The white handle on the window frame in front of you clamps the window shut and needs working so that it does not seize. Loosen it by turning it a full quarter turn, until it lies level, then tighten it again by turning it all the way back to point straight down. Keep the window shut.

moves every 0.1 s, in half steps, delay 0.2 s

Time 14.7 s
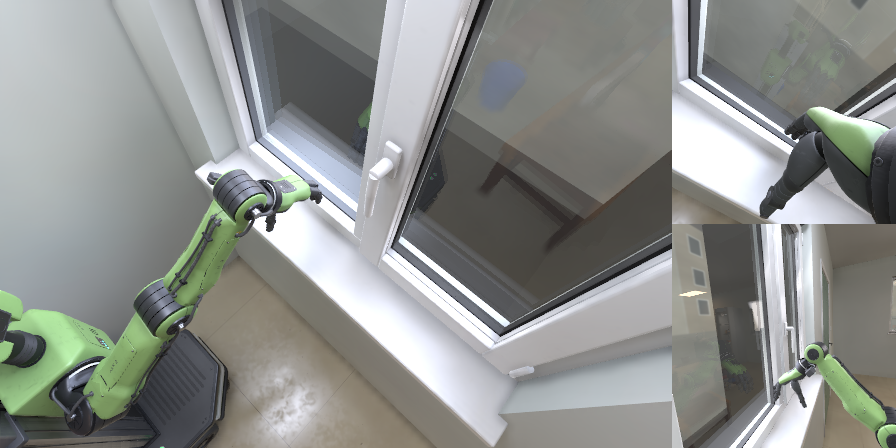C562 R481683352500600500568500573096t515488623i521606624m504606625r487607622e425683298

hold
R500498500
R500492500e500492500
R500484500e500486500
R500478500e500478500
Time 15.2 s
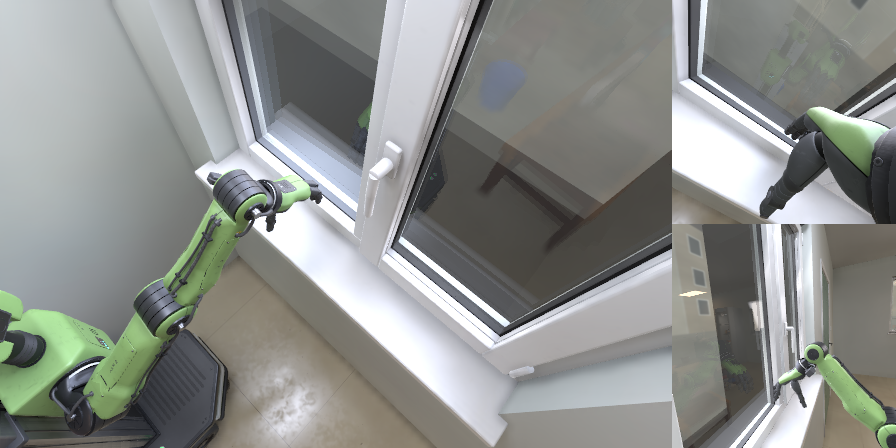C562 R481683352500600500568500573096t515488623i521606624m504606625r487607622e425683297

R500472500e500472500
R500464500e500464500
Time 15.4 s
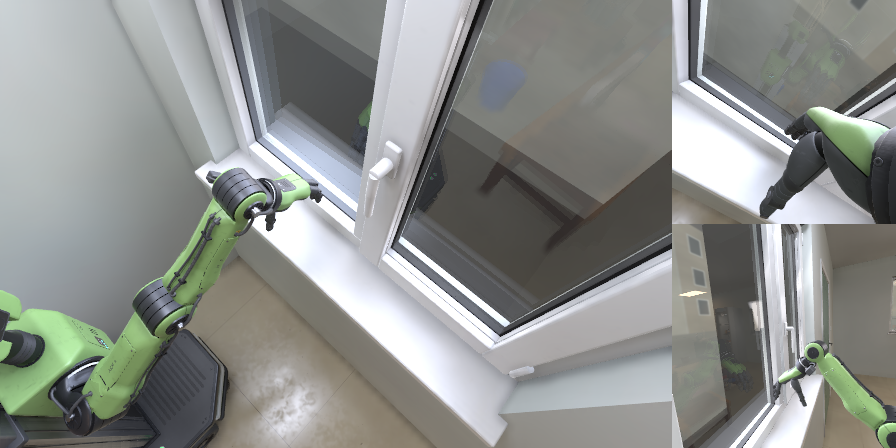C562 R481681352500600500568500573096t515488623i521606624m504606625r487607622e425681298

R500458500e498458499
R500452500e497452497
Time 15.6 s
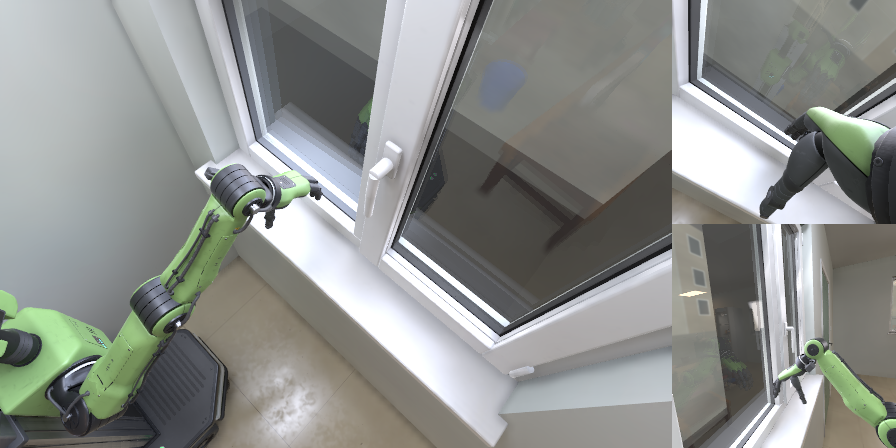C562 R481678352500600500568500573096t515488623i521606624m504606625r487607622e425678297

R500446500e495450496
R502446501e497452497
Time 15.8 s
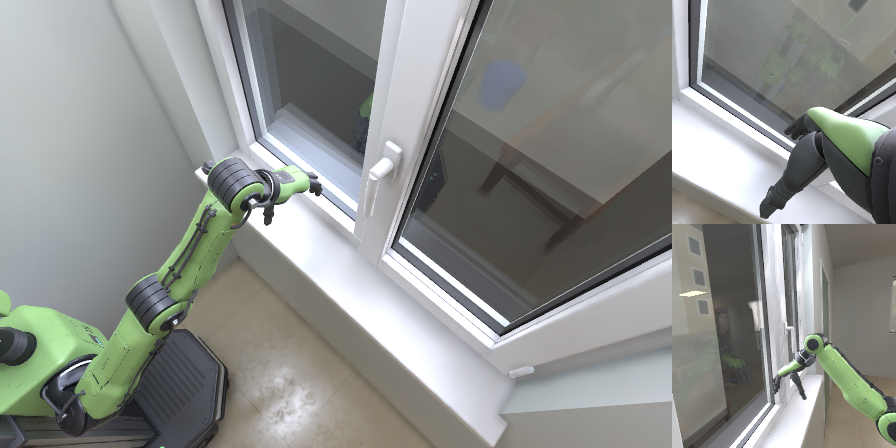C562 R481674352500600500568500573096t515488623i521606624m504606625r487607622e425674297

R500450503e498454499
R500452503e500454500
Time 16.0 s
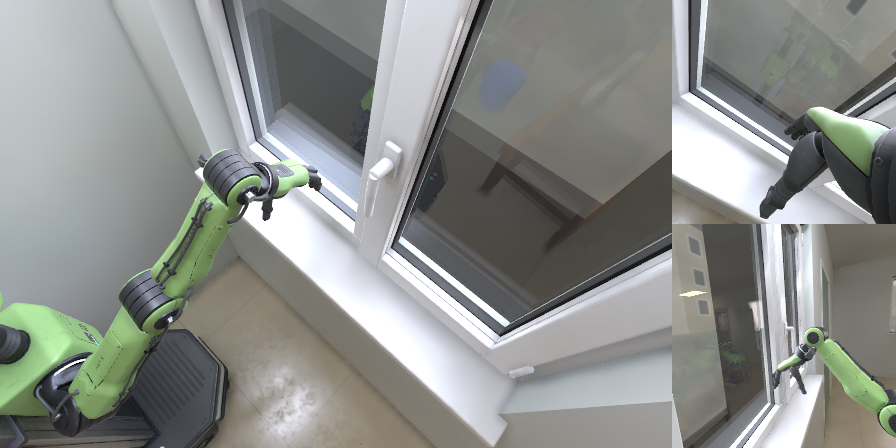C562 R481668351500600500568499573096t515488623i521606624m504606625r487607622e425668297

R502450501e498454499
R502450501e500454500
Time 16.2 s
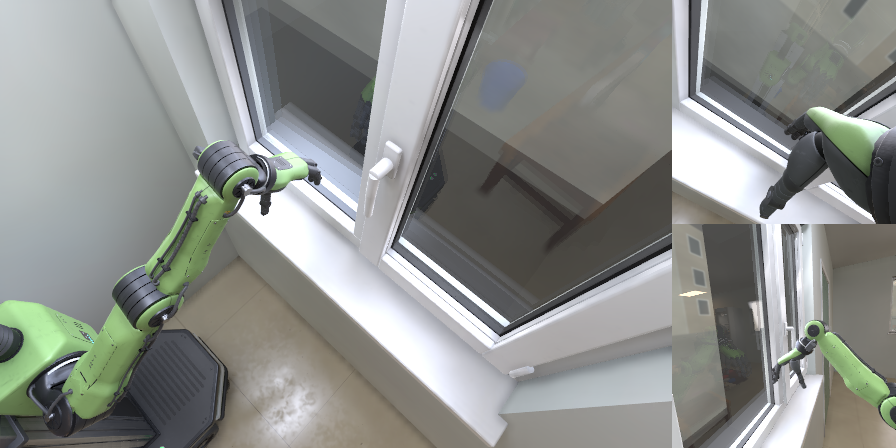C562 R481663351501600501568499573096t515488623i521606624m504606625r487607622e425663297

R502452501e500456500
R503454503e500456500
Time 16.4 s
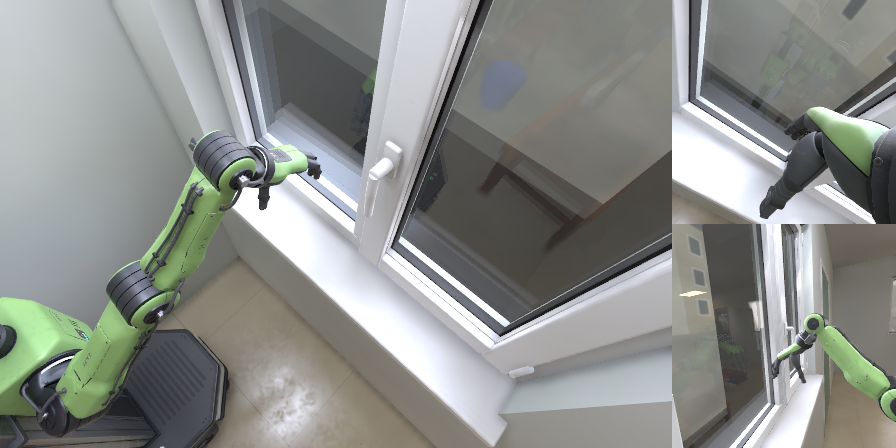C562 R481658352501600501568499573096t515488623i521606624m504606625r487607622e425658297

R503454503e500456500
R502452501e500456500
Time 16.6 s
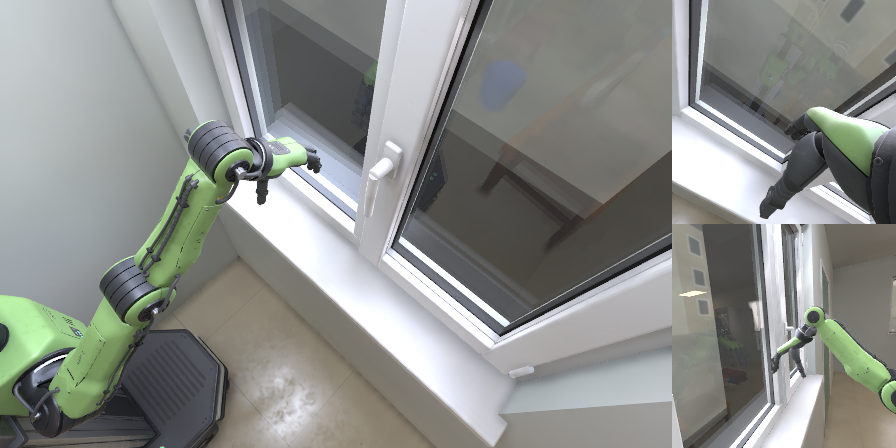C562 R481653351501600501568499573096t515488623i521606624m504606625r487607622e425653297

R502450501e498454499
R502450501e498454499
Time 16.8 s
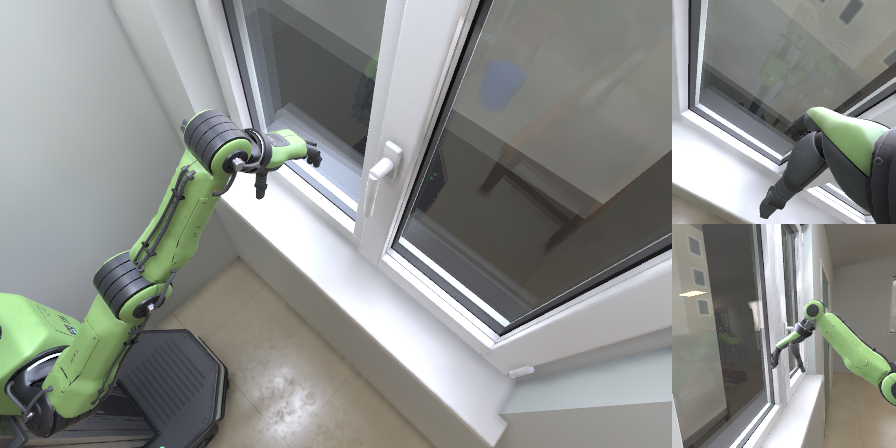C562 R481648352501600501568499573096t515488623i521606624m504606625r487607622e425648297

R502452501e498454499
R502452501e498454499
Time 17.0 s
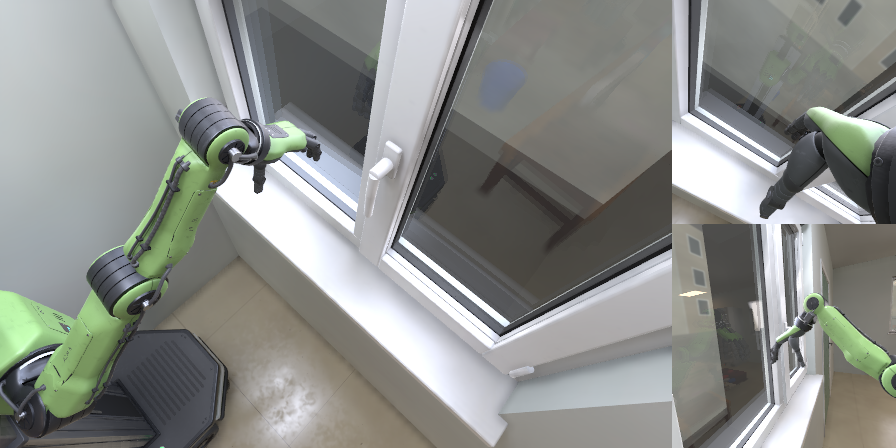C562 R481643352501600501568499573096t515488623i521606624m504606625r487607622e425643297

R502454501e500456500
R502454501e500456500
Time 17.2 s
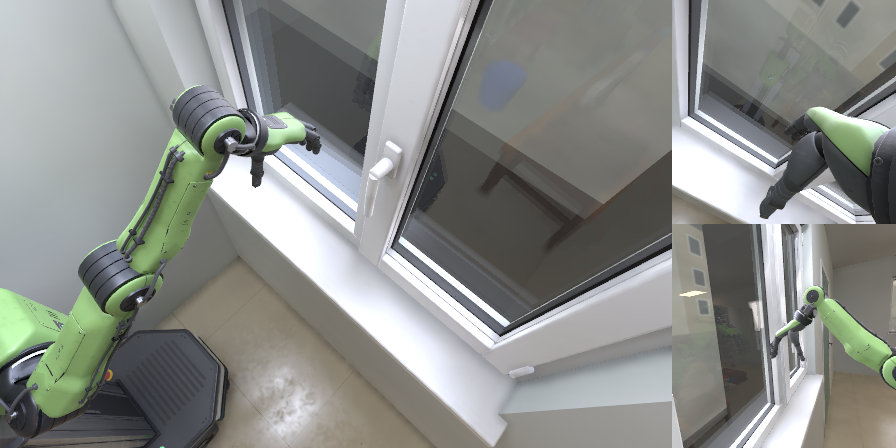C562 R481638351501600501568499573096t515488623i521606624m504606625r487607622e425638297

R502452501e500456500
R502452501e500456500
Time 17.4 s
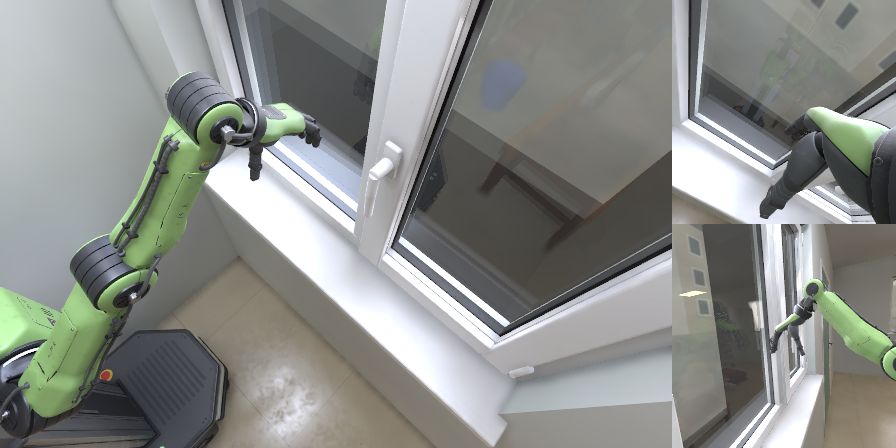C562 R481633351501600501568499573096t515488623i521606624m504606625r487607622e425633297

R500450503e498454499
R500452503e498454499
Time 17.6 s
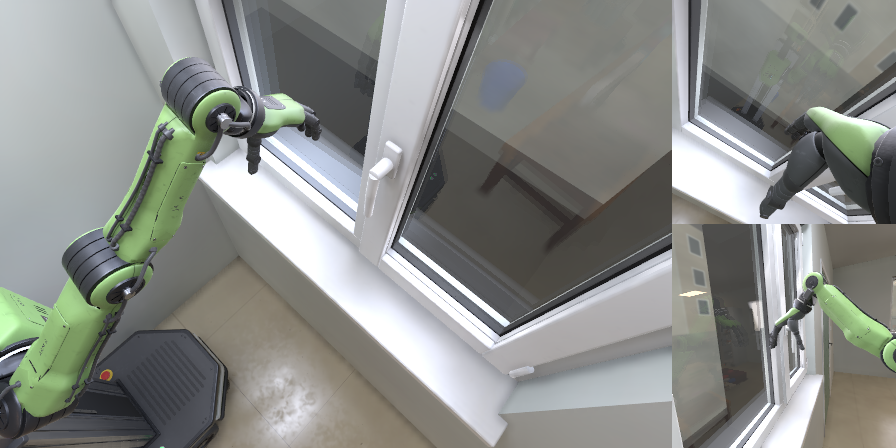C562 R481628351501600501568499573096t515488623i521606624m504606625r487607622e425628297

R502452501e500456500
R502452501e500456500
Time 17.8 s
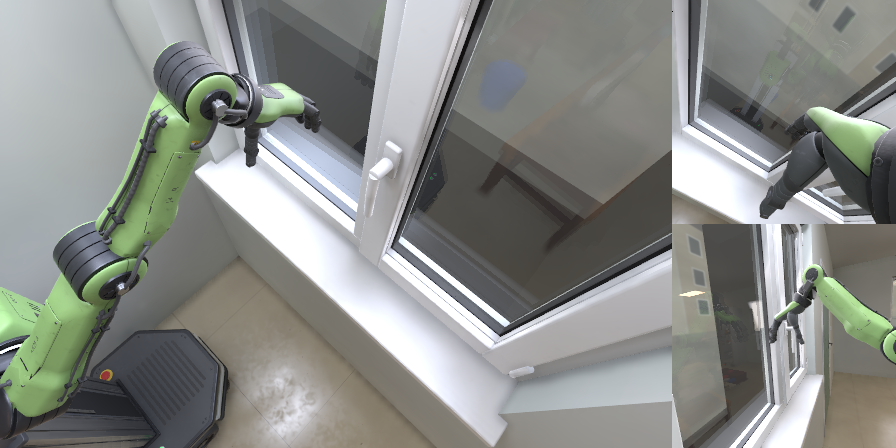C562 R481623351501600501568499573096t515488623i521606624m504606625r487607622e425623297

R502452501e498454499
R502452501e498454499
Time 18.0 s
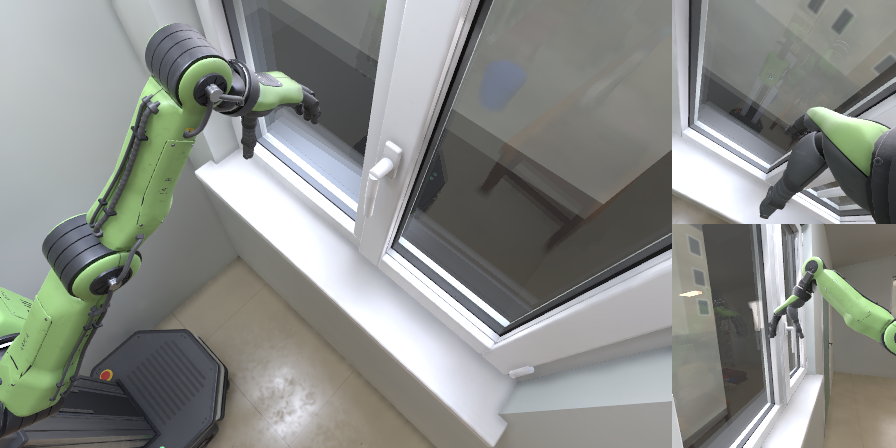C562 R481618352501600501568499573096t515488623i521606624m504606625r487607622e425618297

R502452501e500454500
R502450501e500454500
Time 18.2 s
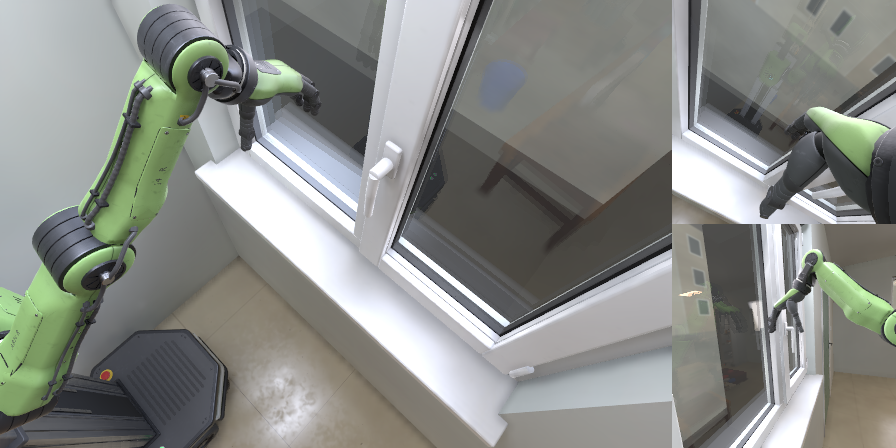C562 R481613351501600501568499573096t515488623i521606624m504606625r487607622e425613297

R502452501e500454500
R502452501e500456500
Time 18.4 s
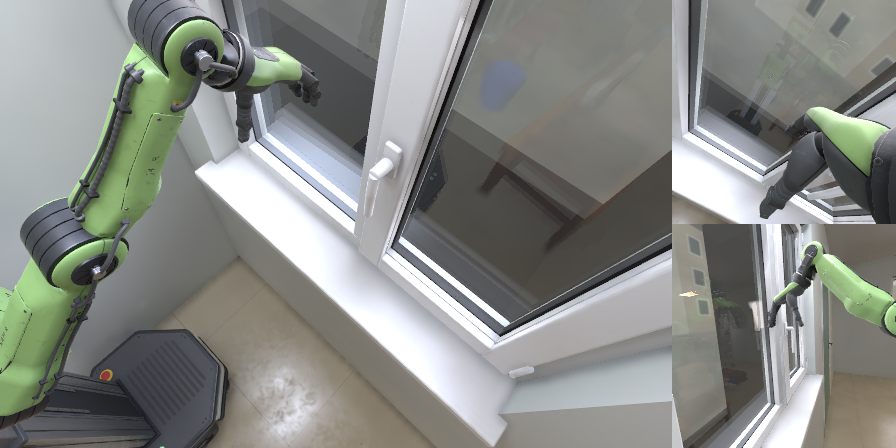C562 R481608351501600501568499573096t515488623i521606624m504606625r487607622e425608297

R502456501e502456501
R500462503e503460503
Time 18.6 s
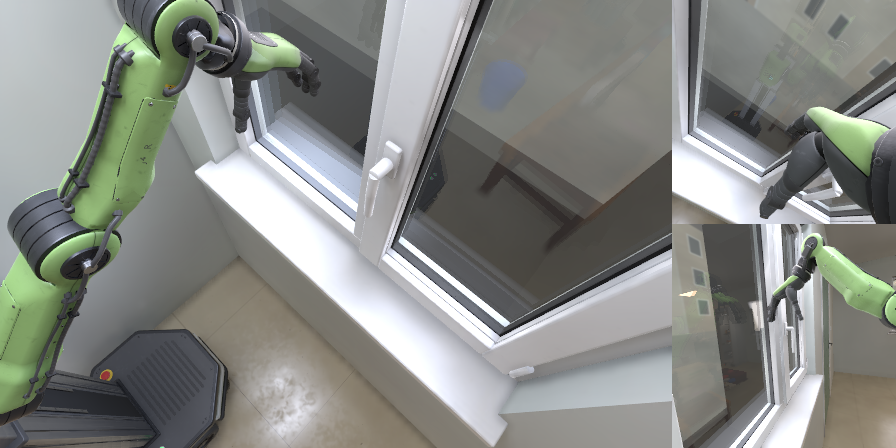C562 R481603351501600501568499573096t515488623i521606624m504606625r487607622e425603297

R500472503e505470504
R500478500e502478501
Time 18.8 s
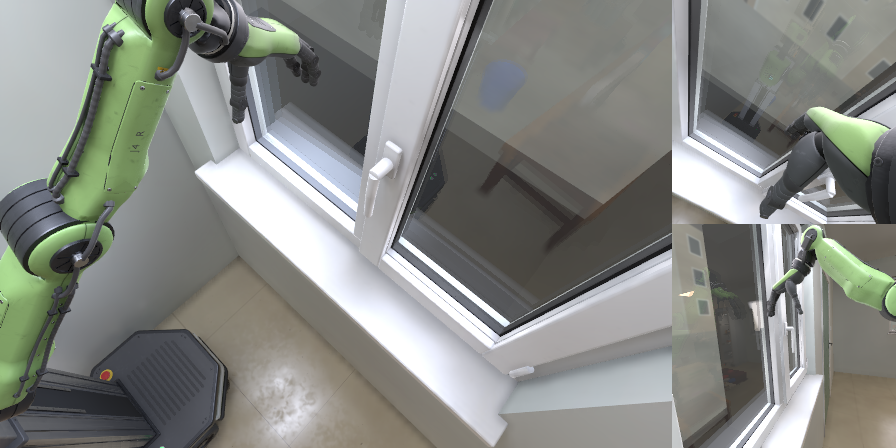C562 R481598351501600501568499573096t515488623i521606624m504606625r487607622e425598297

R500486500e500488500
hold
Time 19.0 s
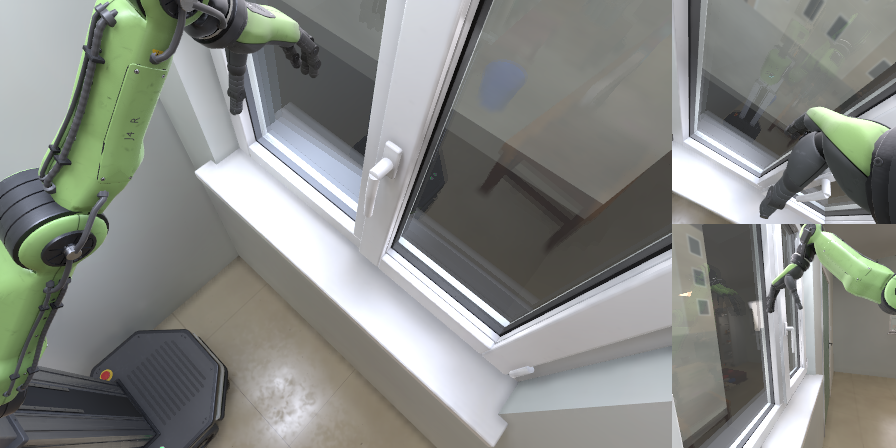C562 R481595352500600500568500573096t515488623i521606624m504606625r487607622e425595298

hold
hold
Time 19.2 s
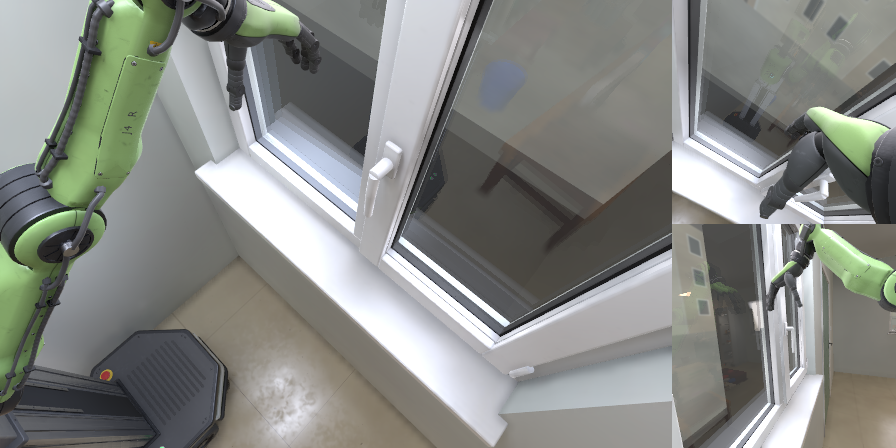C562 R481593352500600500568500573096t515488623i521606624m504606625r487607622e425593298

hold
R507494495504506498500t500506501i500494501m500493500r500493500
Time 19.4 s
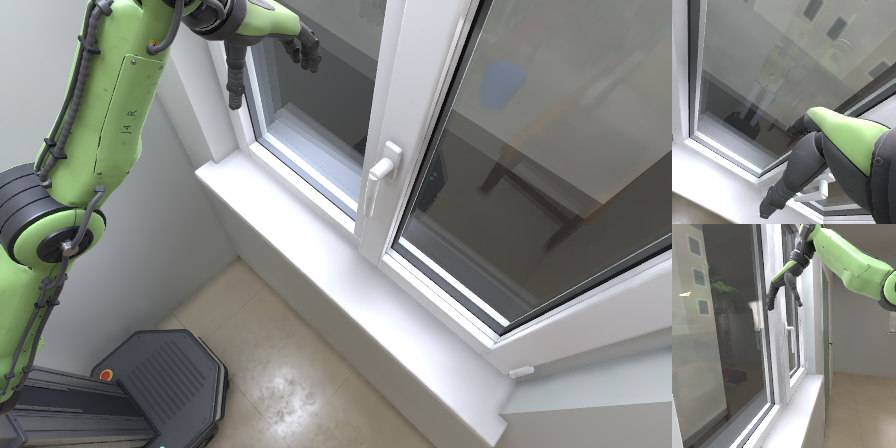C562 R481593352500600500568500573096t515488623i521606624m504606625r487607622e426593298

R515490489510512498500t500512501i500488501m500488500r500488500
R524494484514516499500t500512501i500487501m500488500r500488500
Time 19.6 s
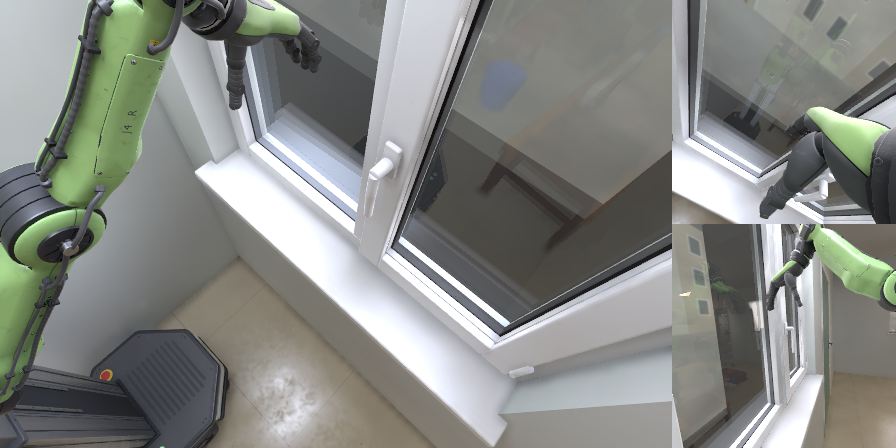C562 R481593352500600500569500573096t515488623i521605624m504606625r487606622e425593298

R528498479518520497500t500512500i500489500m500488500r500488500
R528502476521524494500t500512500i500489500m500488500r500488500
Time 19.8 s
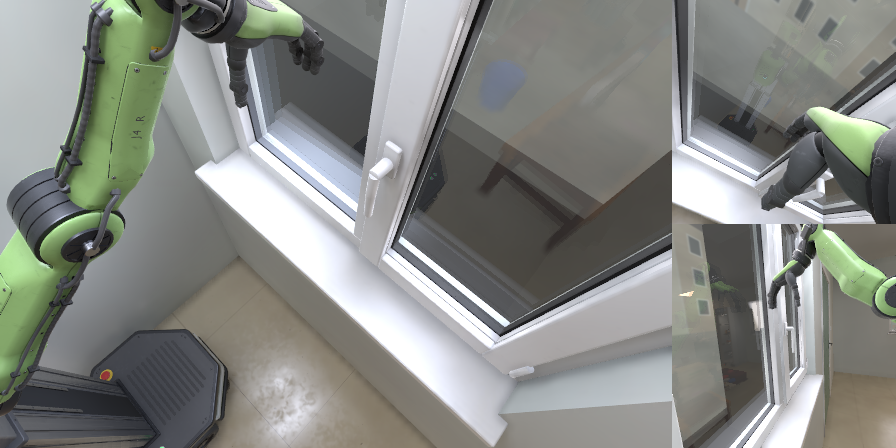C562 R483592350501600505572496569085t515497624i521596626m504597625r488597622e429598300

R526506475525526492500t500512500i500489500m500488500r500488500
R523510475526526491500t500512500i500489500m500488500r500488500
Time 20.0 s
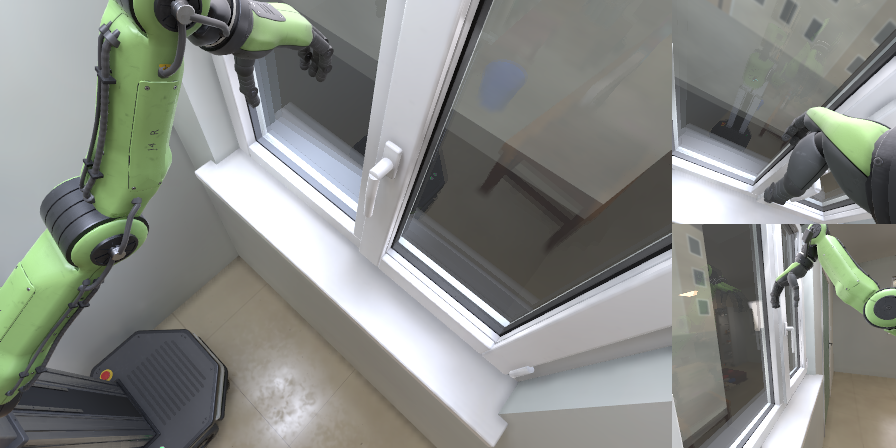C562 R487592348504599512578490562071t515503624i521589626m504590625r488590622e433603301

R521514475526524491500t500504500i500499500m500499500r500495500
R518518476526524491500t501514498i500493499m500496499r500495500
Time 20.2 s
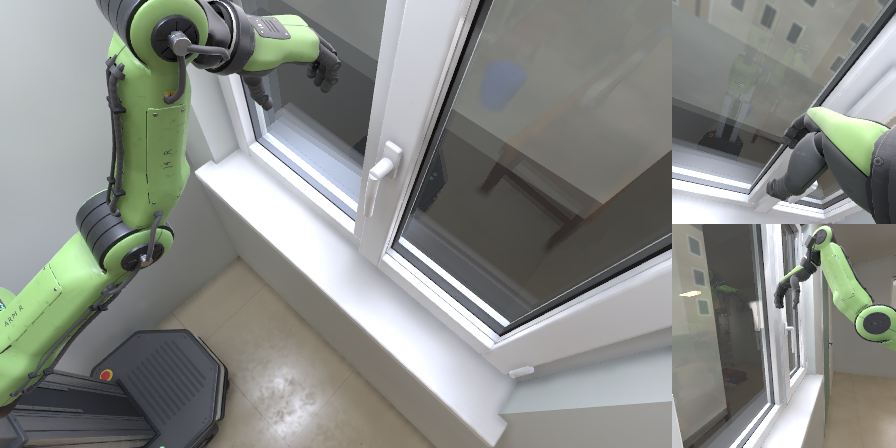C562 R490592346508597521583482553056t515511624i521582626m504583625r488583622e437612303

R515520473526524491500t500503500i500496500m500496500
R512522473528524492500t500502500
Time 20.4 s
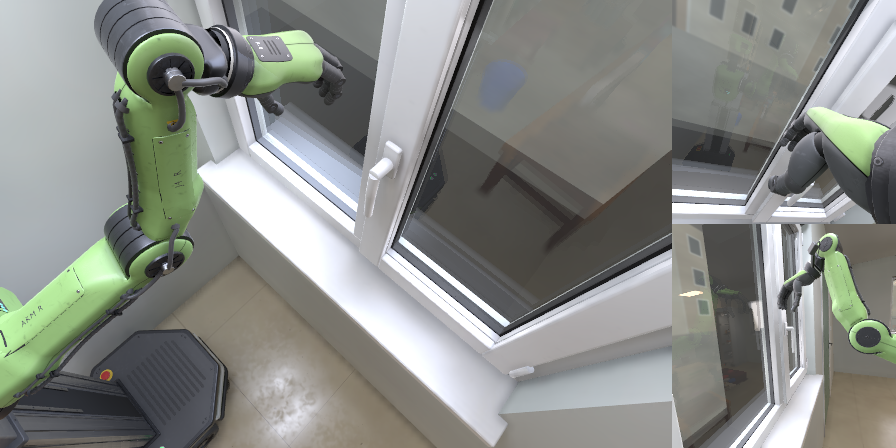C562 R492594344514595529587474543050t515515624i521580626m504580625r488578622e441620303

R511524475528524492500t500506500i500495500m500498500
R509526474528522492500t500499500i500499500m500499500
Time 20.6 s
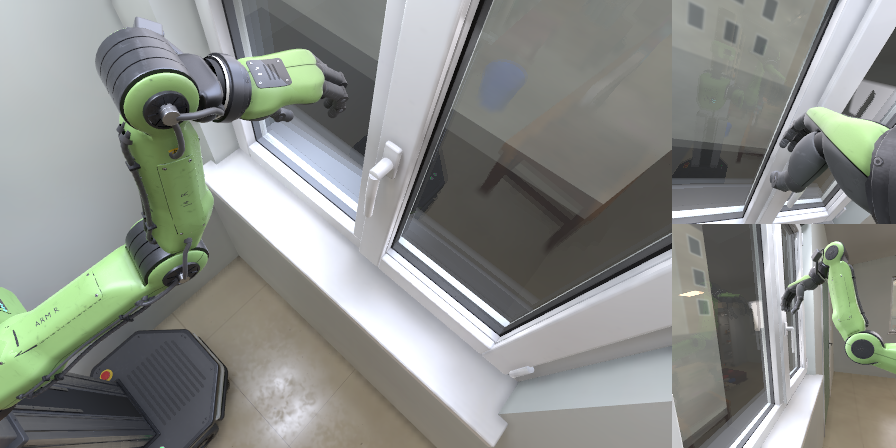C562 R494596341520591537589467532041t515521624i521575625m504577625r488576622e444628303

R507528472528522492500i500501500
R507532472529522493500
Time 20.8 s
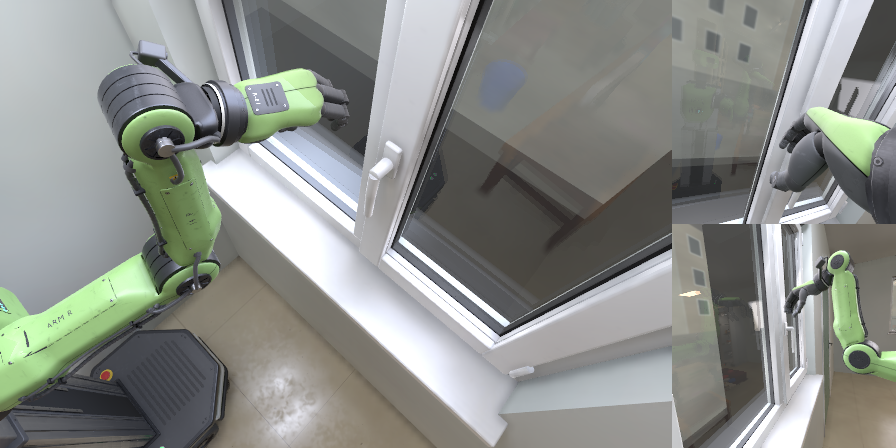C562 R495599339527585545590461520037t515523624i521573625m504575625r488576622e447636302

R505534473531520494500
R505536473529520496500
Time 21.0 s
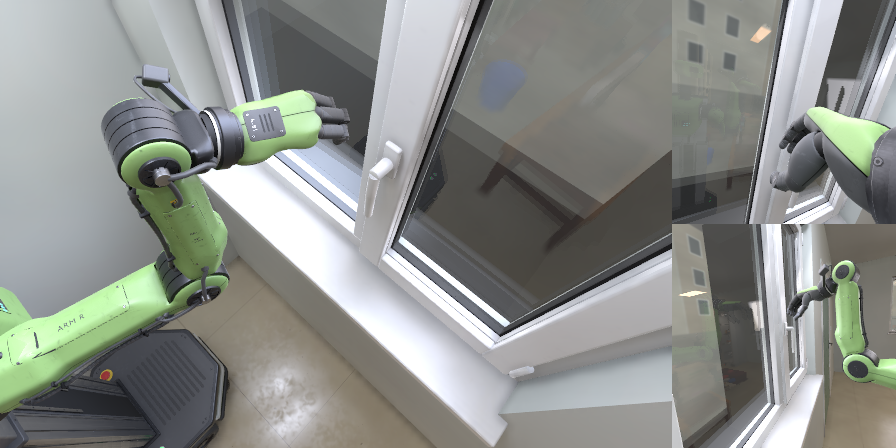C562 R496602336533579551590457508040t515520624i521574625m504575625r488576622e449644301

R505536473531520497500
R503538474531518497500
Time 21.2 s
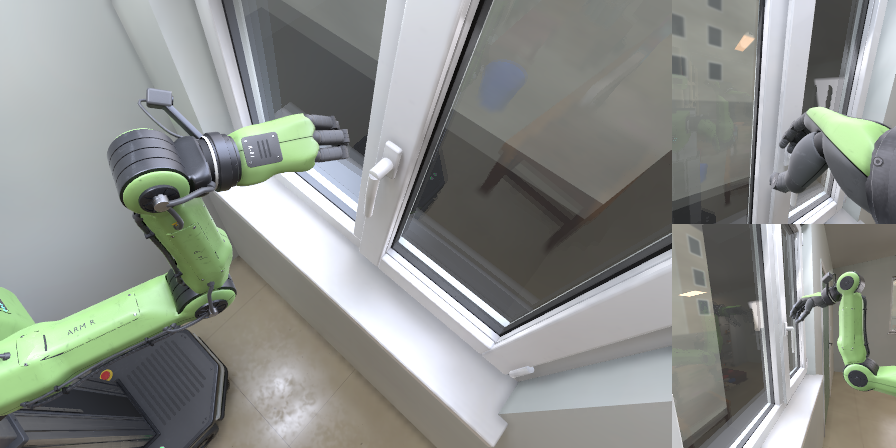C562 R497605334539572557589455496041t515519624i521575626m504575625r488576622e451653298

R503542474533518499500
R505544473534516500500
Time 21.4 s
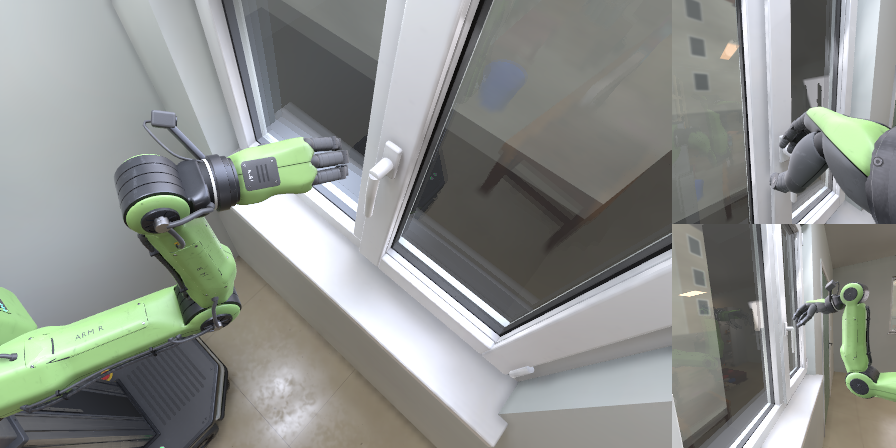C562 R498609331544565562588455484041t515519624i521575626m504575625r488576622e452660294

R508546475534516500500
R511548478534514503500
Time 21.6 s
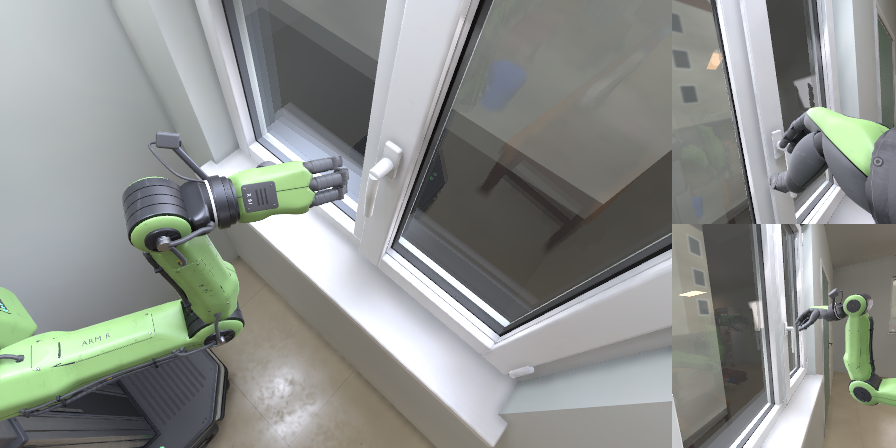C562 R499613328549556567586458473041t515519624i521575626m504575625r488576622e452668290

R514550477536514504500
R518550479535512505500
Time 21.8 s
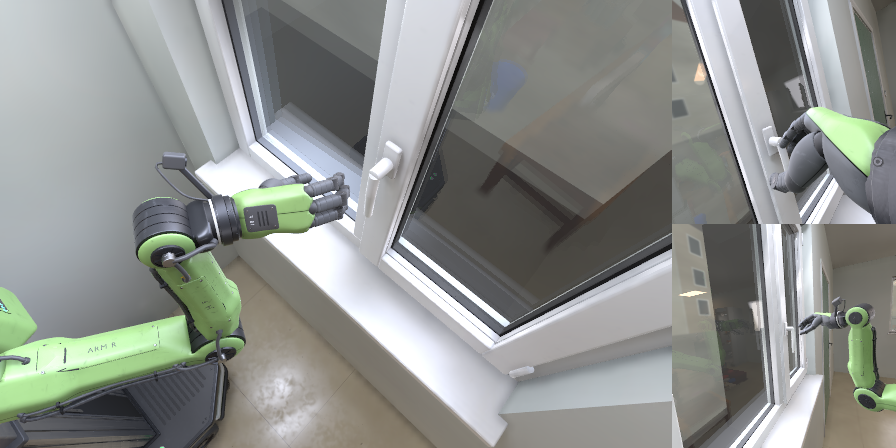C562 R500618325552548571585462463041t515519624i521575626m504575625r488576622e452676284

R521554481535510505500
R524556484536508507500
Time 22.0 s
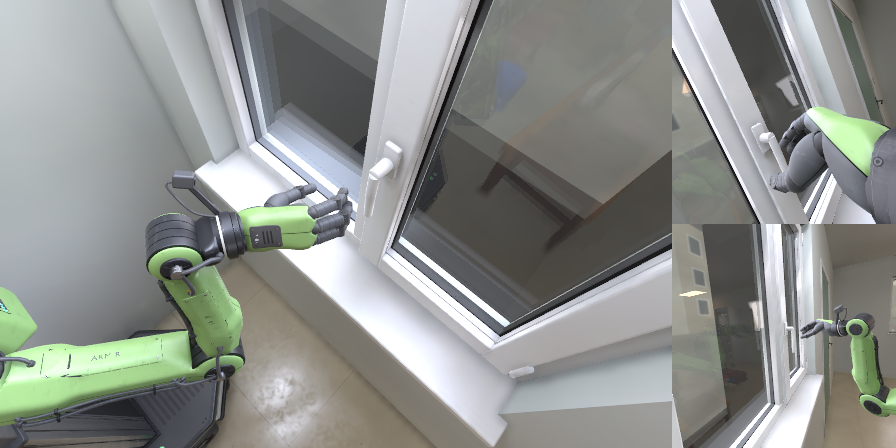C562 R501623323555539574583469454041t515519624i521575626m504575625r488576622e452682277

R526556485536508507500
R526550488533504507500
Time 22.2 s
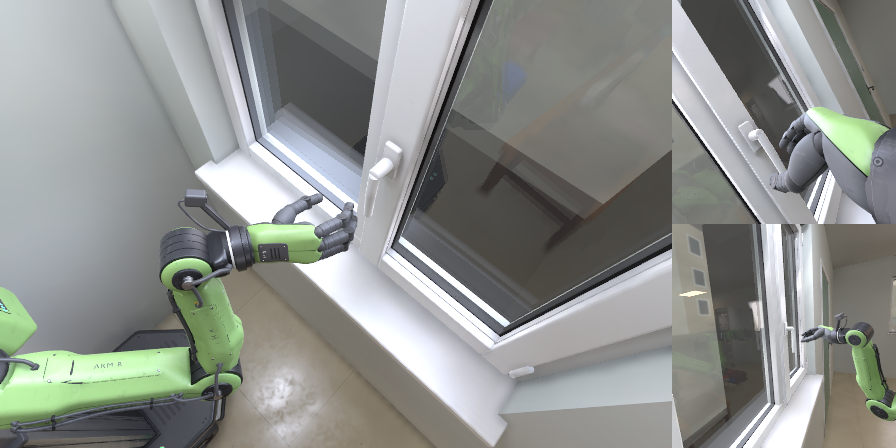C562 R504629321557530576582477448041t515519624i521575626m504575625r488576622e451688270

R523546491529502506500
R519536495522500505500
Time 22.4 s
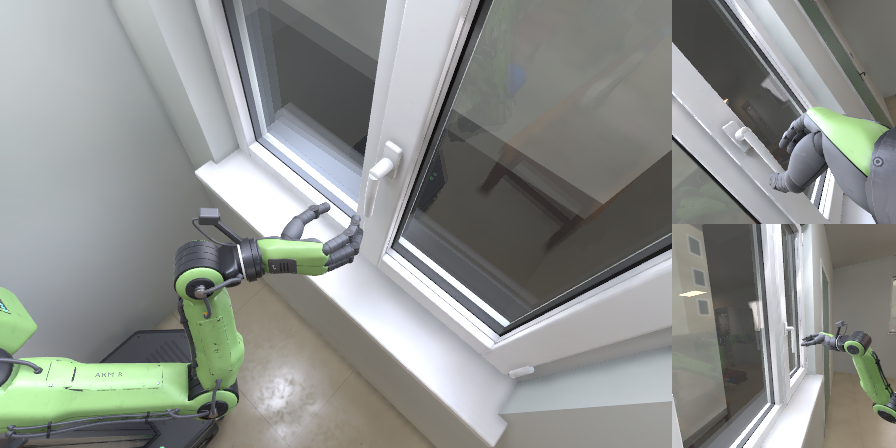C562 R507635320558522578581486443041t515519624i521575626m504575625r488576622e449692263

R513526497517500504500
R506514499
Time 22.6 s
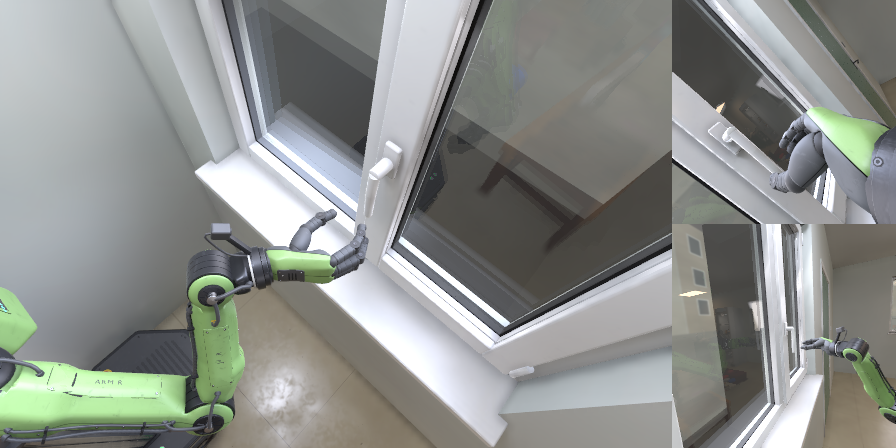C562 R509639319558515580581494442041t515519624i521575626m504575625r488576622e448695257

hold
R500500500500500500500
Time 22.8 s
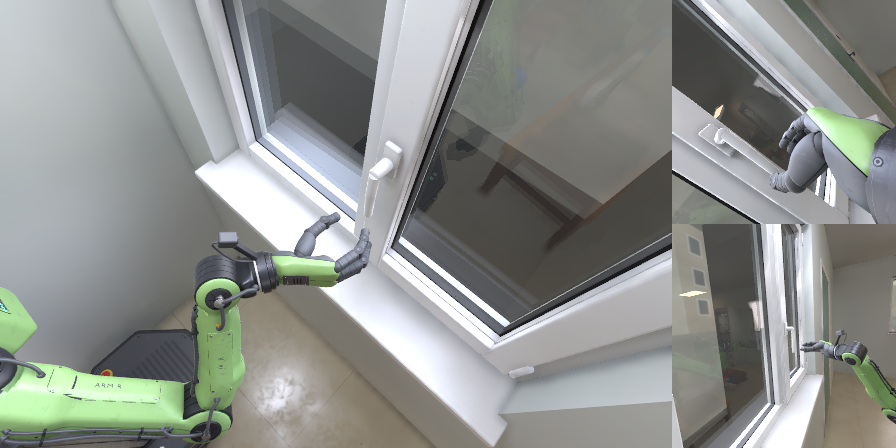C562 R511641319558511581581498442041t515519624i521575626m504575625r488576622e447696254

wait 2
R509498511t500503500i500496500m500496500r500496500
R522500521499498502500i500497500m500499500r500494500
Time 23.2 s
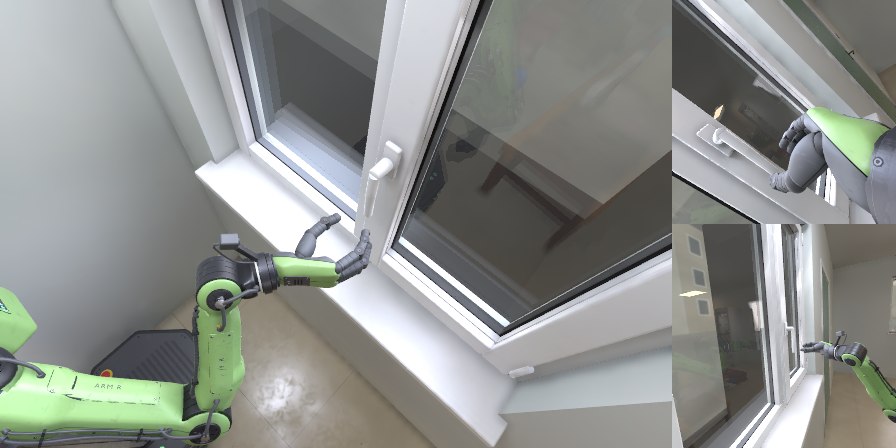C562 R511641319558511581581498442041t515519624i521575626m504575625r488576622e447697253

R527502530500496503500i500497500m500497500r500497500
R527502533500496503500t500504500i500494500m500495500r500495500
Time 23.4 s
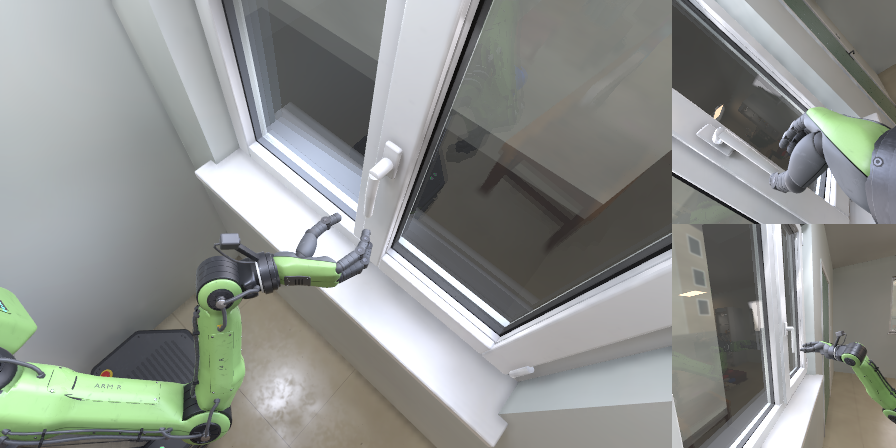C562 R511641319558511581582499442040t515519624i521574626m504574625r488575622e447697254

R524500528499496502500r500495500
R516500521499498502500t500507500i500494500m500495500r500495500
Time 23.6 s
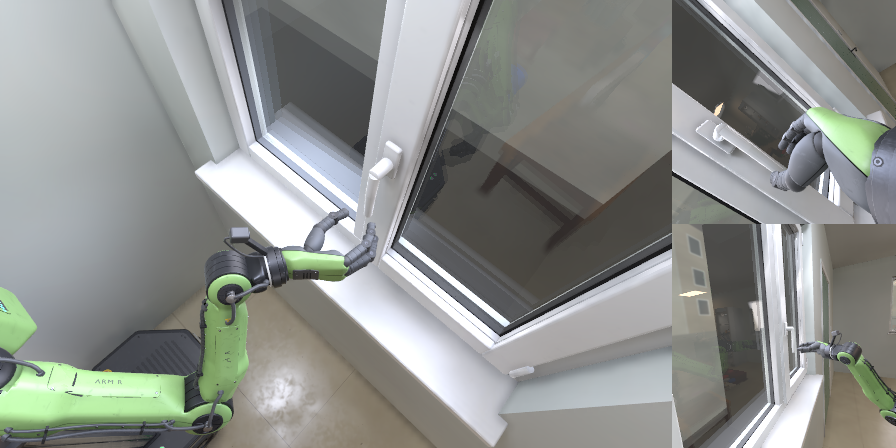C562 R514642323556512582582499443036t515521624i521572625m504573625r488571622e447697258

R510500513499498502500i500494500m500495500r500495500
R505500509t500503500m500495500r500495500
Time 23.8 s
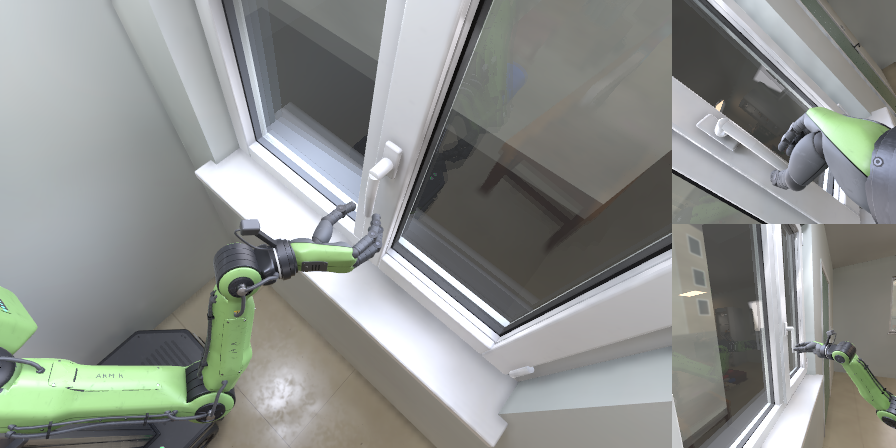C562 R517642326555512583583500445030t515524624i521568626m504569625r488568622e447696263

Rt500503500m500495500
Rt499503500m500497500
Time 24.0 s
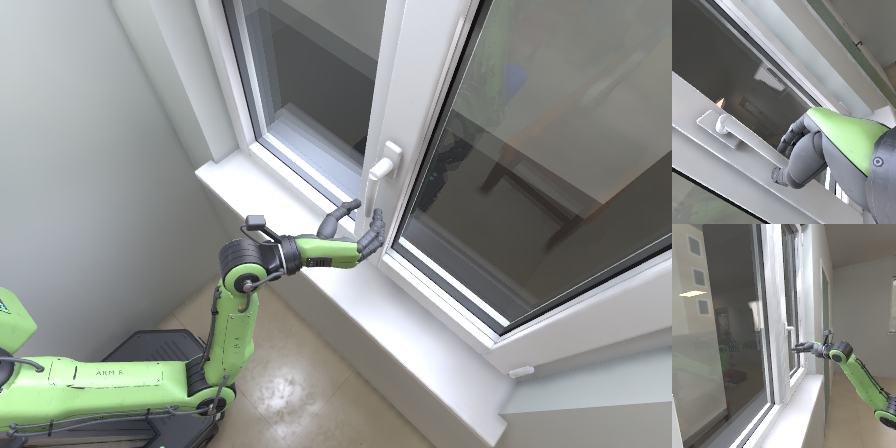C562 R518642328554513583584500445023t515528624i521565626m504566625r488566622e447696265

Rt500502499i500496499m500500499r500495500
Rt500507498i500494498m500499499
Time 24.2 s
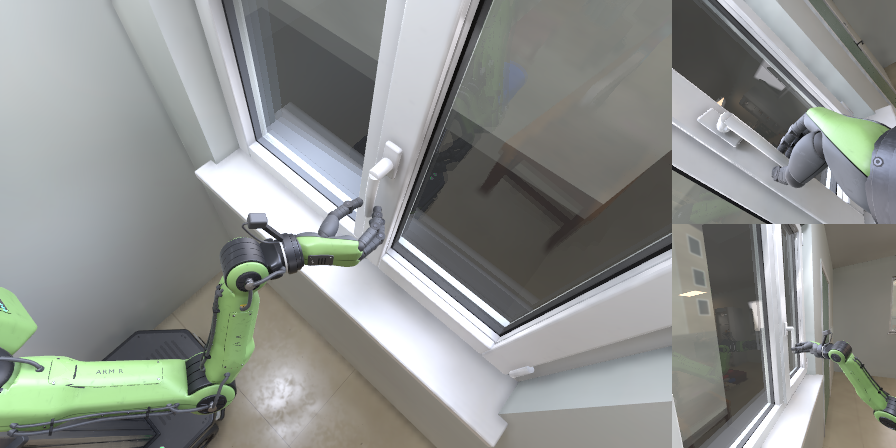C562 R519642328554513583584500446019t516529624i521563626m504563625r488562622e447696265

Rt501512496i500491497m500497498
Rt501513496i499490497m500496499
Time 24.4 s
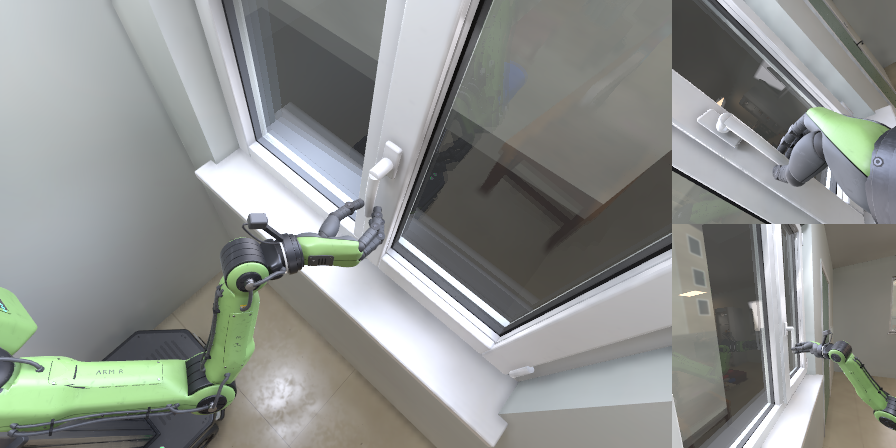C562 R519642328554513583584500446017t515531624i521562626m504563625r488561622e447696265

Ri499490497m500496499r500496499
Ri499489497
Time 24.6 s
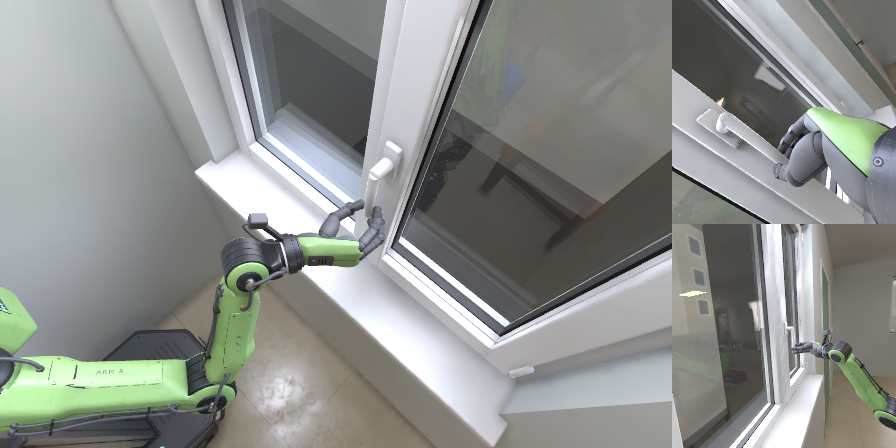C562 R519642328554513583584500446013t515533623i521561625m504562624r488558622e447696265

Rt501512497m500496499
Rt501513496
Rm500496499
R500500500
R507500498
R512500495500502500500
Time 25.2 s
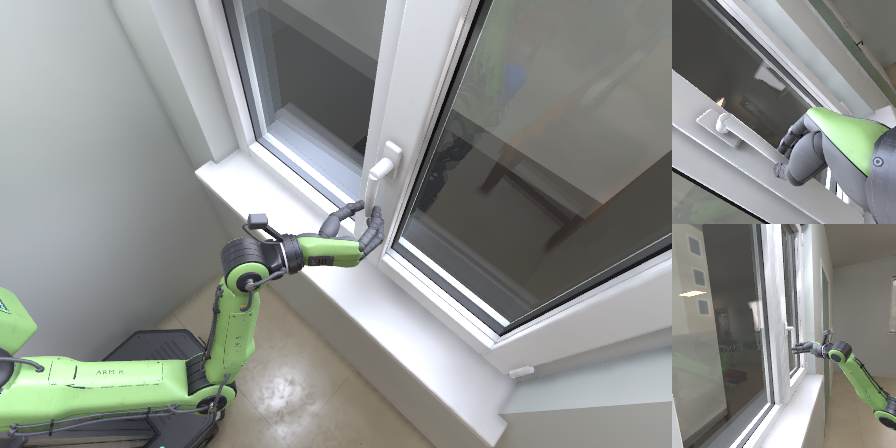C562 R519642328554513583584500445012t515533623i521560626m504561625r487557622e447696265

R522498487497502495500
R532498480492502491500
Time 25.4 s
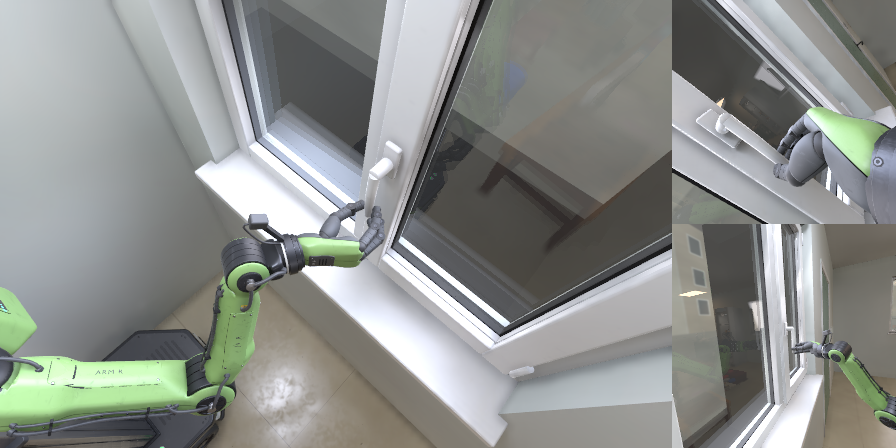C562 R519642328554513583584500445012t515532624i521559625m504560625r487556622e447696265

R539496472485502487500t503518495i500495498r500498500
R545496468479502482500t505522494i501500500
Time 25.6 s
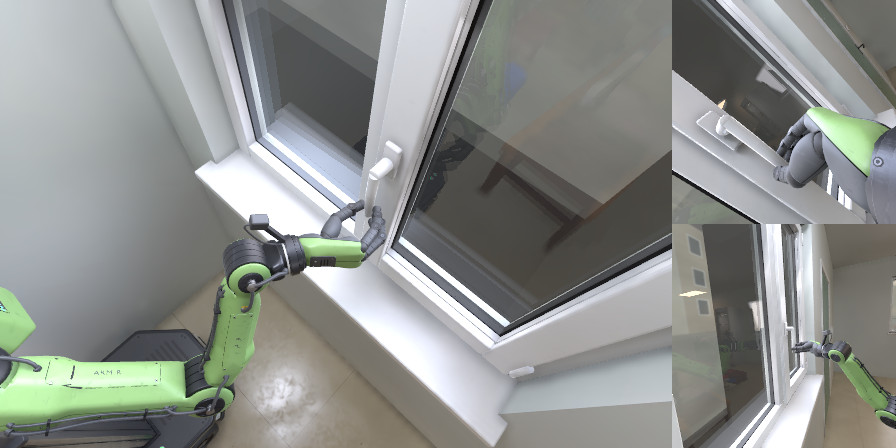C562 R520641327555513582583496445014t513527624i520555624m504558624r487555621e447695264

R549494463474504478500t505527494i500499500
R551490461472504477500
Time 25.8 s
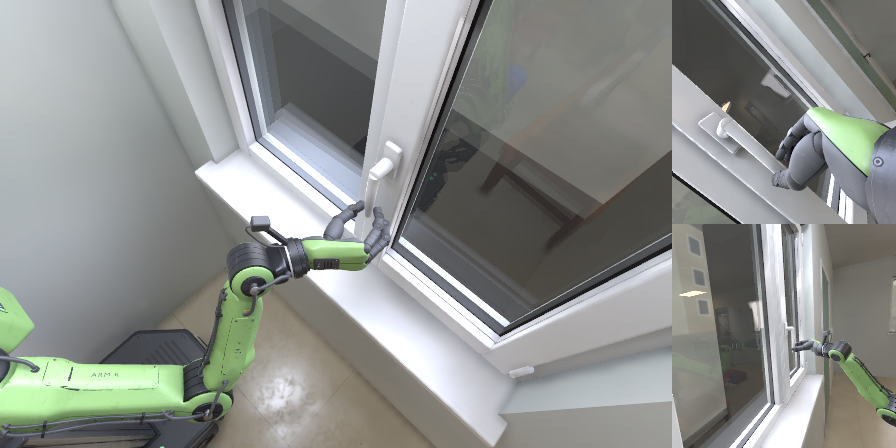C562 R522640326556515581583488445021t512518625i520551623m504557624r487554621e448695262

R548486462472504474500t504533493m500499500
R542482465472502474500r500501500
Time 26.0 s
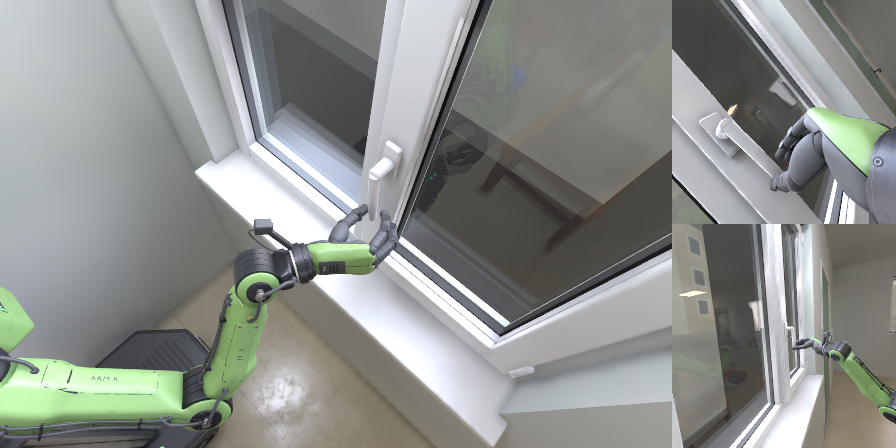C562 R524639323558518580581476447025t512515626i521551623m504557624r487553621e448694258

R541478467472504474500
R537474468472504474500
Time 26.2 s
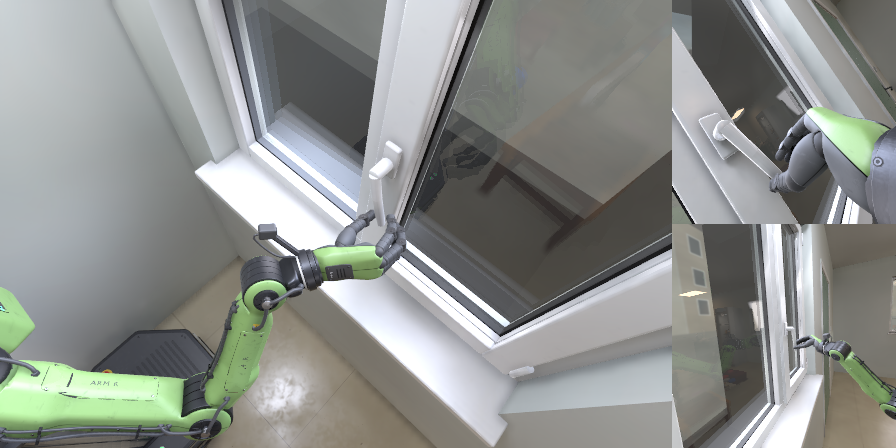C562 R527638320560520578578463450025t513514626i520550623m504557624r487553621e449693255

R534470471473504473500r500499500
R533468470473504473500
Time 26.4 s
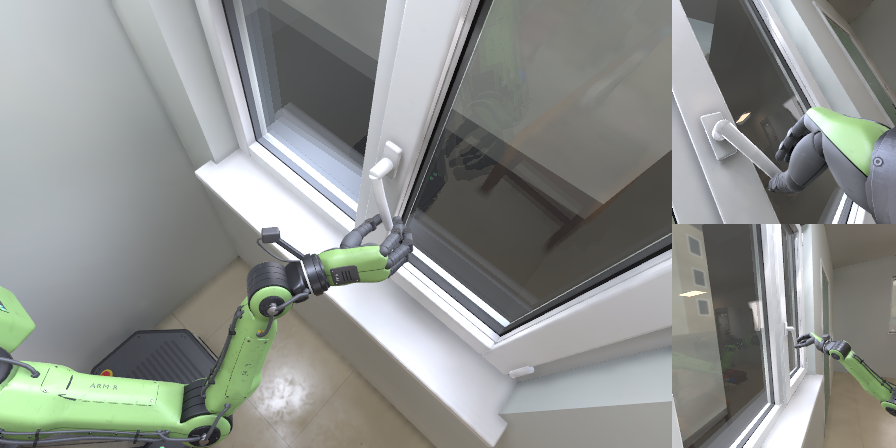C562 R529636318562522575574451454025t513514626i520550623m504556624r487554621e450691252

R529464472475504471500
R527462473475504471500r500501500
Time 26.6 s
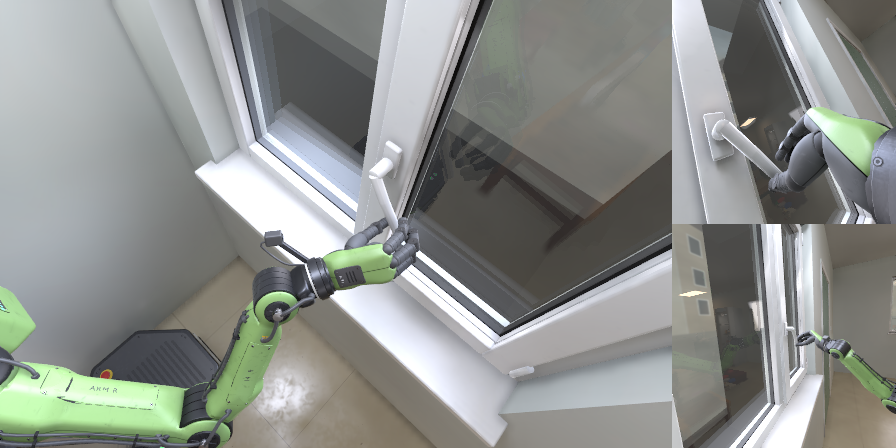C562 R531634317564524573568439459025t513514626i520550623m504556624r487553621e450690250

R523458475474504468500
R521456478474504468500
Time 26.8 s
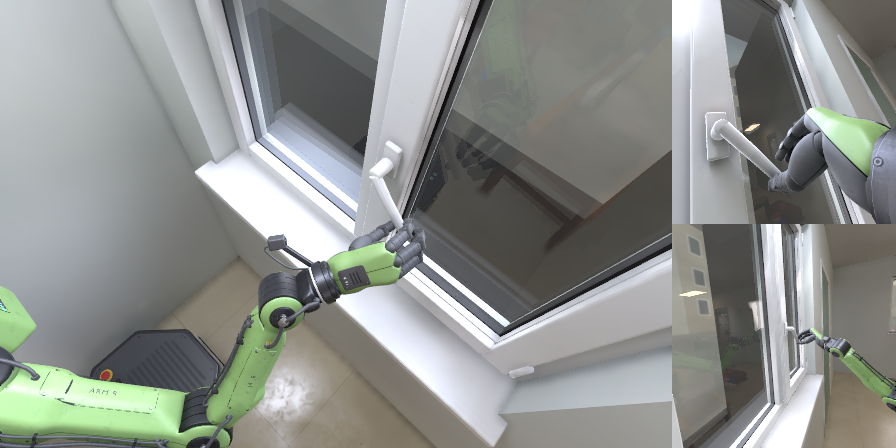C562 R533631315567524570562429465025t514514626i520550623m504556624r487553621e451689248

R518454481477506468500r500499500
R514454483477506468500
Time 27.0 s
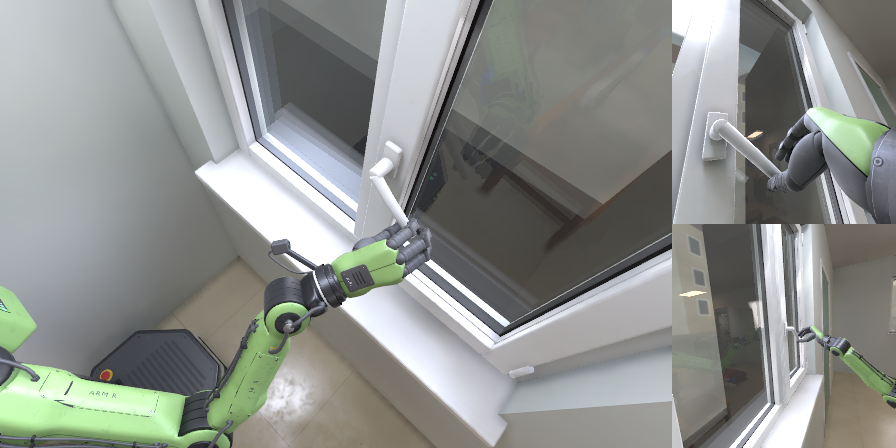C562 R534628313571523567553420472025t515514626i520550623m504556624r487554621e451687247

R512452486477506465500
R509452489477506465500r500501500
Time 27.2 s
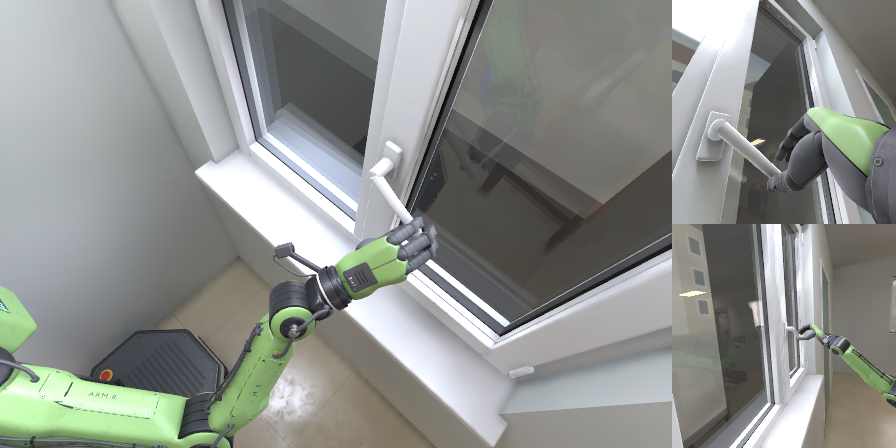C562 R535625312574521564544413478025t515513626i520550623m504556624r487554621e452686246

R506450492480508465500
R504450495480508465500
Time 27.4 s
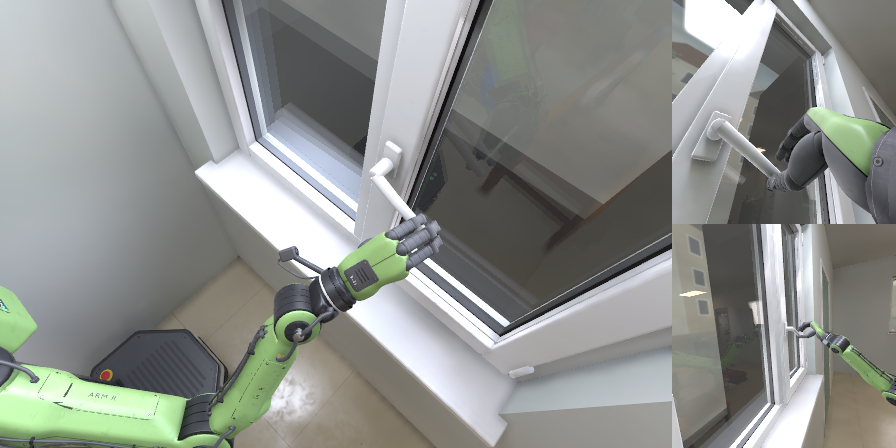C562 R536622311577518561533407486025t516513626i520550623m504556624r487553621e452685245

R501450498484508466500r500499500
R498450499489508470500
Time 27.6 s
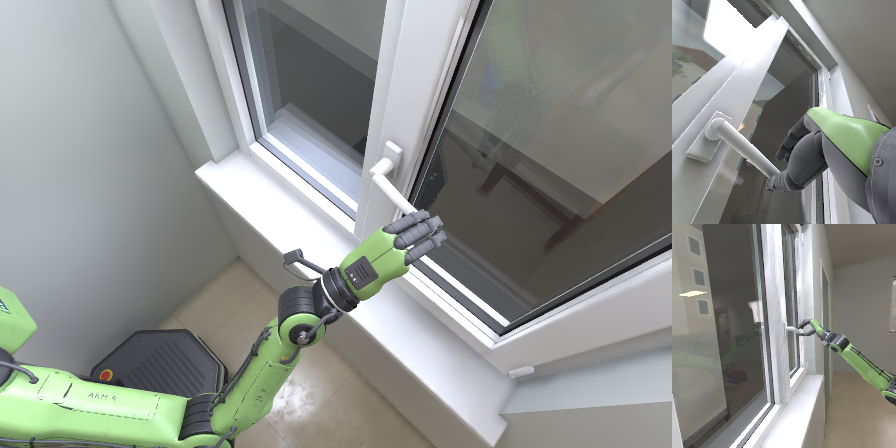C562 R536618311581514558522403493025t517513626i520550623m504556624r487554621e453684246

R498454499494506476500
R497456500497506482500r500501500
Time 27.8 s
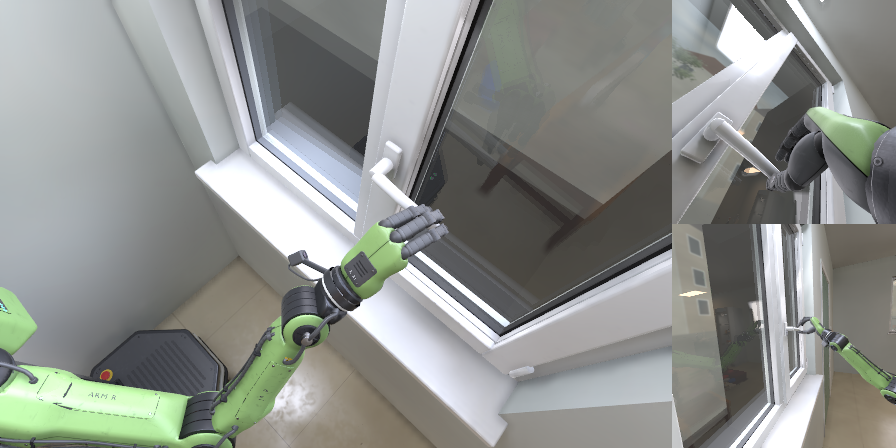C562 R536615311583509555512401498025t517514626i520550623m504556624r487554621e453683246

R497462500
R497468500
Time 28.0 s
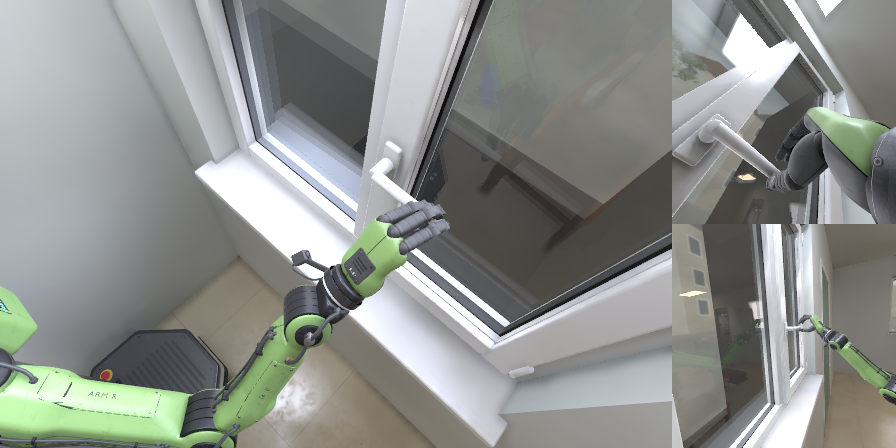C562 R536612311585506553506400501025t517514626i520550623m504556624r487553621e453683247

Rr500499500
hold
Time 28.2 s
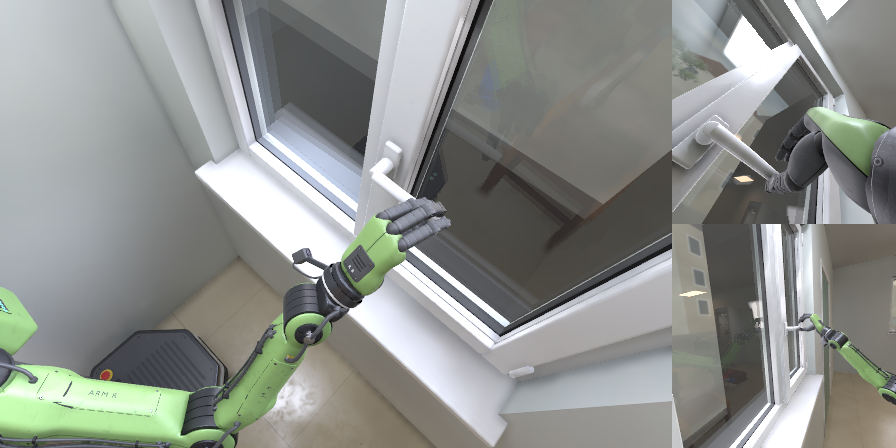C562 R536611311585505552505400501028t517510626i520550623m504556624r487554621e454682248

hold
R500486500502498491500r500501500
R500498500502494491500
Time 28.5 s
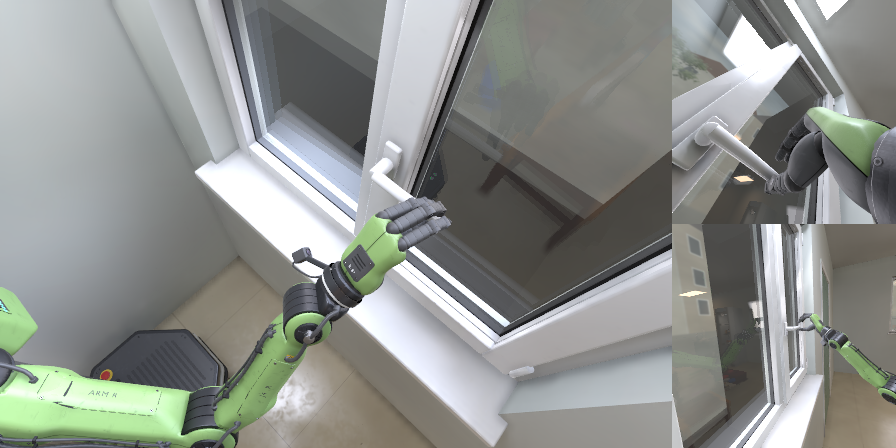C562 R536611311585505552505400501029t517510626i520550623m504556624r487553621e454682249

R502512501501490490500
R503520503499490492500r500499500
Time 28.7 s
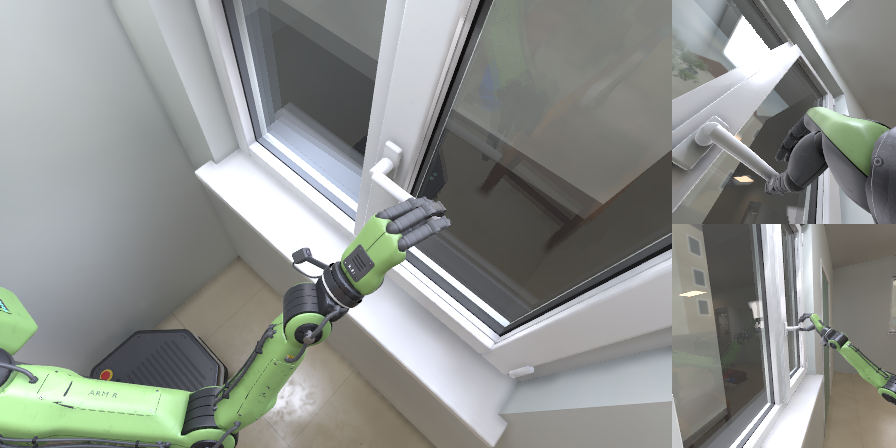C562 R536611311585505552505400502028t517511626i520550623m504556624r487553621e454682248

R505524504499492494500
R506530505501492498500t500521494i500497498
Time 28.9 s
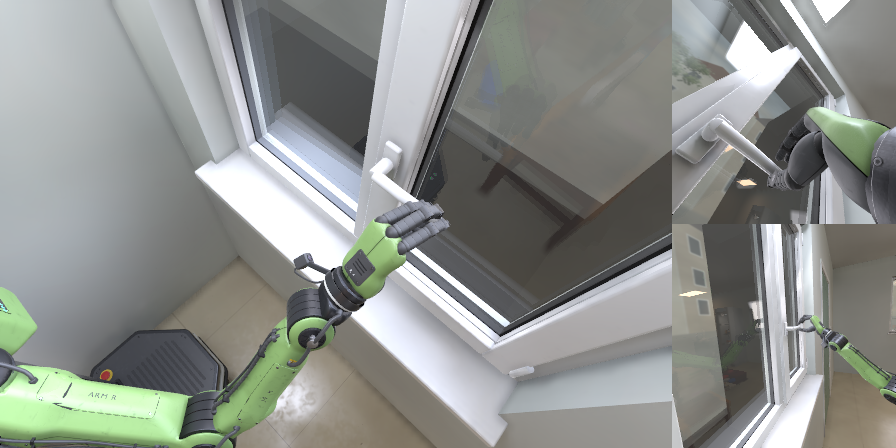C562 R536614311583503555503400502018t517520626i520550623m504556624r487554621e453683246

R508536509502492507500t500515496i500491496r500501500
R510544513504494517500i500489496m500498499
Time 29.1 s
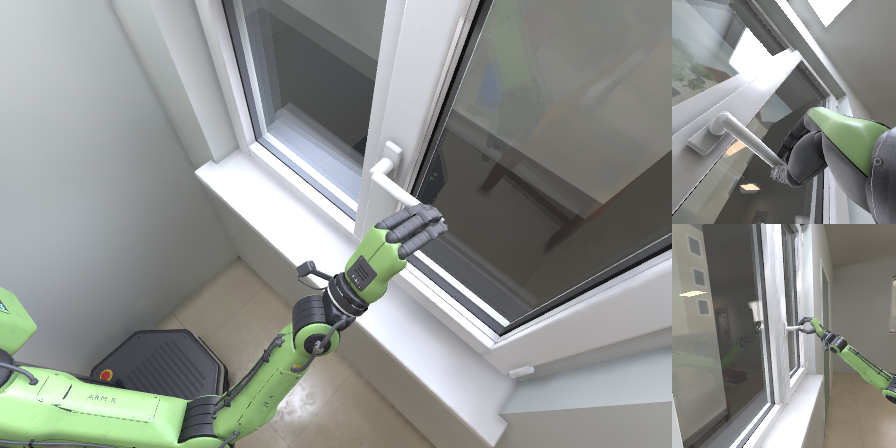C562 R536616311582502558501400502011t517529624i520555624m504556624r487553621e453684245

R511552517507496526500i500487496m501494497
R510558522509496533500t501506498i499486496m501494497r501496499
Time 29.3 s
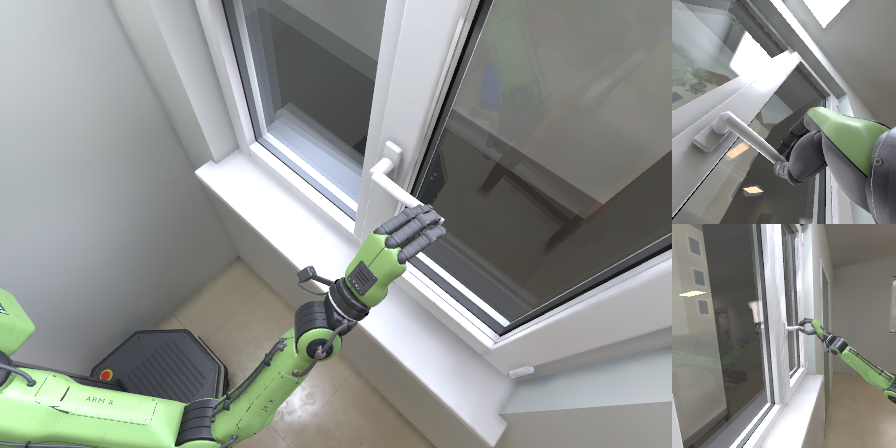C562 R535618310580502560502400501008t516538622i521561626m504561625r487555622e452684244

R507558526512496536500
R504556529512496536500t500504498r501497499
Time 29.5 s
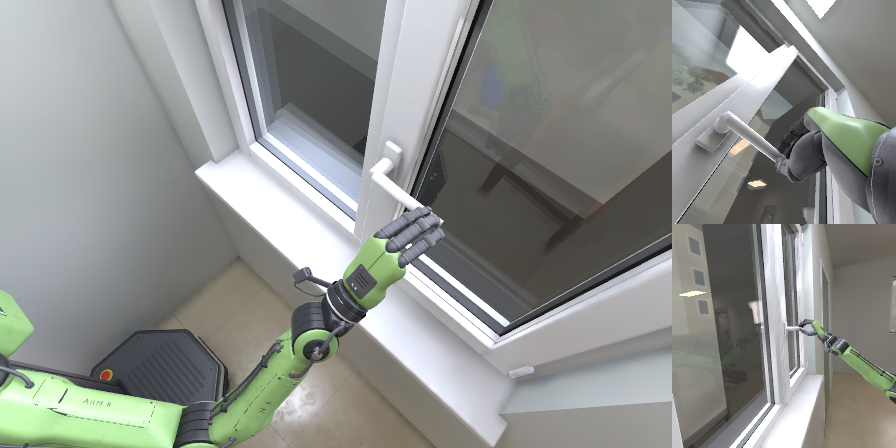C562 R535620310578506562509400498007t516542621i521564626m504563626r487557622e452685243

R501556533515496536500
R497554534516496537500
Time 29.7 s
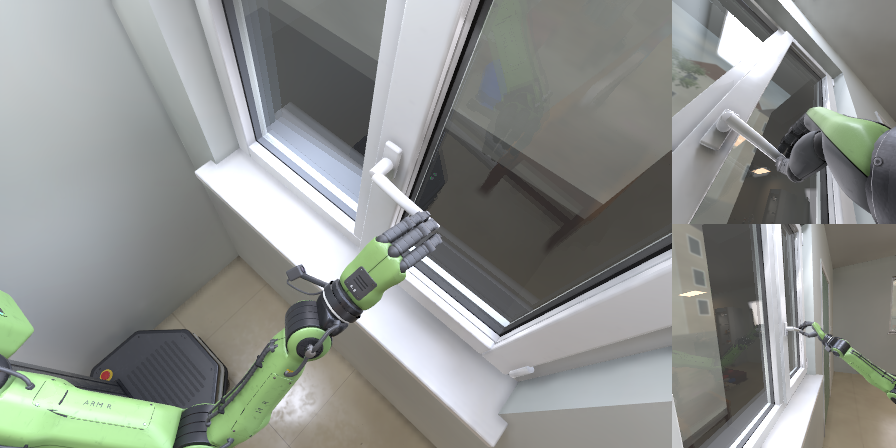C562 R535623311577512563520402494006t516543621i521564627m504563626r487556622e451686243

R495552535517498535500
R492550538517498535500
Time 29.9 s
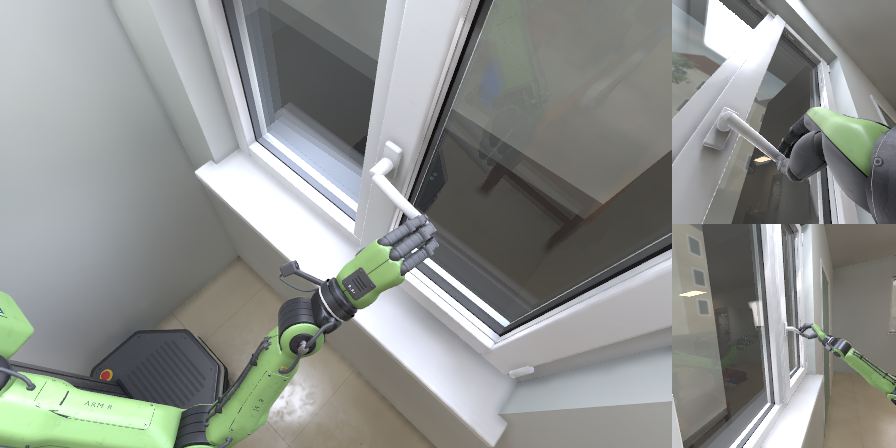C562 R534626311574517565532406488005t516544620i520564627m504563626r487556622e451687243

R488548539520496535500
R487546541521496534500t500497501i500488496m500494498
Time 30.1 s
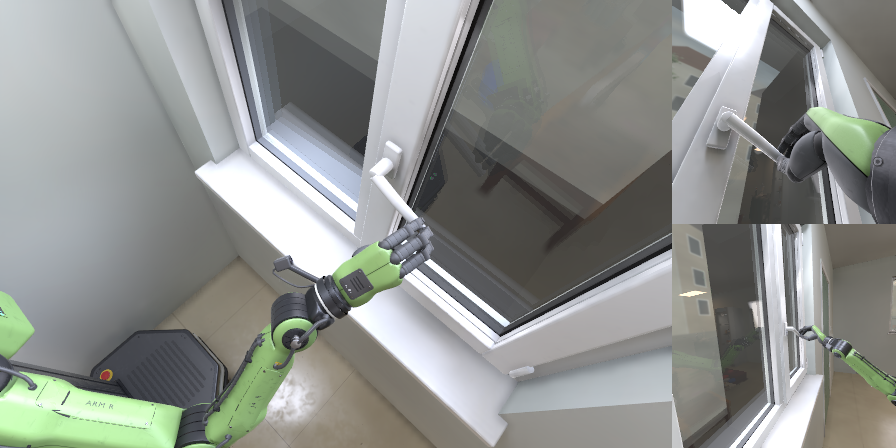C562 R533629312572521566543411482005t516544620i520564627m504563626r487556622e450688244

R484542541521496531500t500492503i500490498m500496499r500499499
R483540543521496531500
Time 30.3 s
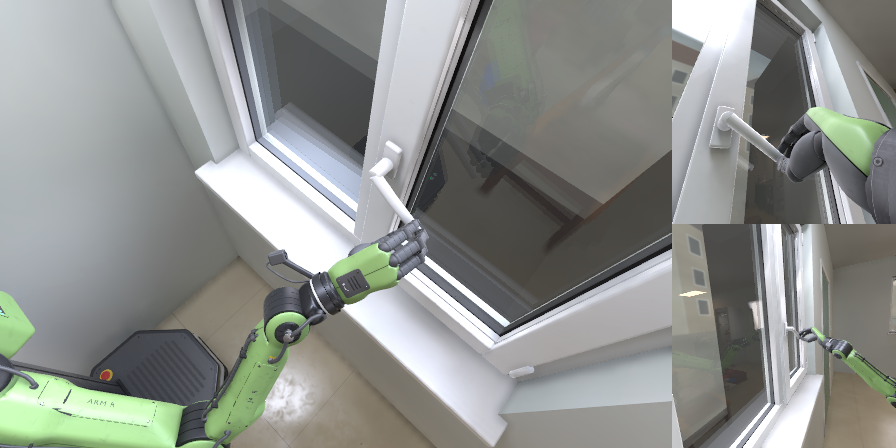C562 R532632313569524569553419475005t516544620i520564627m504564626r487556622e450689245

R481536541522498529500
R481534544522498529500t500497501i500489497
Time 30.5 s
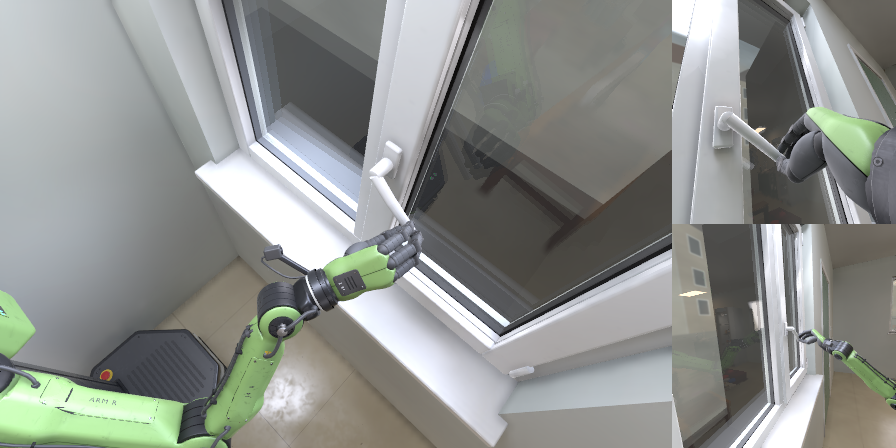C562 R530634315566525571561427469008t516542621i520565627m504564626r487556622e450690246

R479532547522496529500t499496502i501492498m500492498r500506501
R477530549524496528500i501491497m500490497
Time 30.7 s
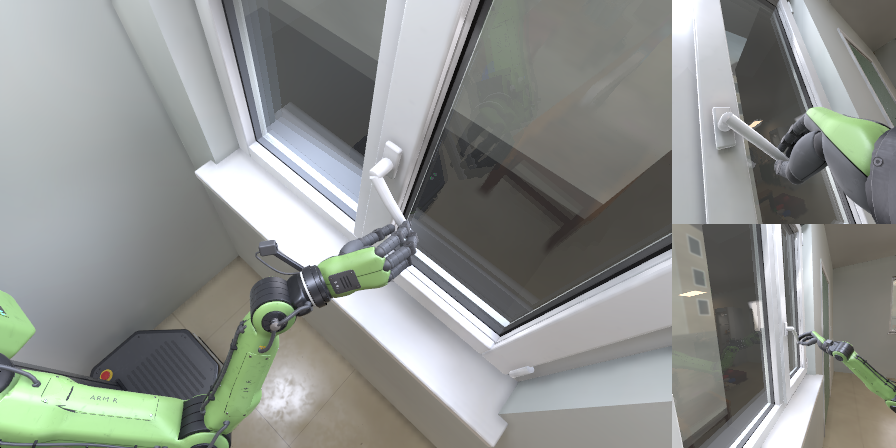C562 R528636316563525573568437463016t516537623i520568628m504568627r487555621e449692248

R476526550524496528500i500488496m500488497
R473522551524496528500i500485496m500486496r500502500
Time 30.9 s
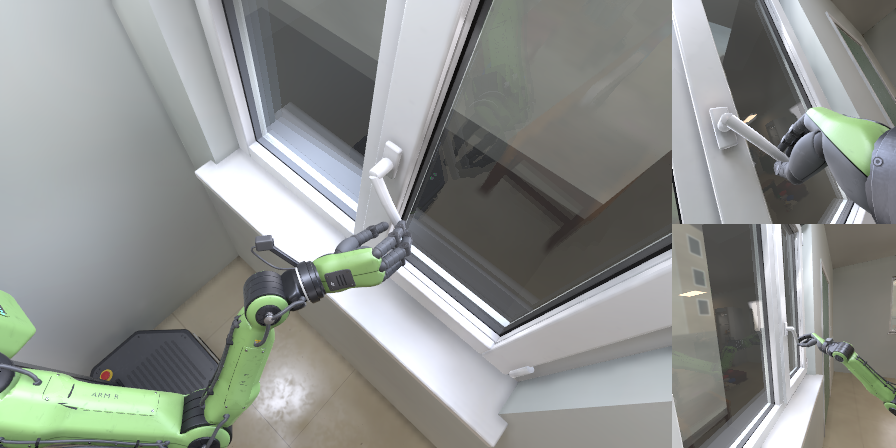C562 R526638318561524576574447458019t515535623i521569627m504569627r487556621e449693250

R473518551525496526500i500484496m500485496
R472514549525496526500i500483496m500484495
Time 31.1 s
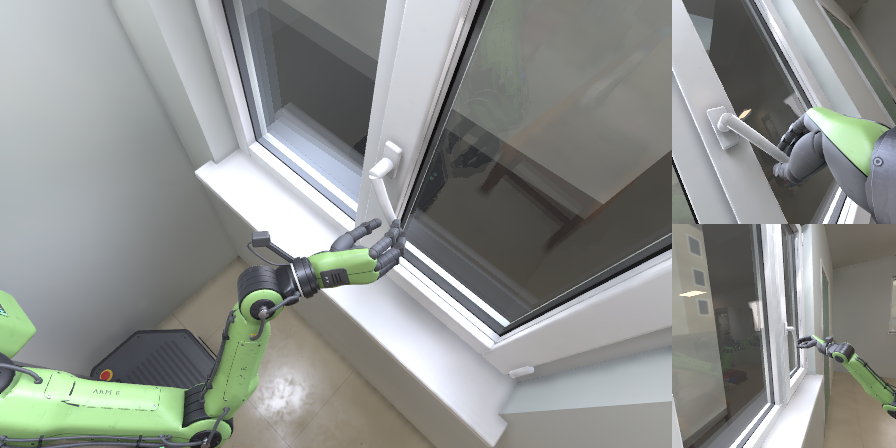C562 R524640320558523578578459453021t515533625i521569627m504569627r487560622e448694253

R470510548524496525500i499483495m501484495
R471506547522496521500i499483495m501484495
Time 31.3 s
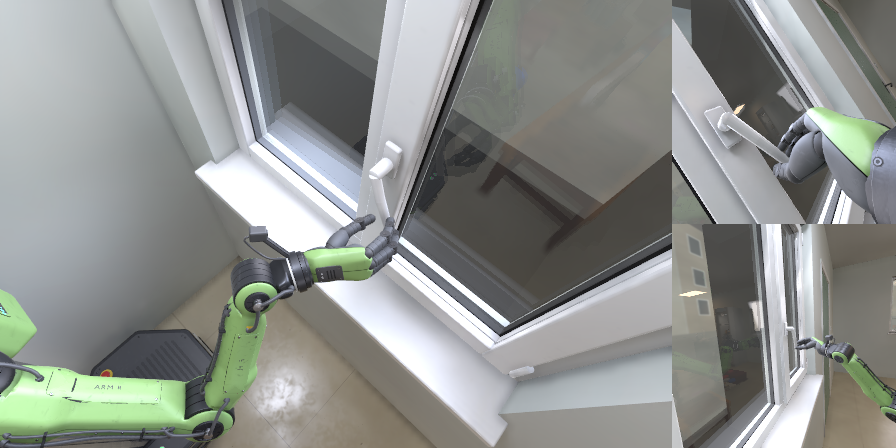C562 R522641322556521580582471450019t515533625i521568626m504567627r487561622e448695257

R471502544519496518500i499483495m501485495
R473500542517496514500i499484495m500486495
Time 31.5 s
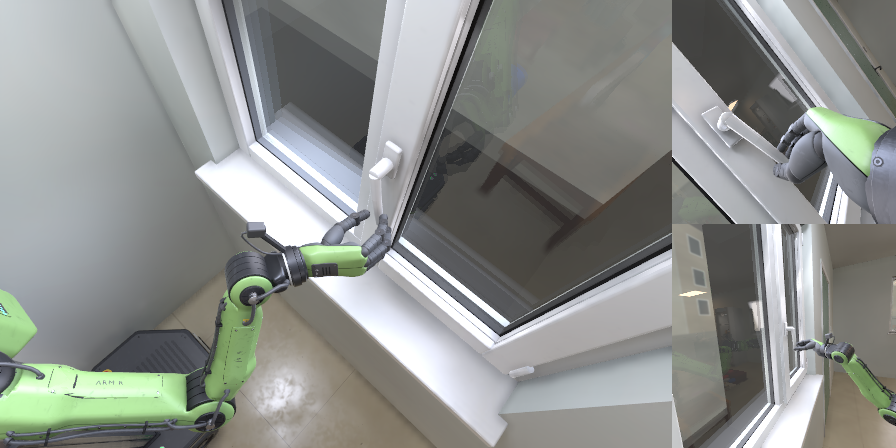C562 R520642324555519582584483448017t515533625i521565626m504564626r487561622e447696260

R476498538512496510500i499484495
R477496533508496506500m501488495
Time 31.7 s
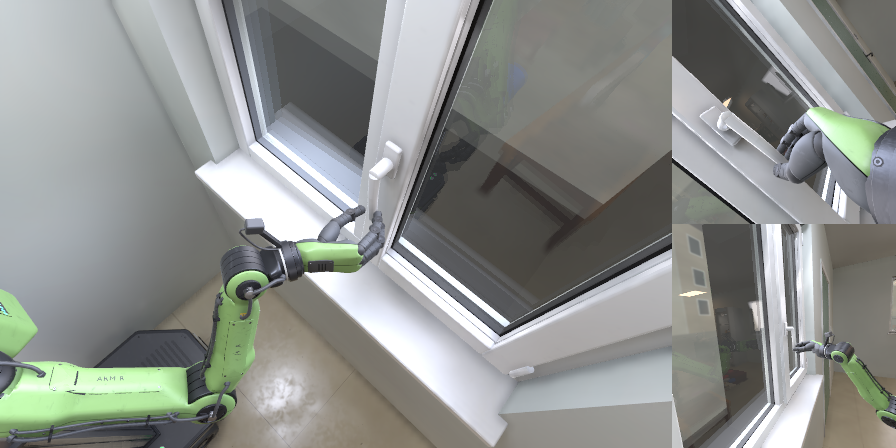C562 R518642326554516583584492447014t515533625i521563626m504562626r487561622e447696264

R479498535505496504500i500484495m501487494
hold
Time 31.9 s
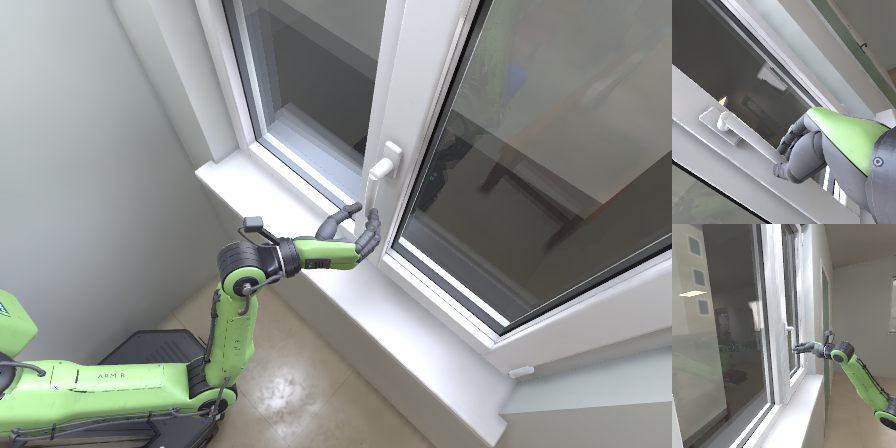C562 R517642327553515584585498447014t515533625i521562626m503561626r487561622e446696266

hold
Ri498485494
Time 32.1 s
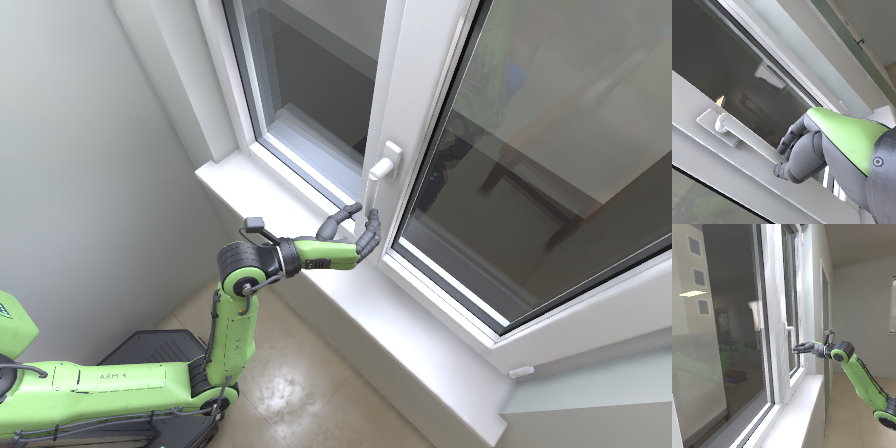C562 R517642327553514584585501447013t515533625i521561626m504561626r487561622e446696267

R476496535t500497500i499489495m500492495r500503500
R478496526500500497500t500494499i499493495m500496495r500506500
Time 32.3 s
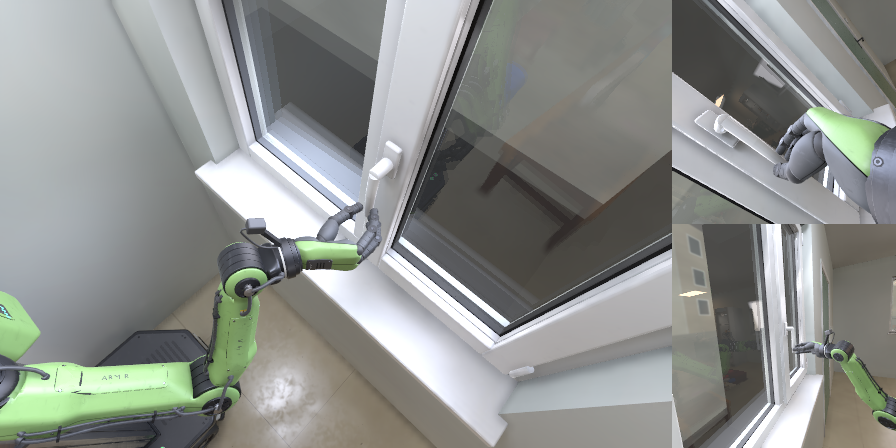C562 R518642327552514584585502447012t515533625i522560626m504560625r487561622e446696267

R483496517500502497500t500497500i499491496m500494495r500503500
R489496509500504497500t500493500i499498497m501501497r500507500
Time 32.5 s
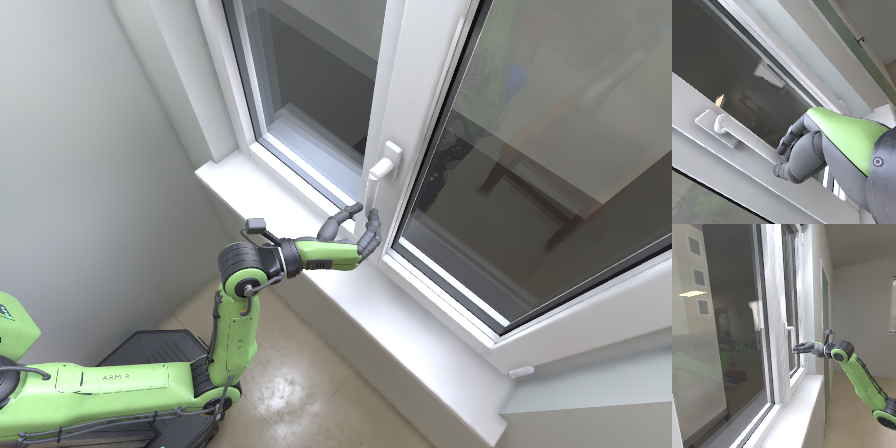C562 R517642327552514584585502447013t515533625i521560625m504560625r487562622e446696267

R499498502t500496500r500503500
R499498494503502497500t500489500i500506498m501506498r500511500
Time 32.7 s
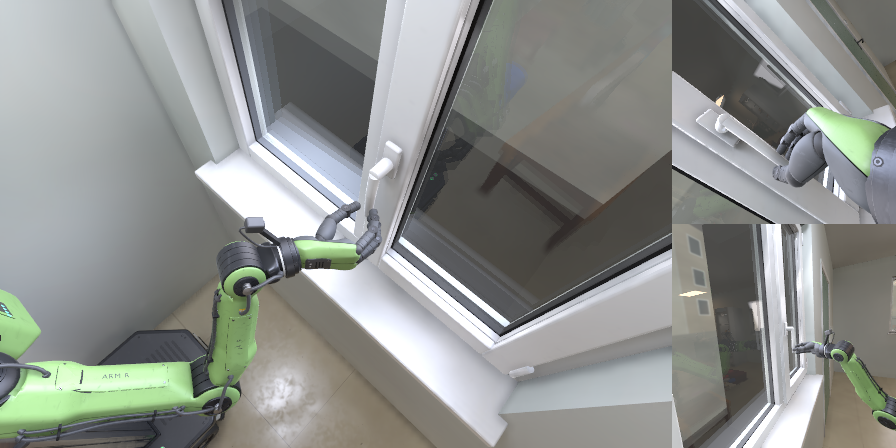C562 R517642327553514584584501446018t515529624i521562624m504562624r487566622e446696266

R496500486t500483500i499517500m500516500r500516500
R484500476501504498500t500476500i499530502m500527503r500523500
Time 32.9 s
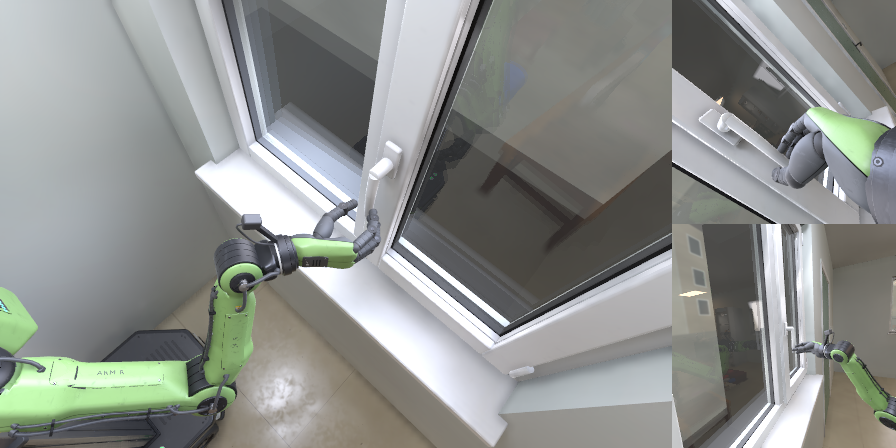C562 R516642327554514583584500445023t515526624i521564624m504564623r487569622e447696264

R468498463500506497500t500474499i500532502m500530503r500522501
R450496448501508496500t501478498i501525500m500524501r500522500
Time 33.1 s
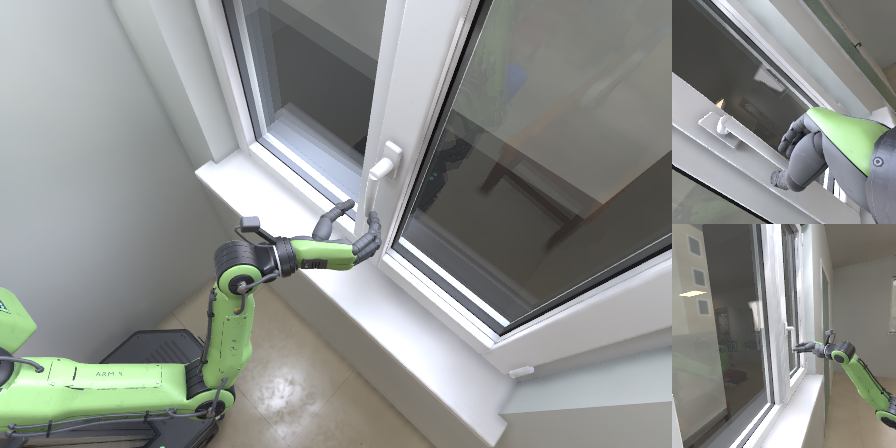C562 R516642326555513583583500445036t515518625i521569623m504569622r487577622e447696262

R442496436502510494500m500517500
R441498433501510493500
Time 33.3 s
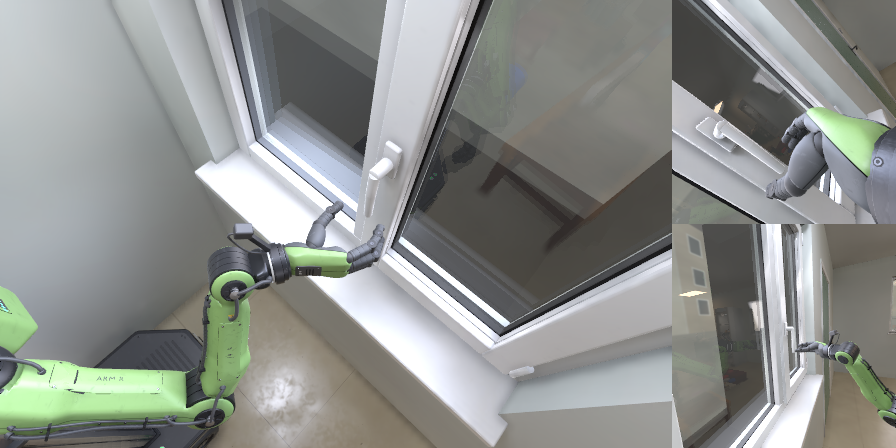C562 R513642322557512581582499443074t514502625i520592625m504589625r487592622e447697258

R445500438502508491500i500501500r500502499
R455500454504506493500
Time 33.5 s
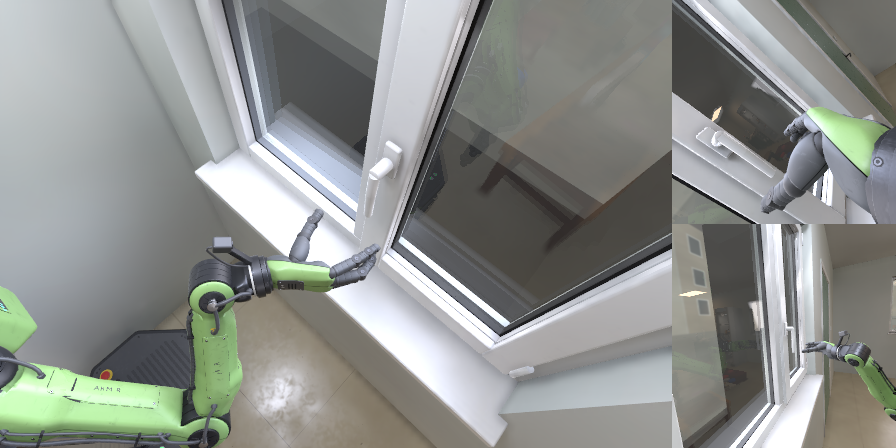C562 R507641315560510579580498440096t515490623i521605624m504602625r487605622e447696248

R468498470502502494500
R482500487
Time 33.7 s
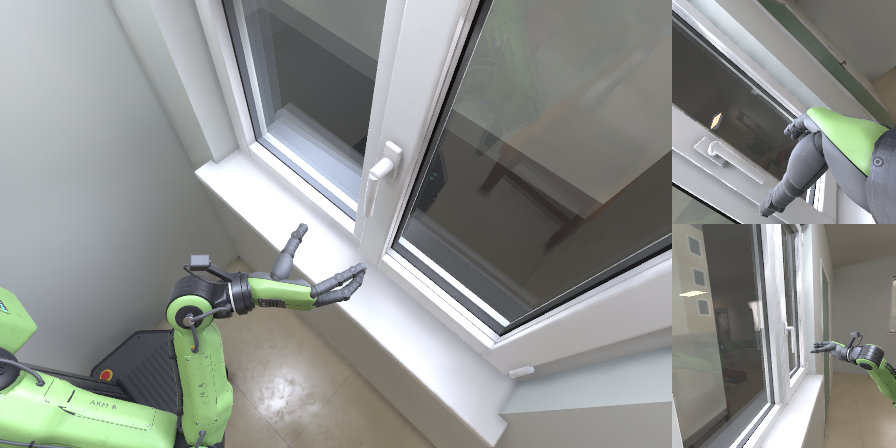C562 R502641307563508577578496437096t515488623i521606624m504606625r487606622e446692236

hold
hold
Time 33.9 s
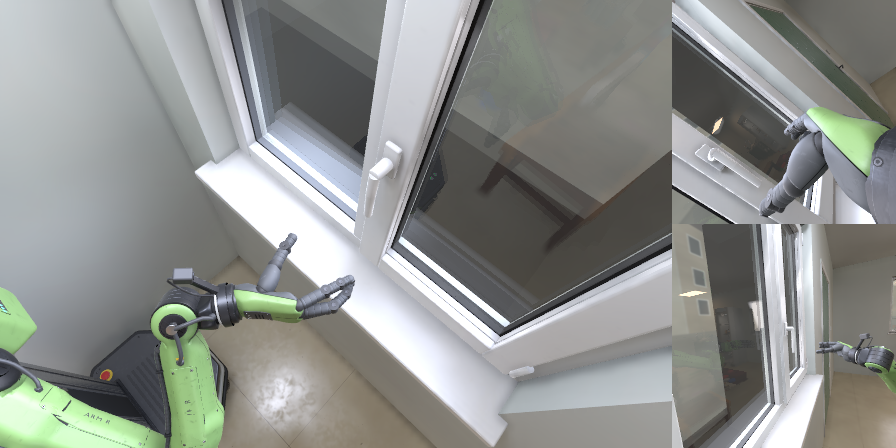C562 R498641304564505577577495436096t515488623i521605624m504606625r487606621e446688228

R502500501
hold
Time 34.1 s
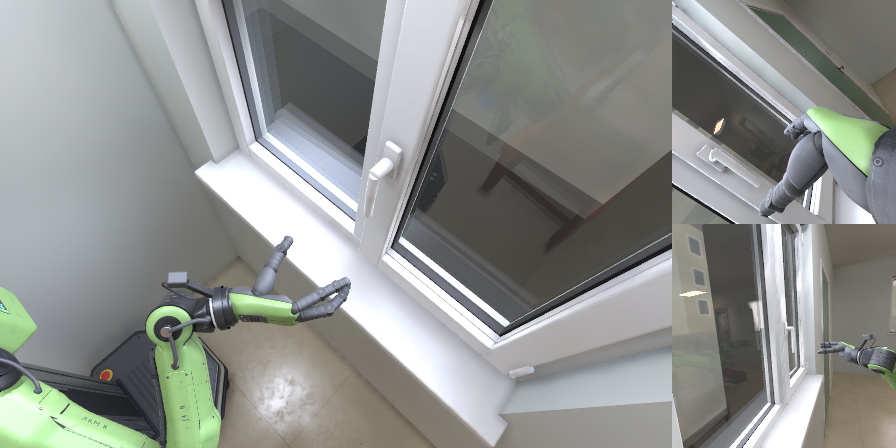C562 R497641303564505577577495436096t515488623i521605624m504606625r487607621e445687226

hold
hold
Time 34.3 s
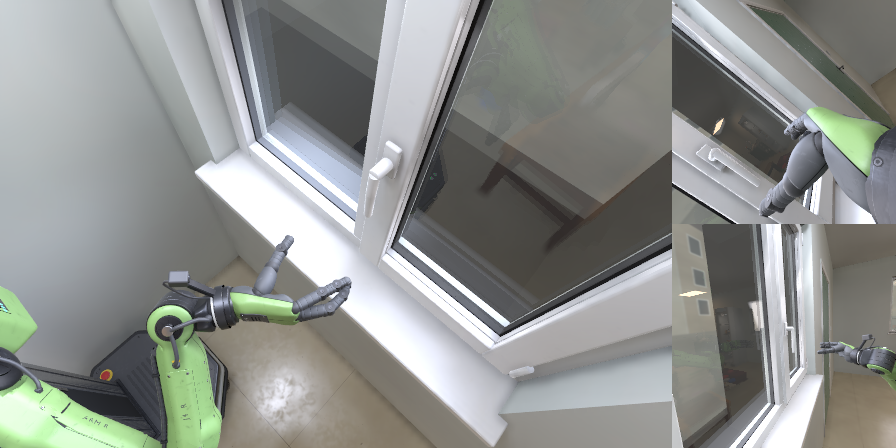C562 R497641303564505577577495436096t515488623i521605624m504606625r487607621e445687226

hold
R500500500500500500500
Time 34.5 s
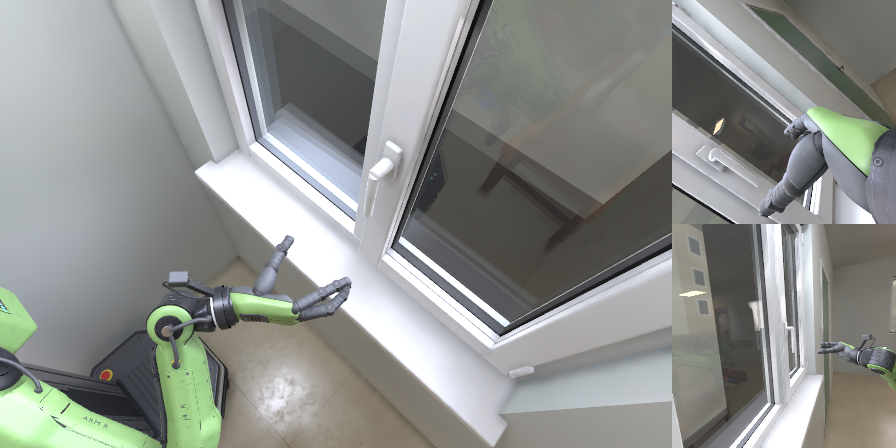C562 R497641303564505577577495436096t515488623i521605624m504606625r487607621e445687226

hold
hold
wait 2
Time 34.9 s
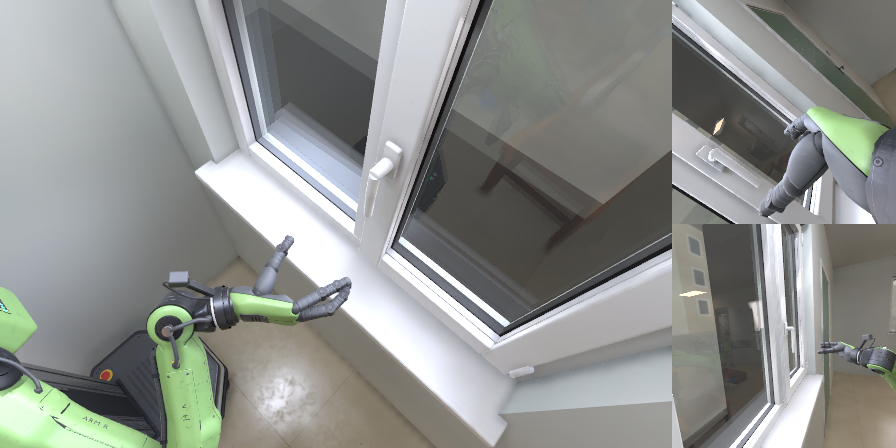C562 R497641303564505577577495436096t515488623i521605624m504606625r487607621e445687226

hold
hold
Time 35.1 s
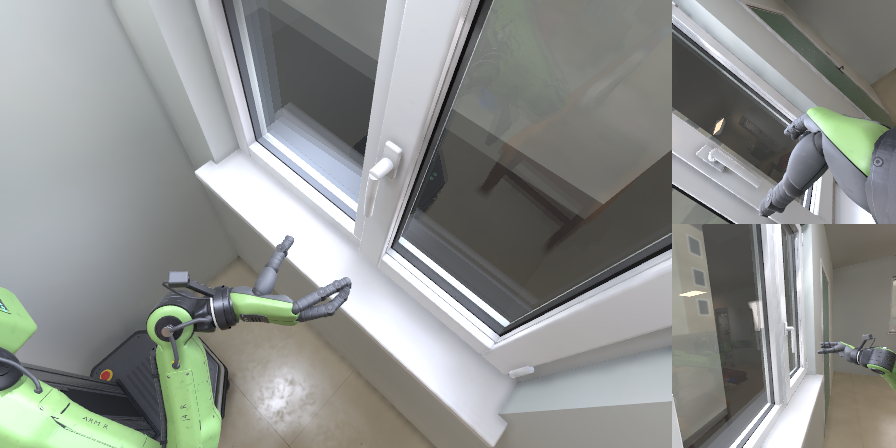C562 R497641303564505577577495436096t515488623i521605624m504606625r487607621e445687226

hold
hold
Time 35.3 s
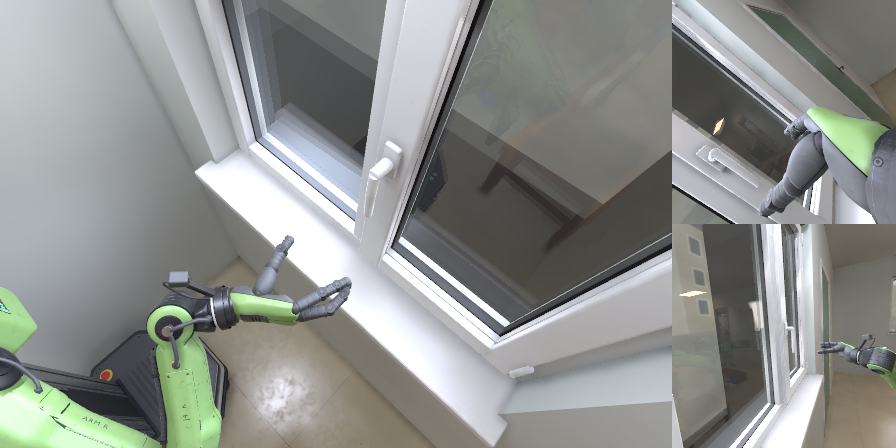C562 R497641303564505577577495436096t515488623i521605624m504606625r487607621e445687226

hold
hold
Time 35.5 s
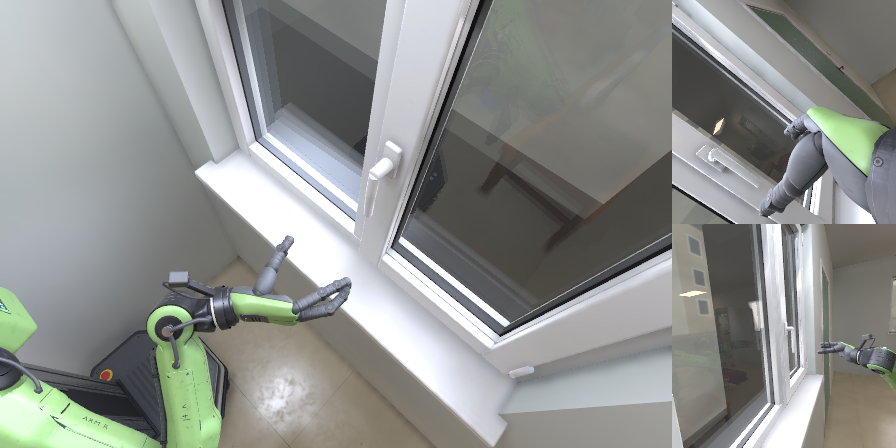C562 R497641303564505577577495436096t515488623i521605624m504606625r487607621e445687226

done
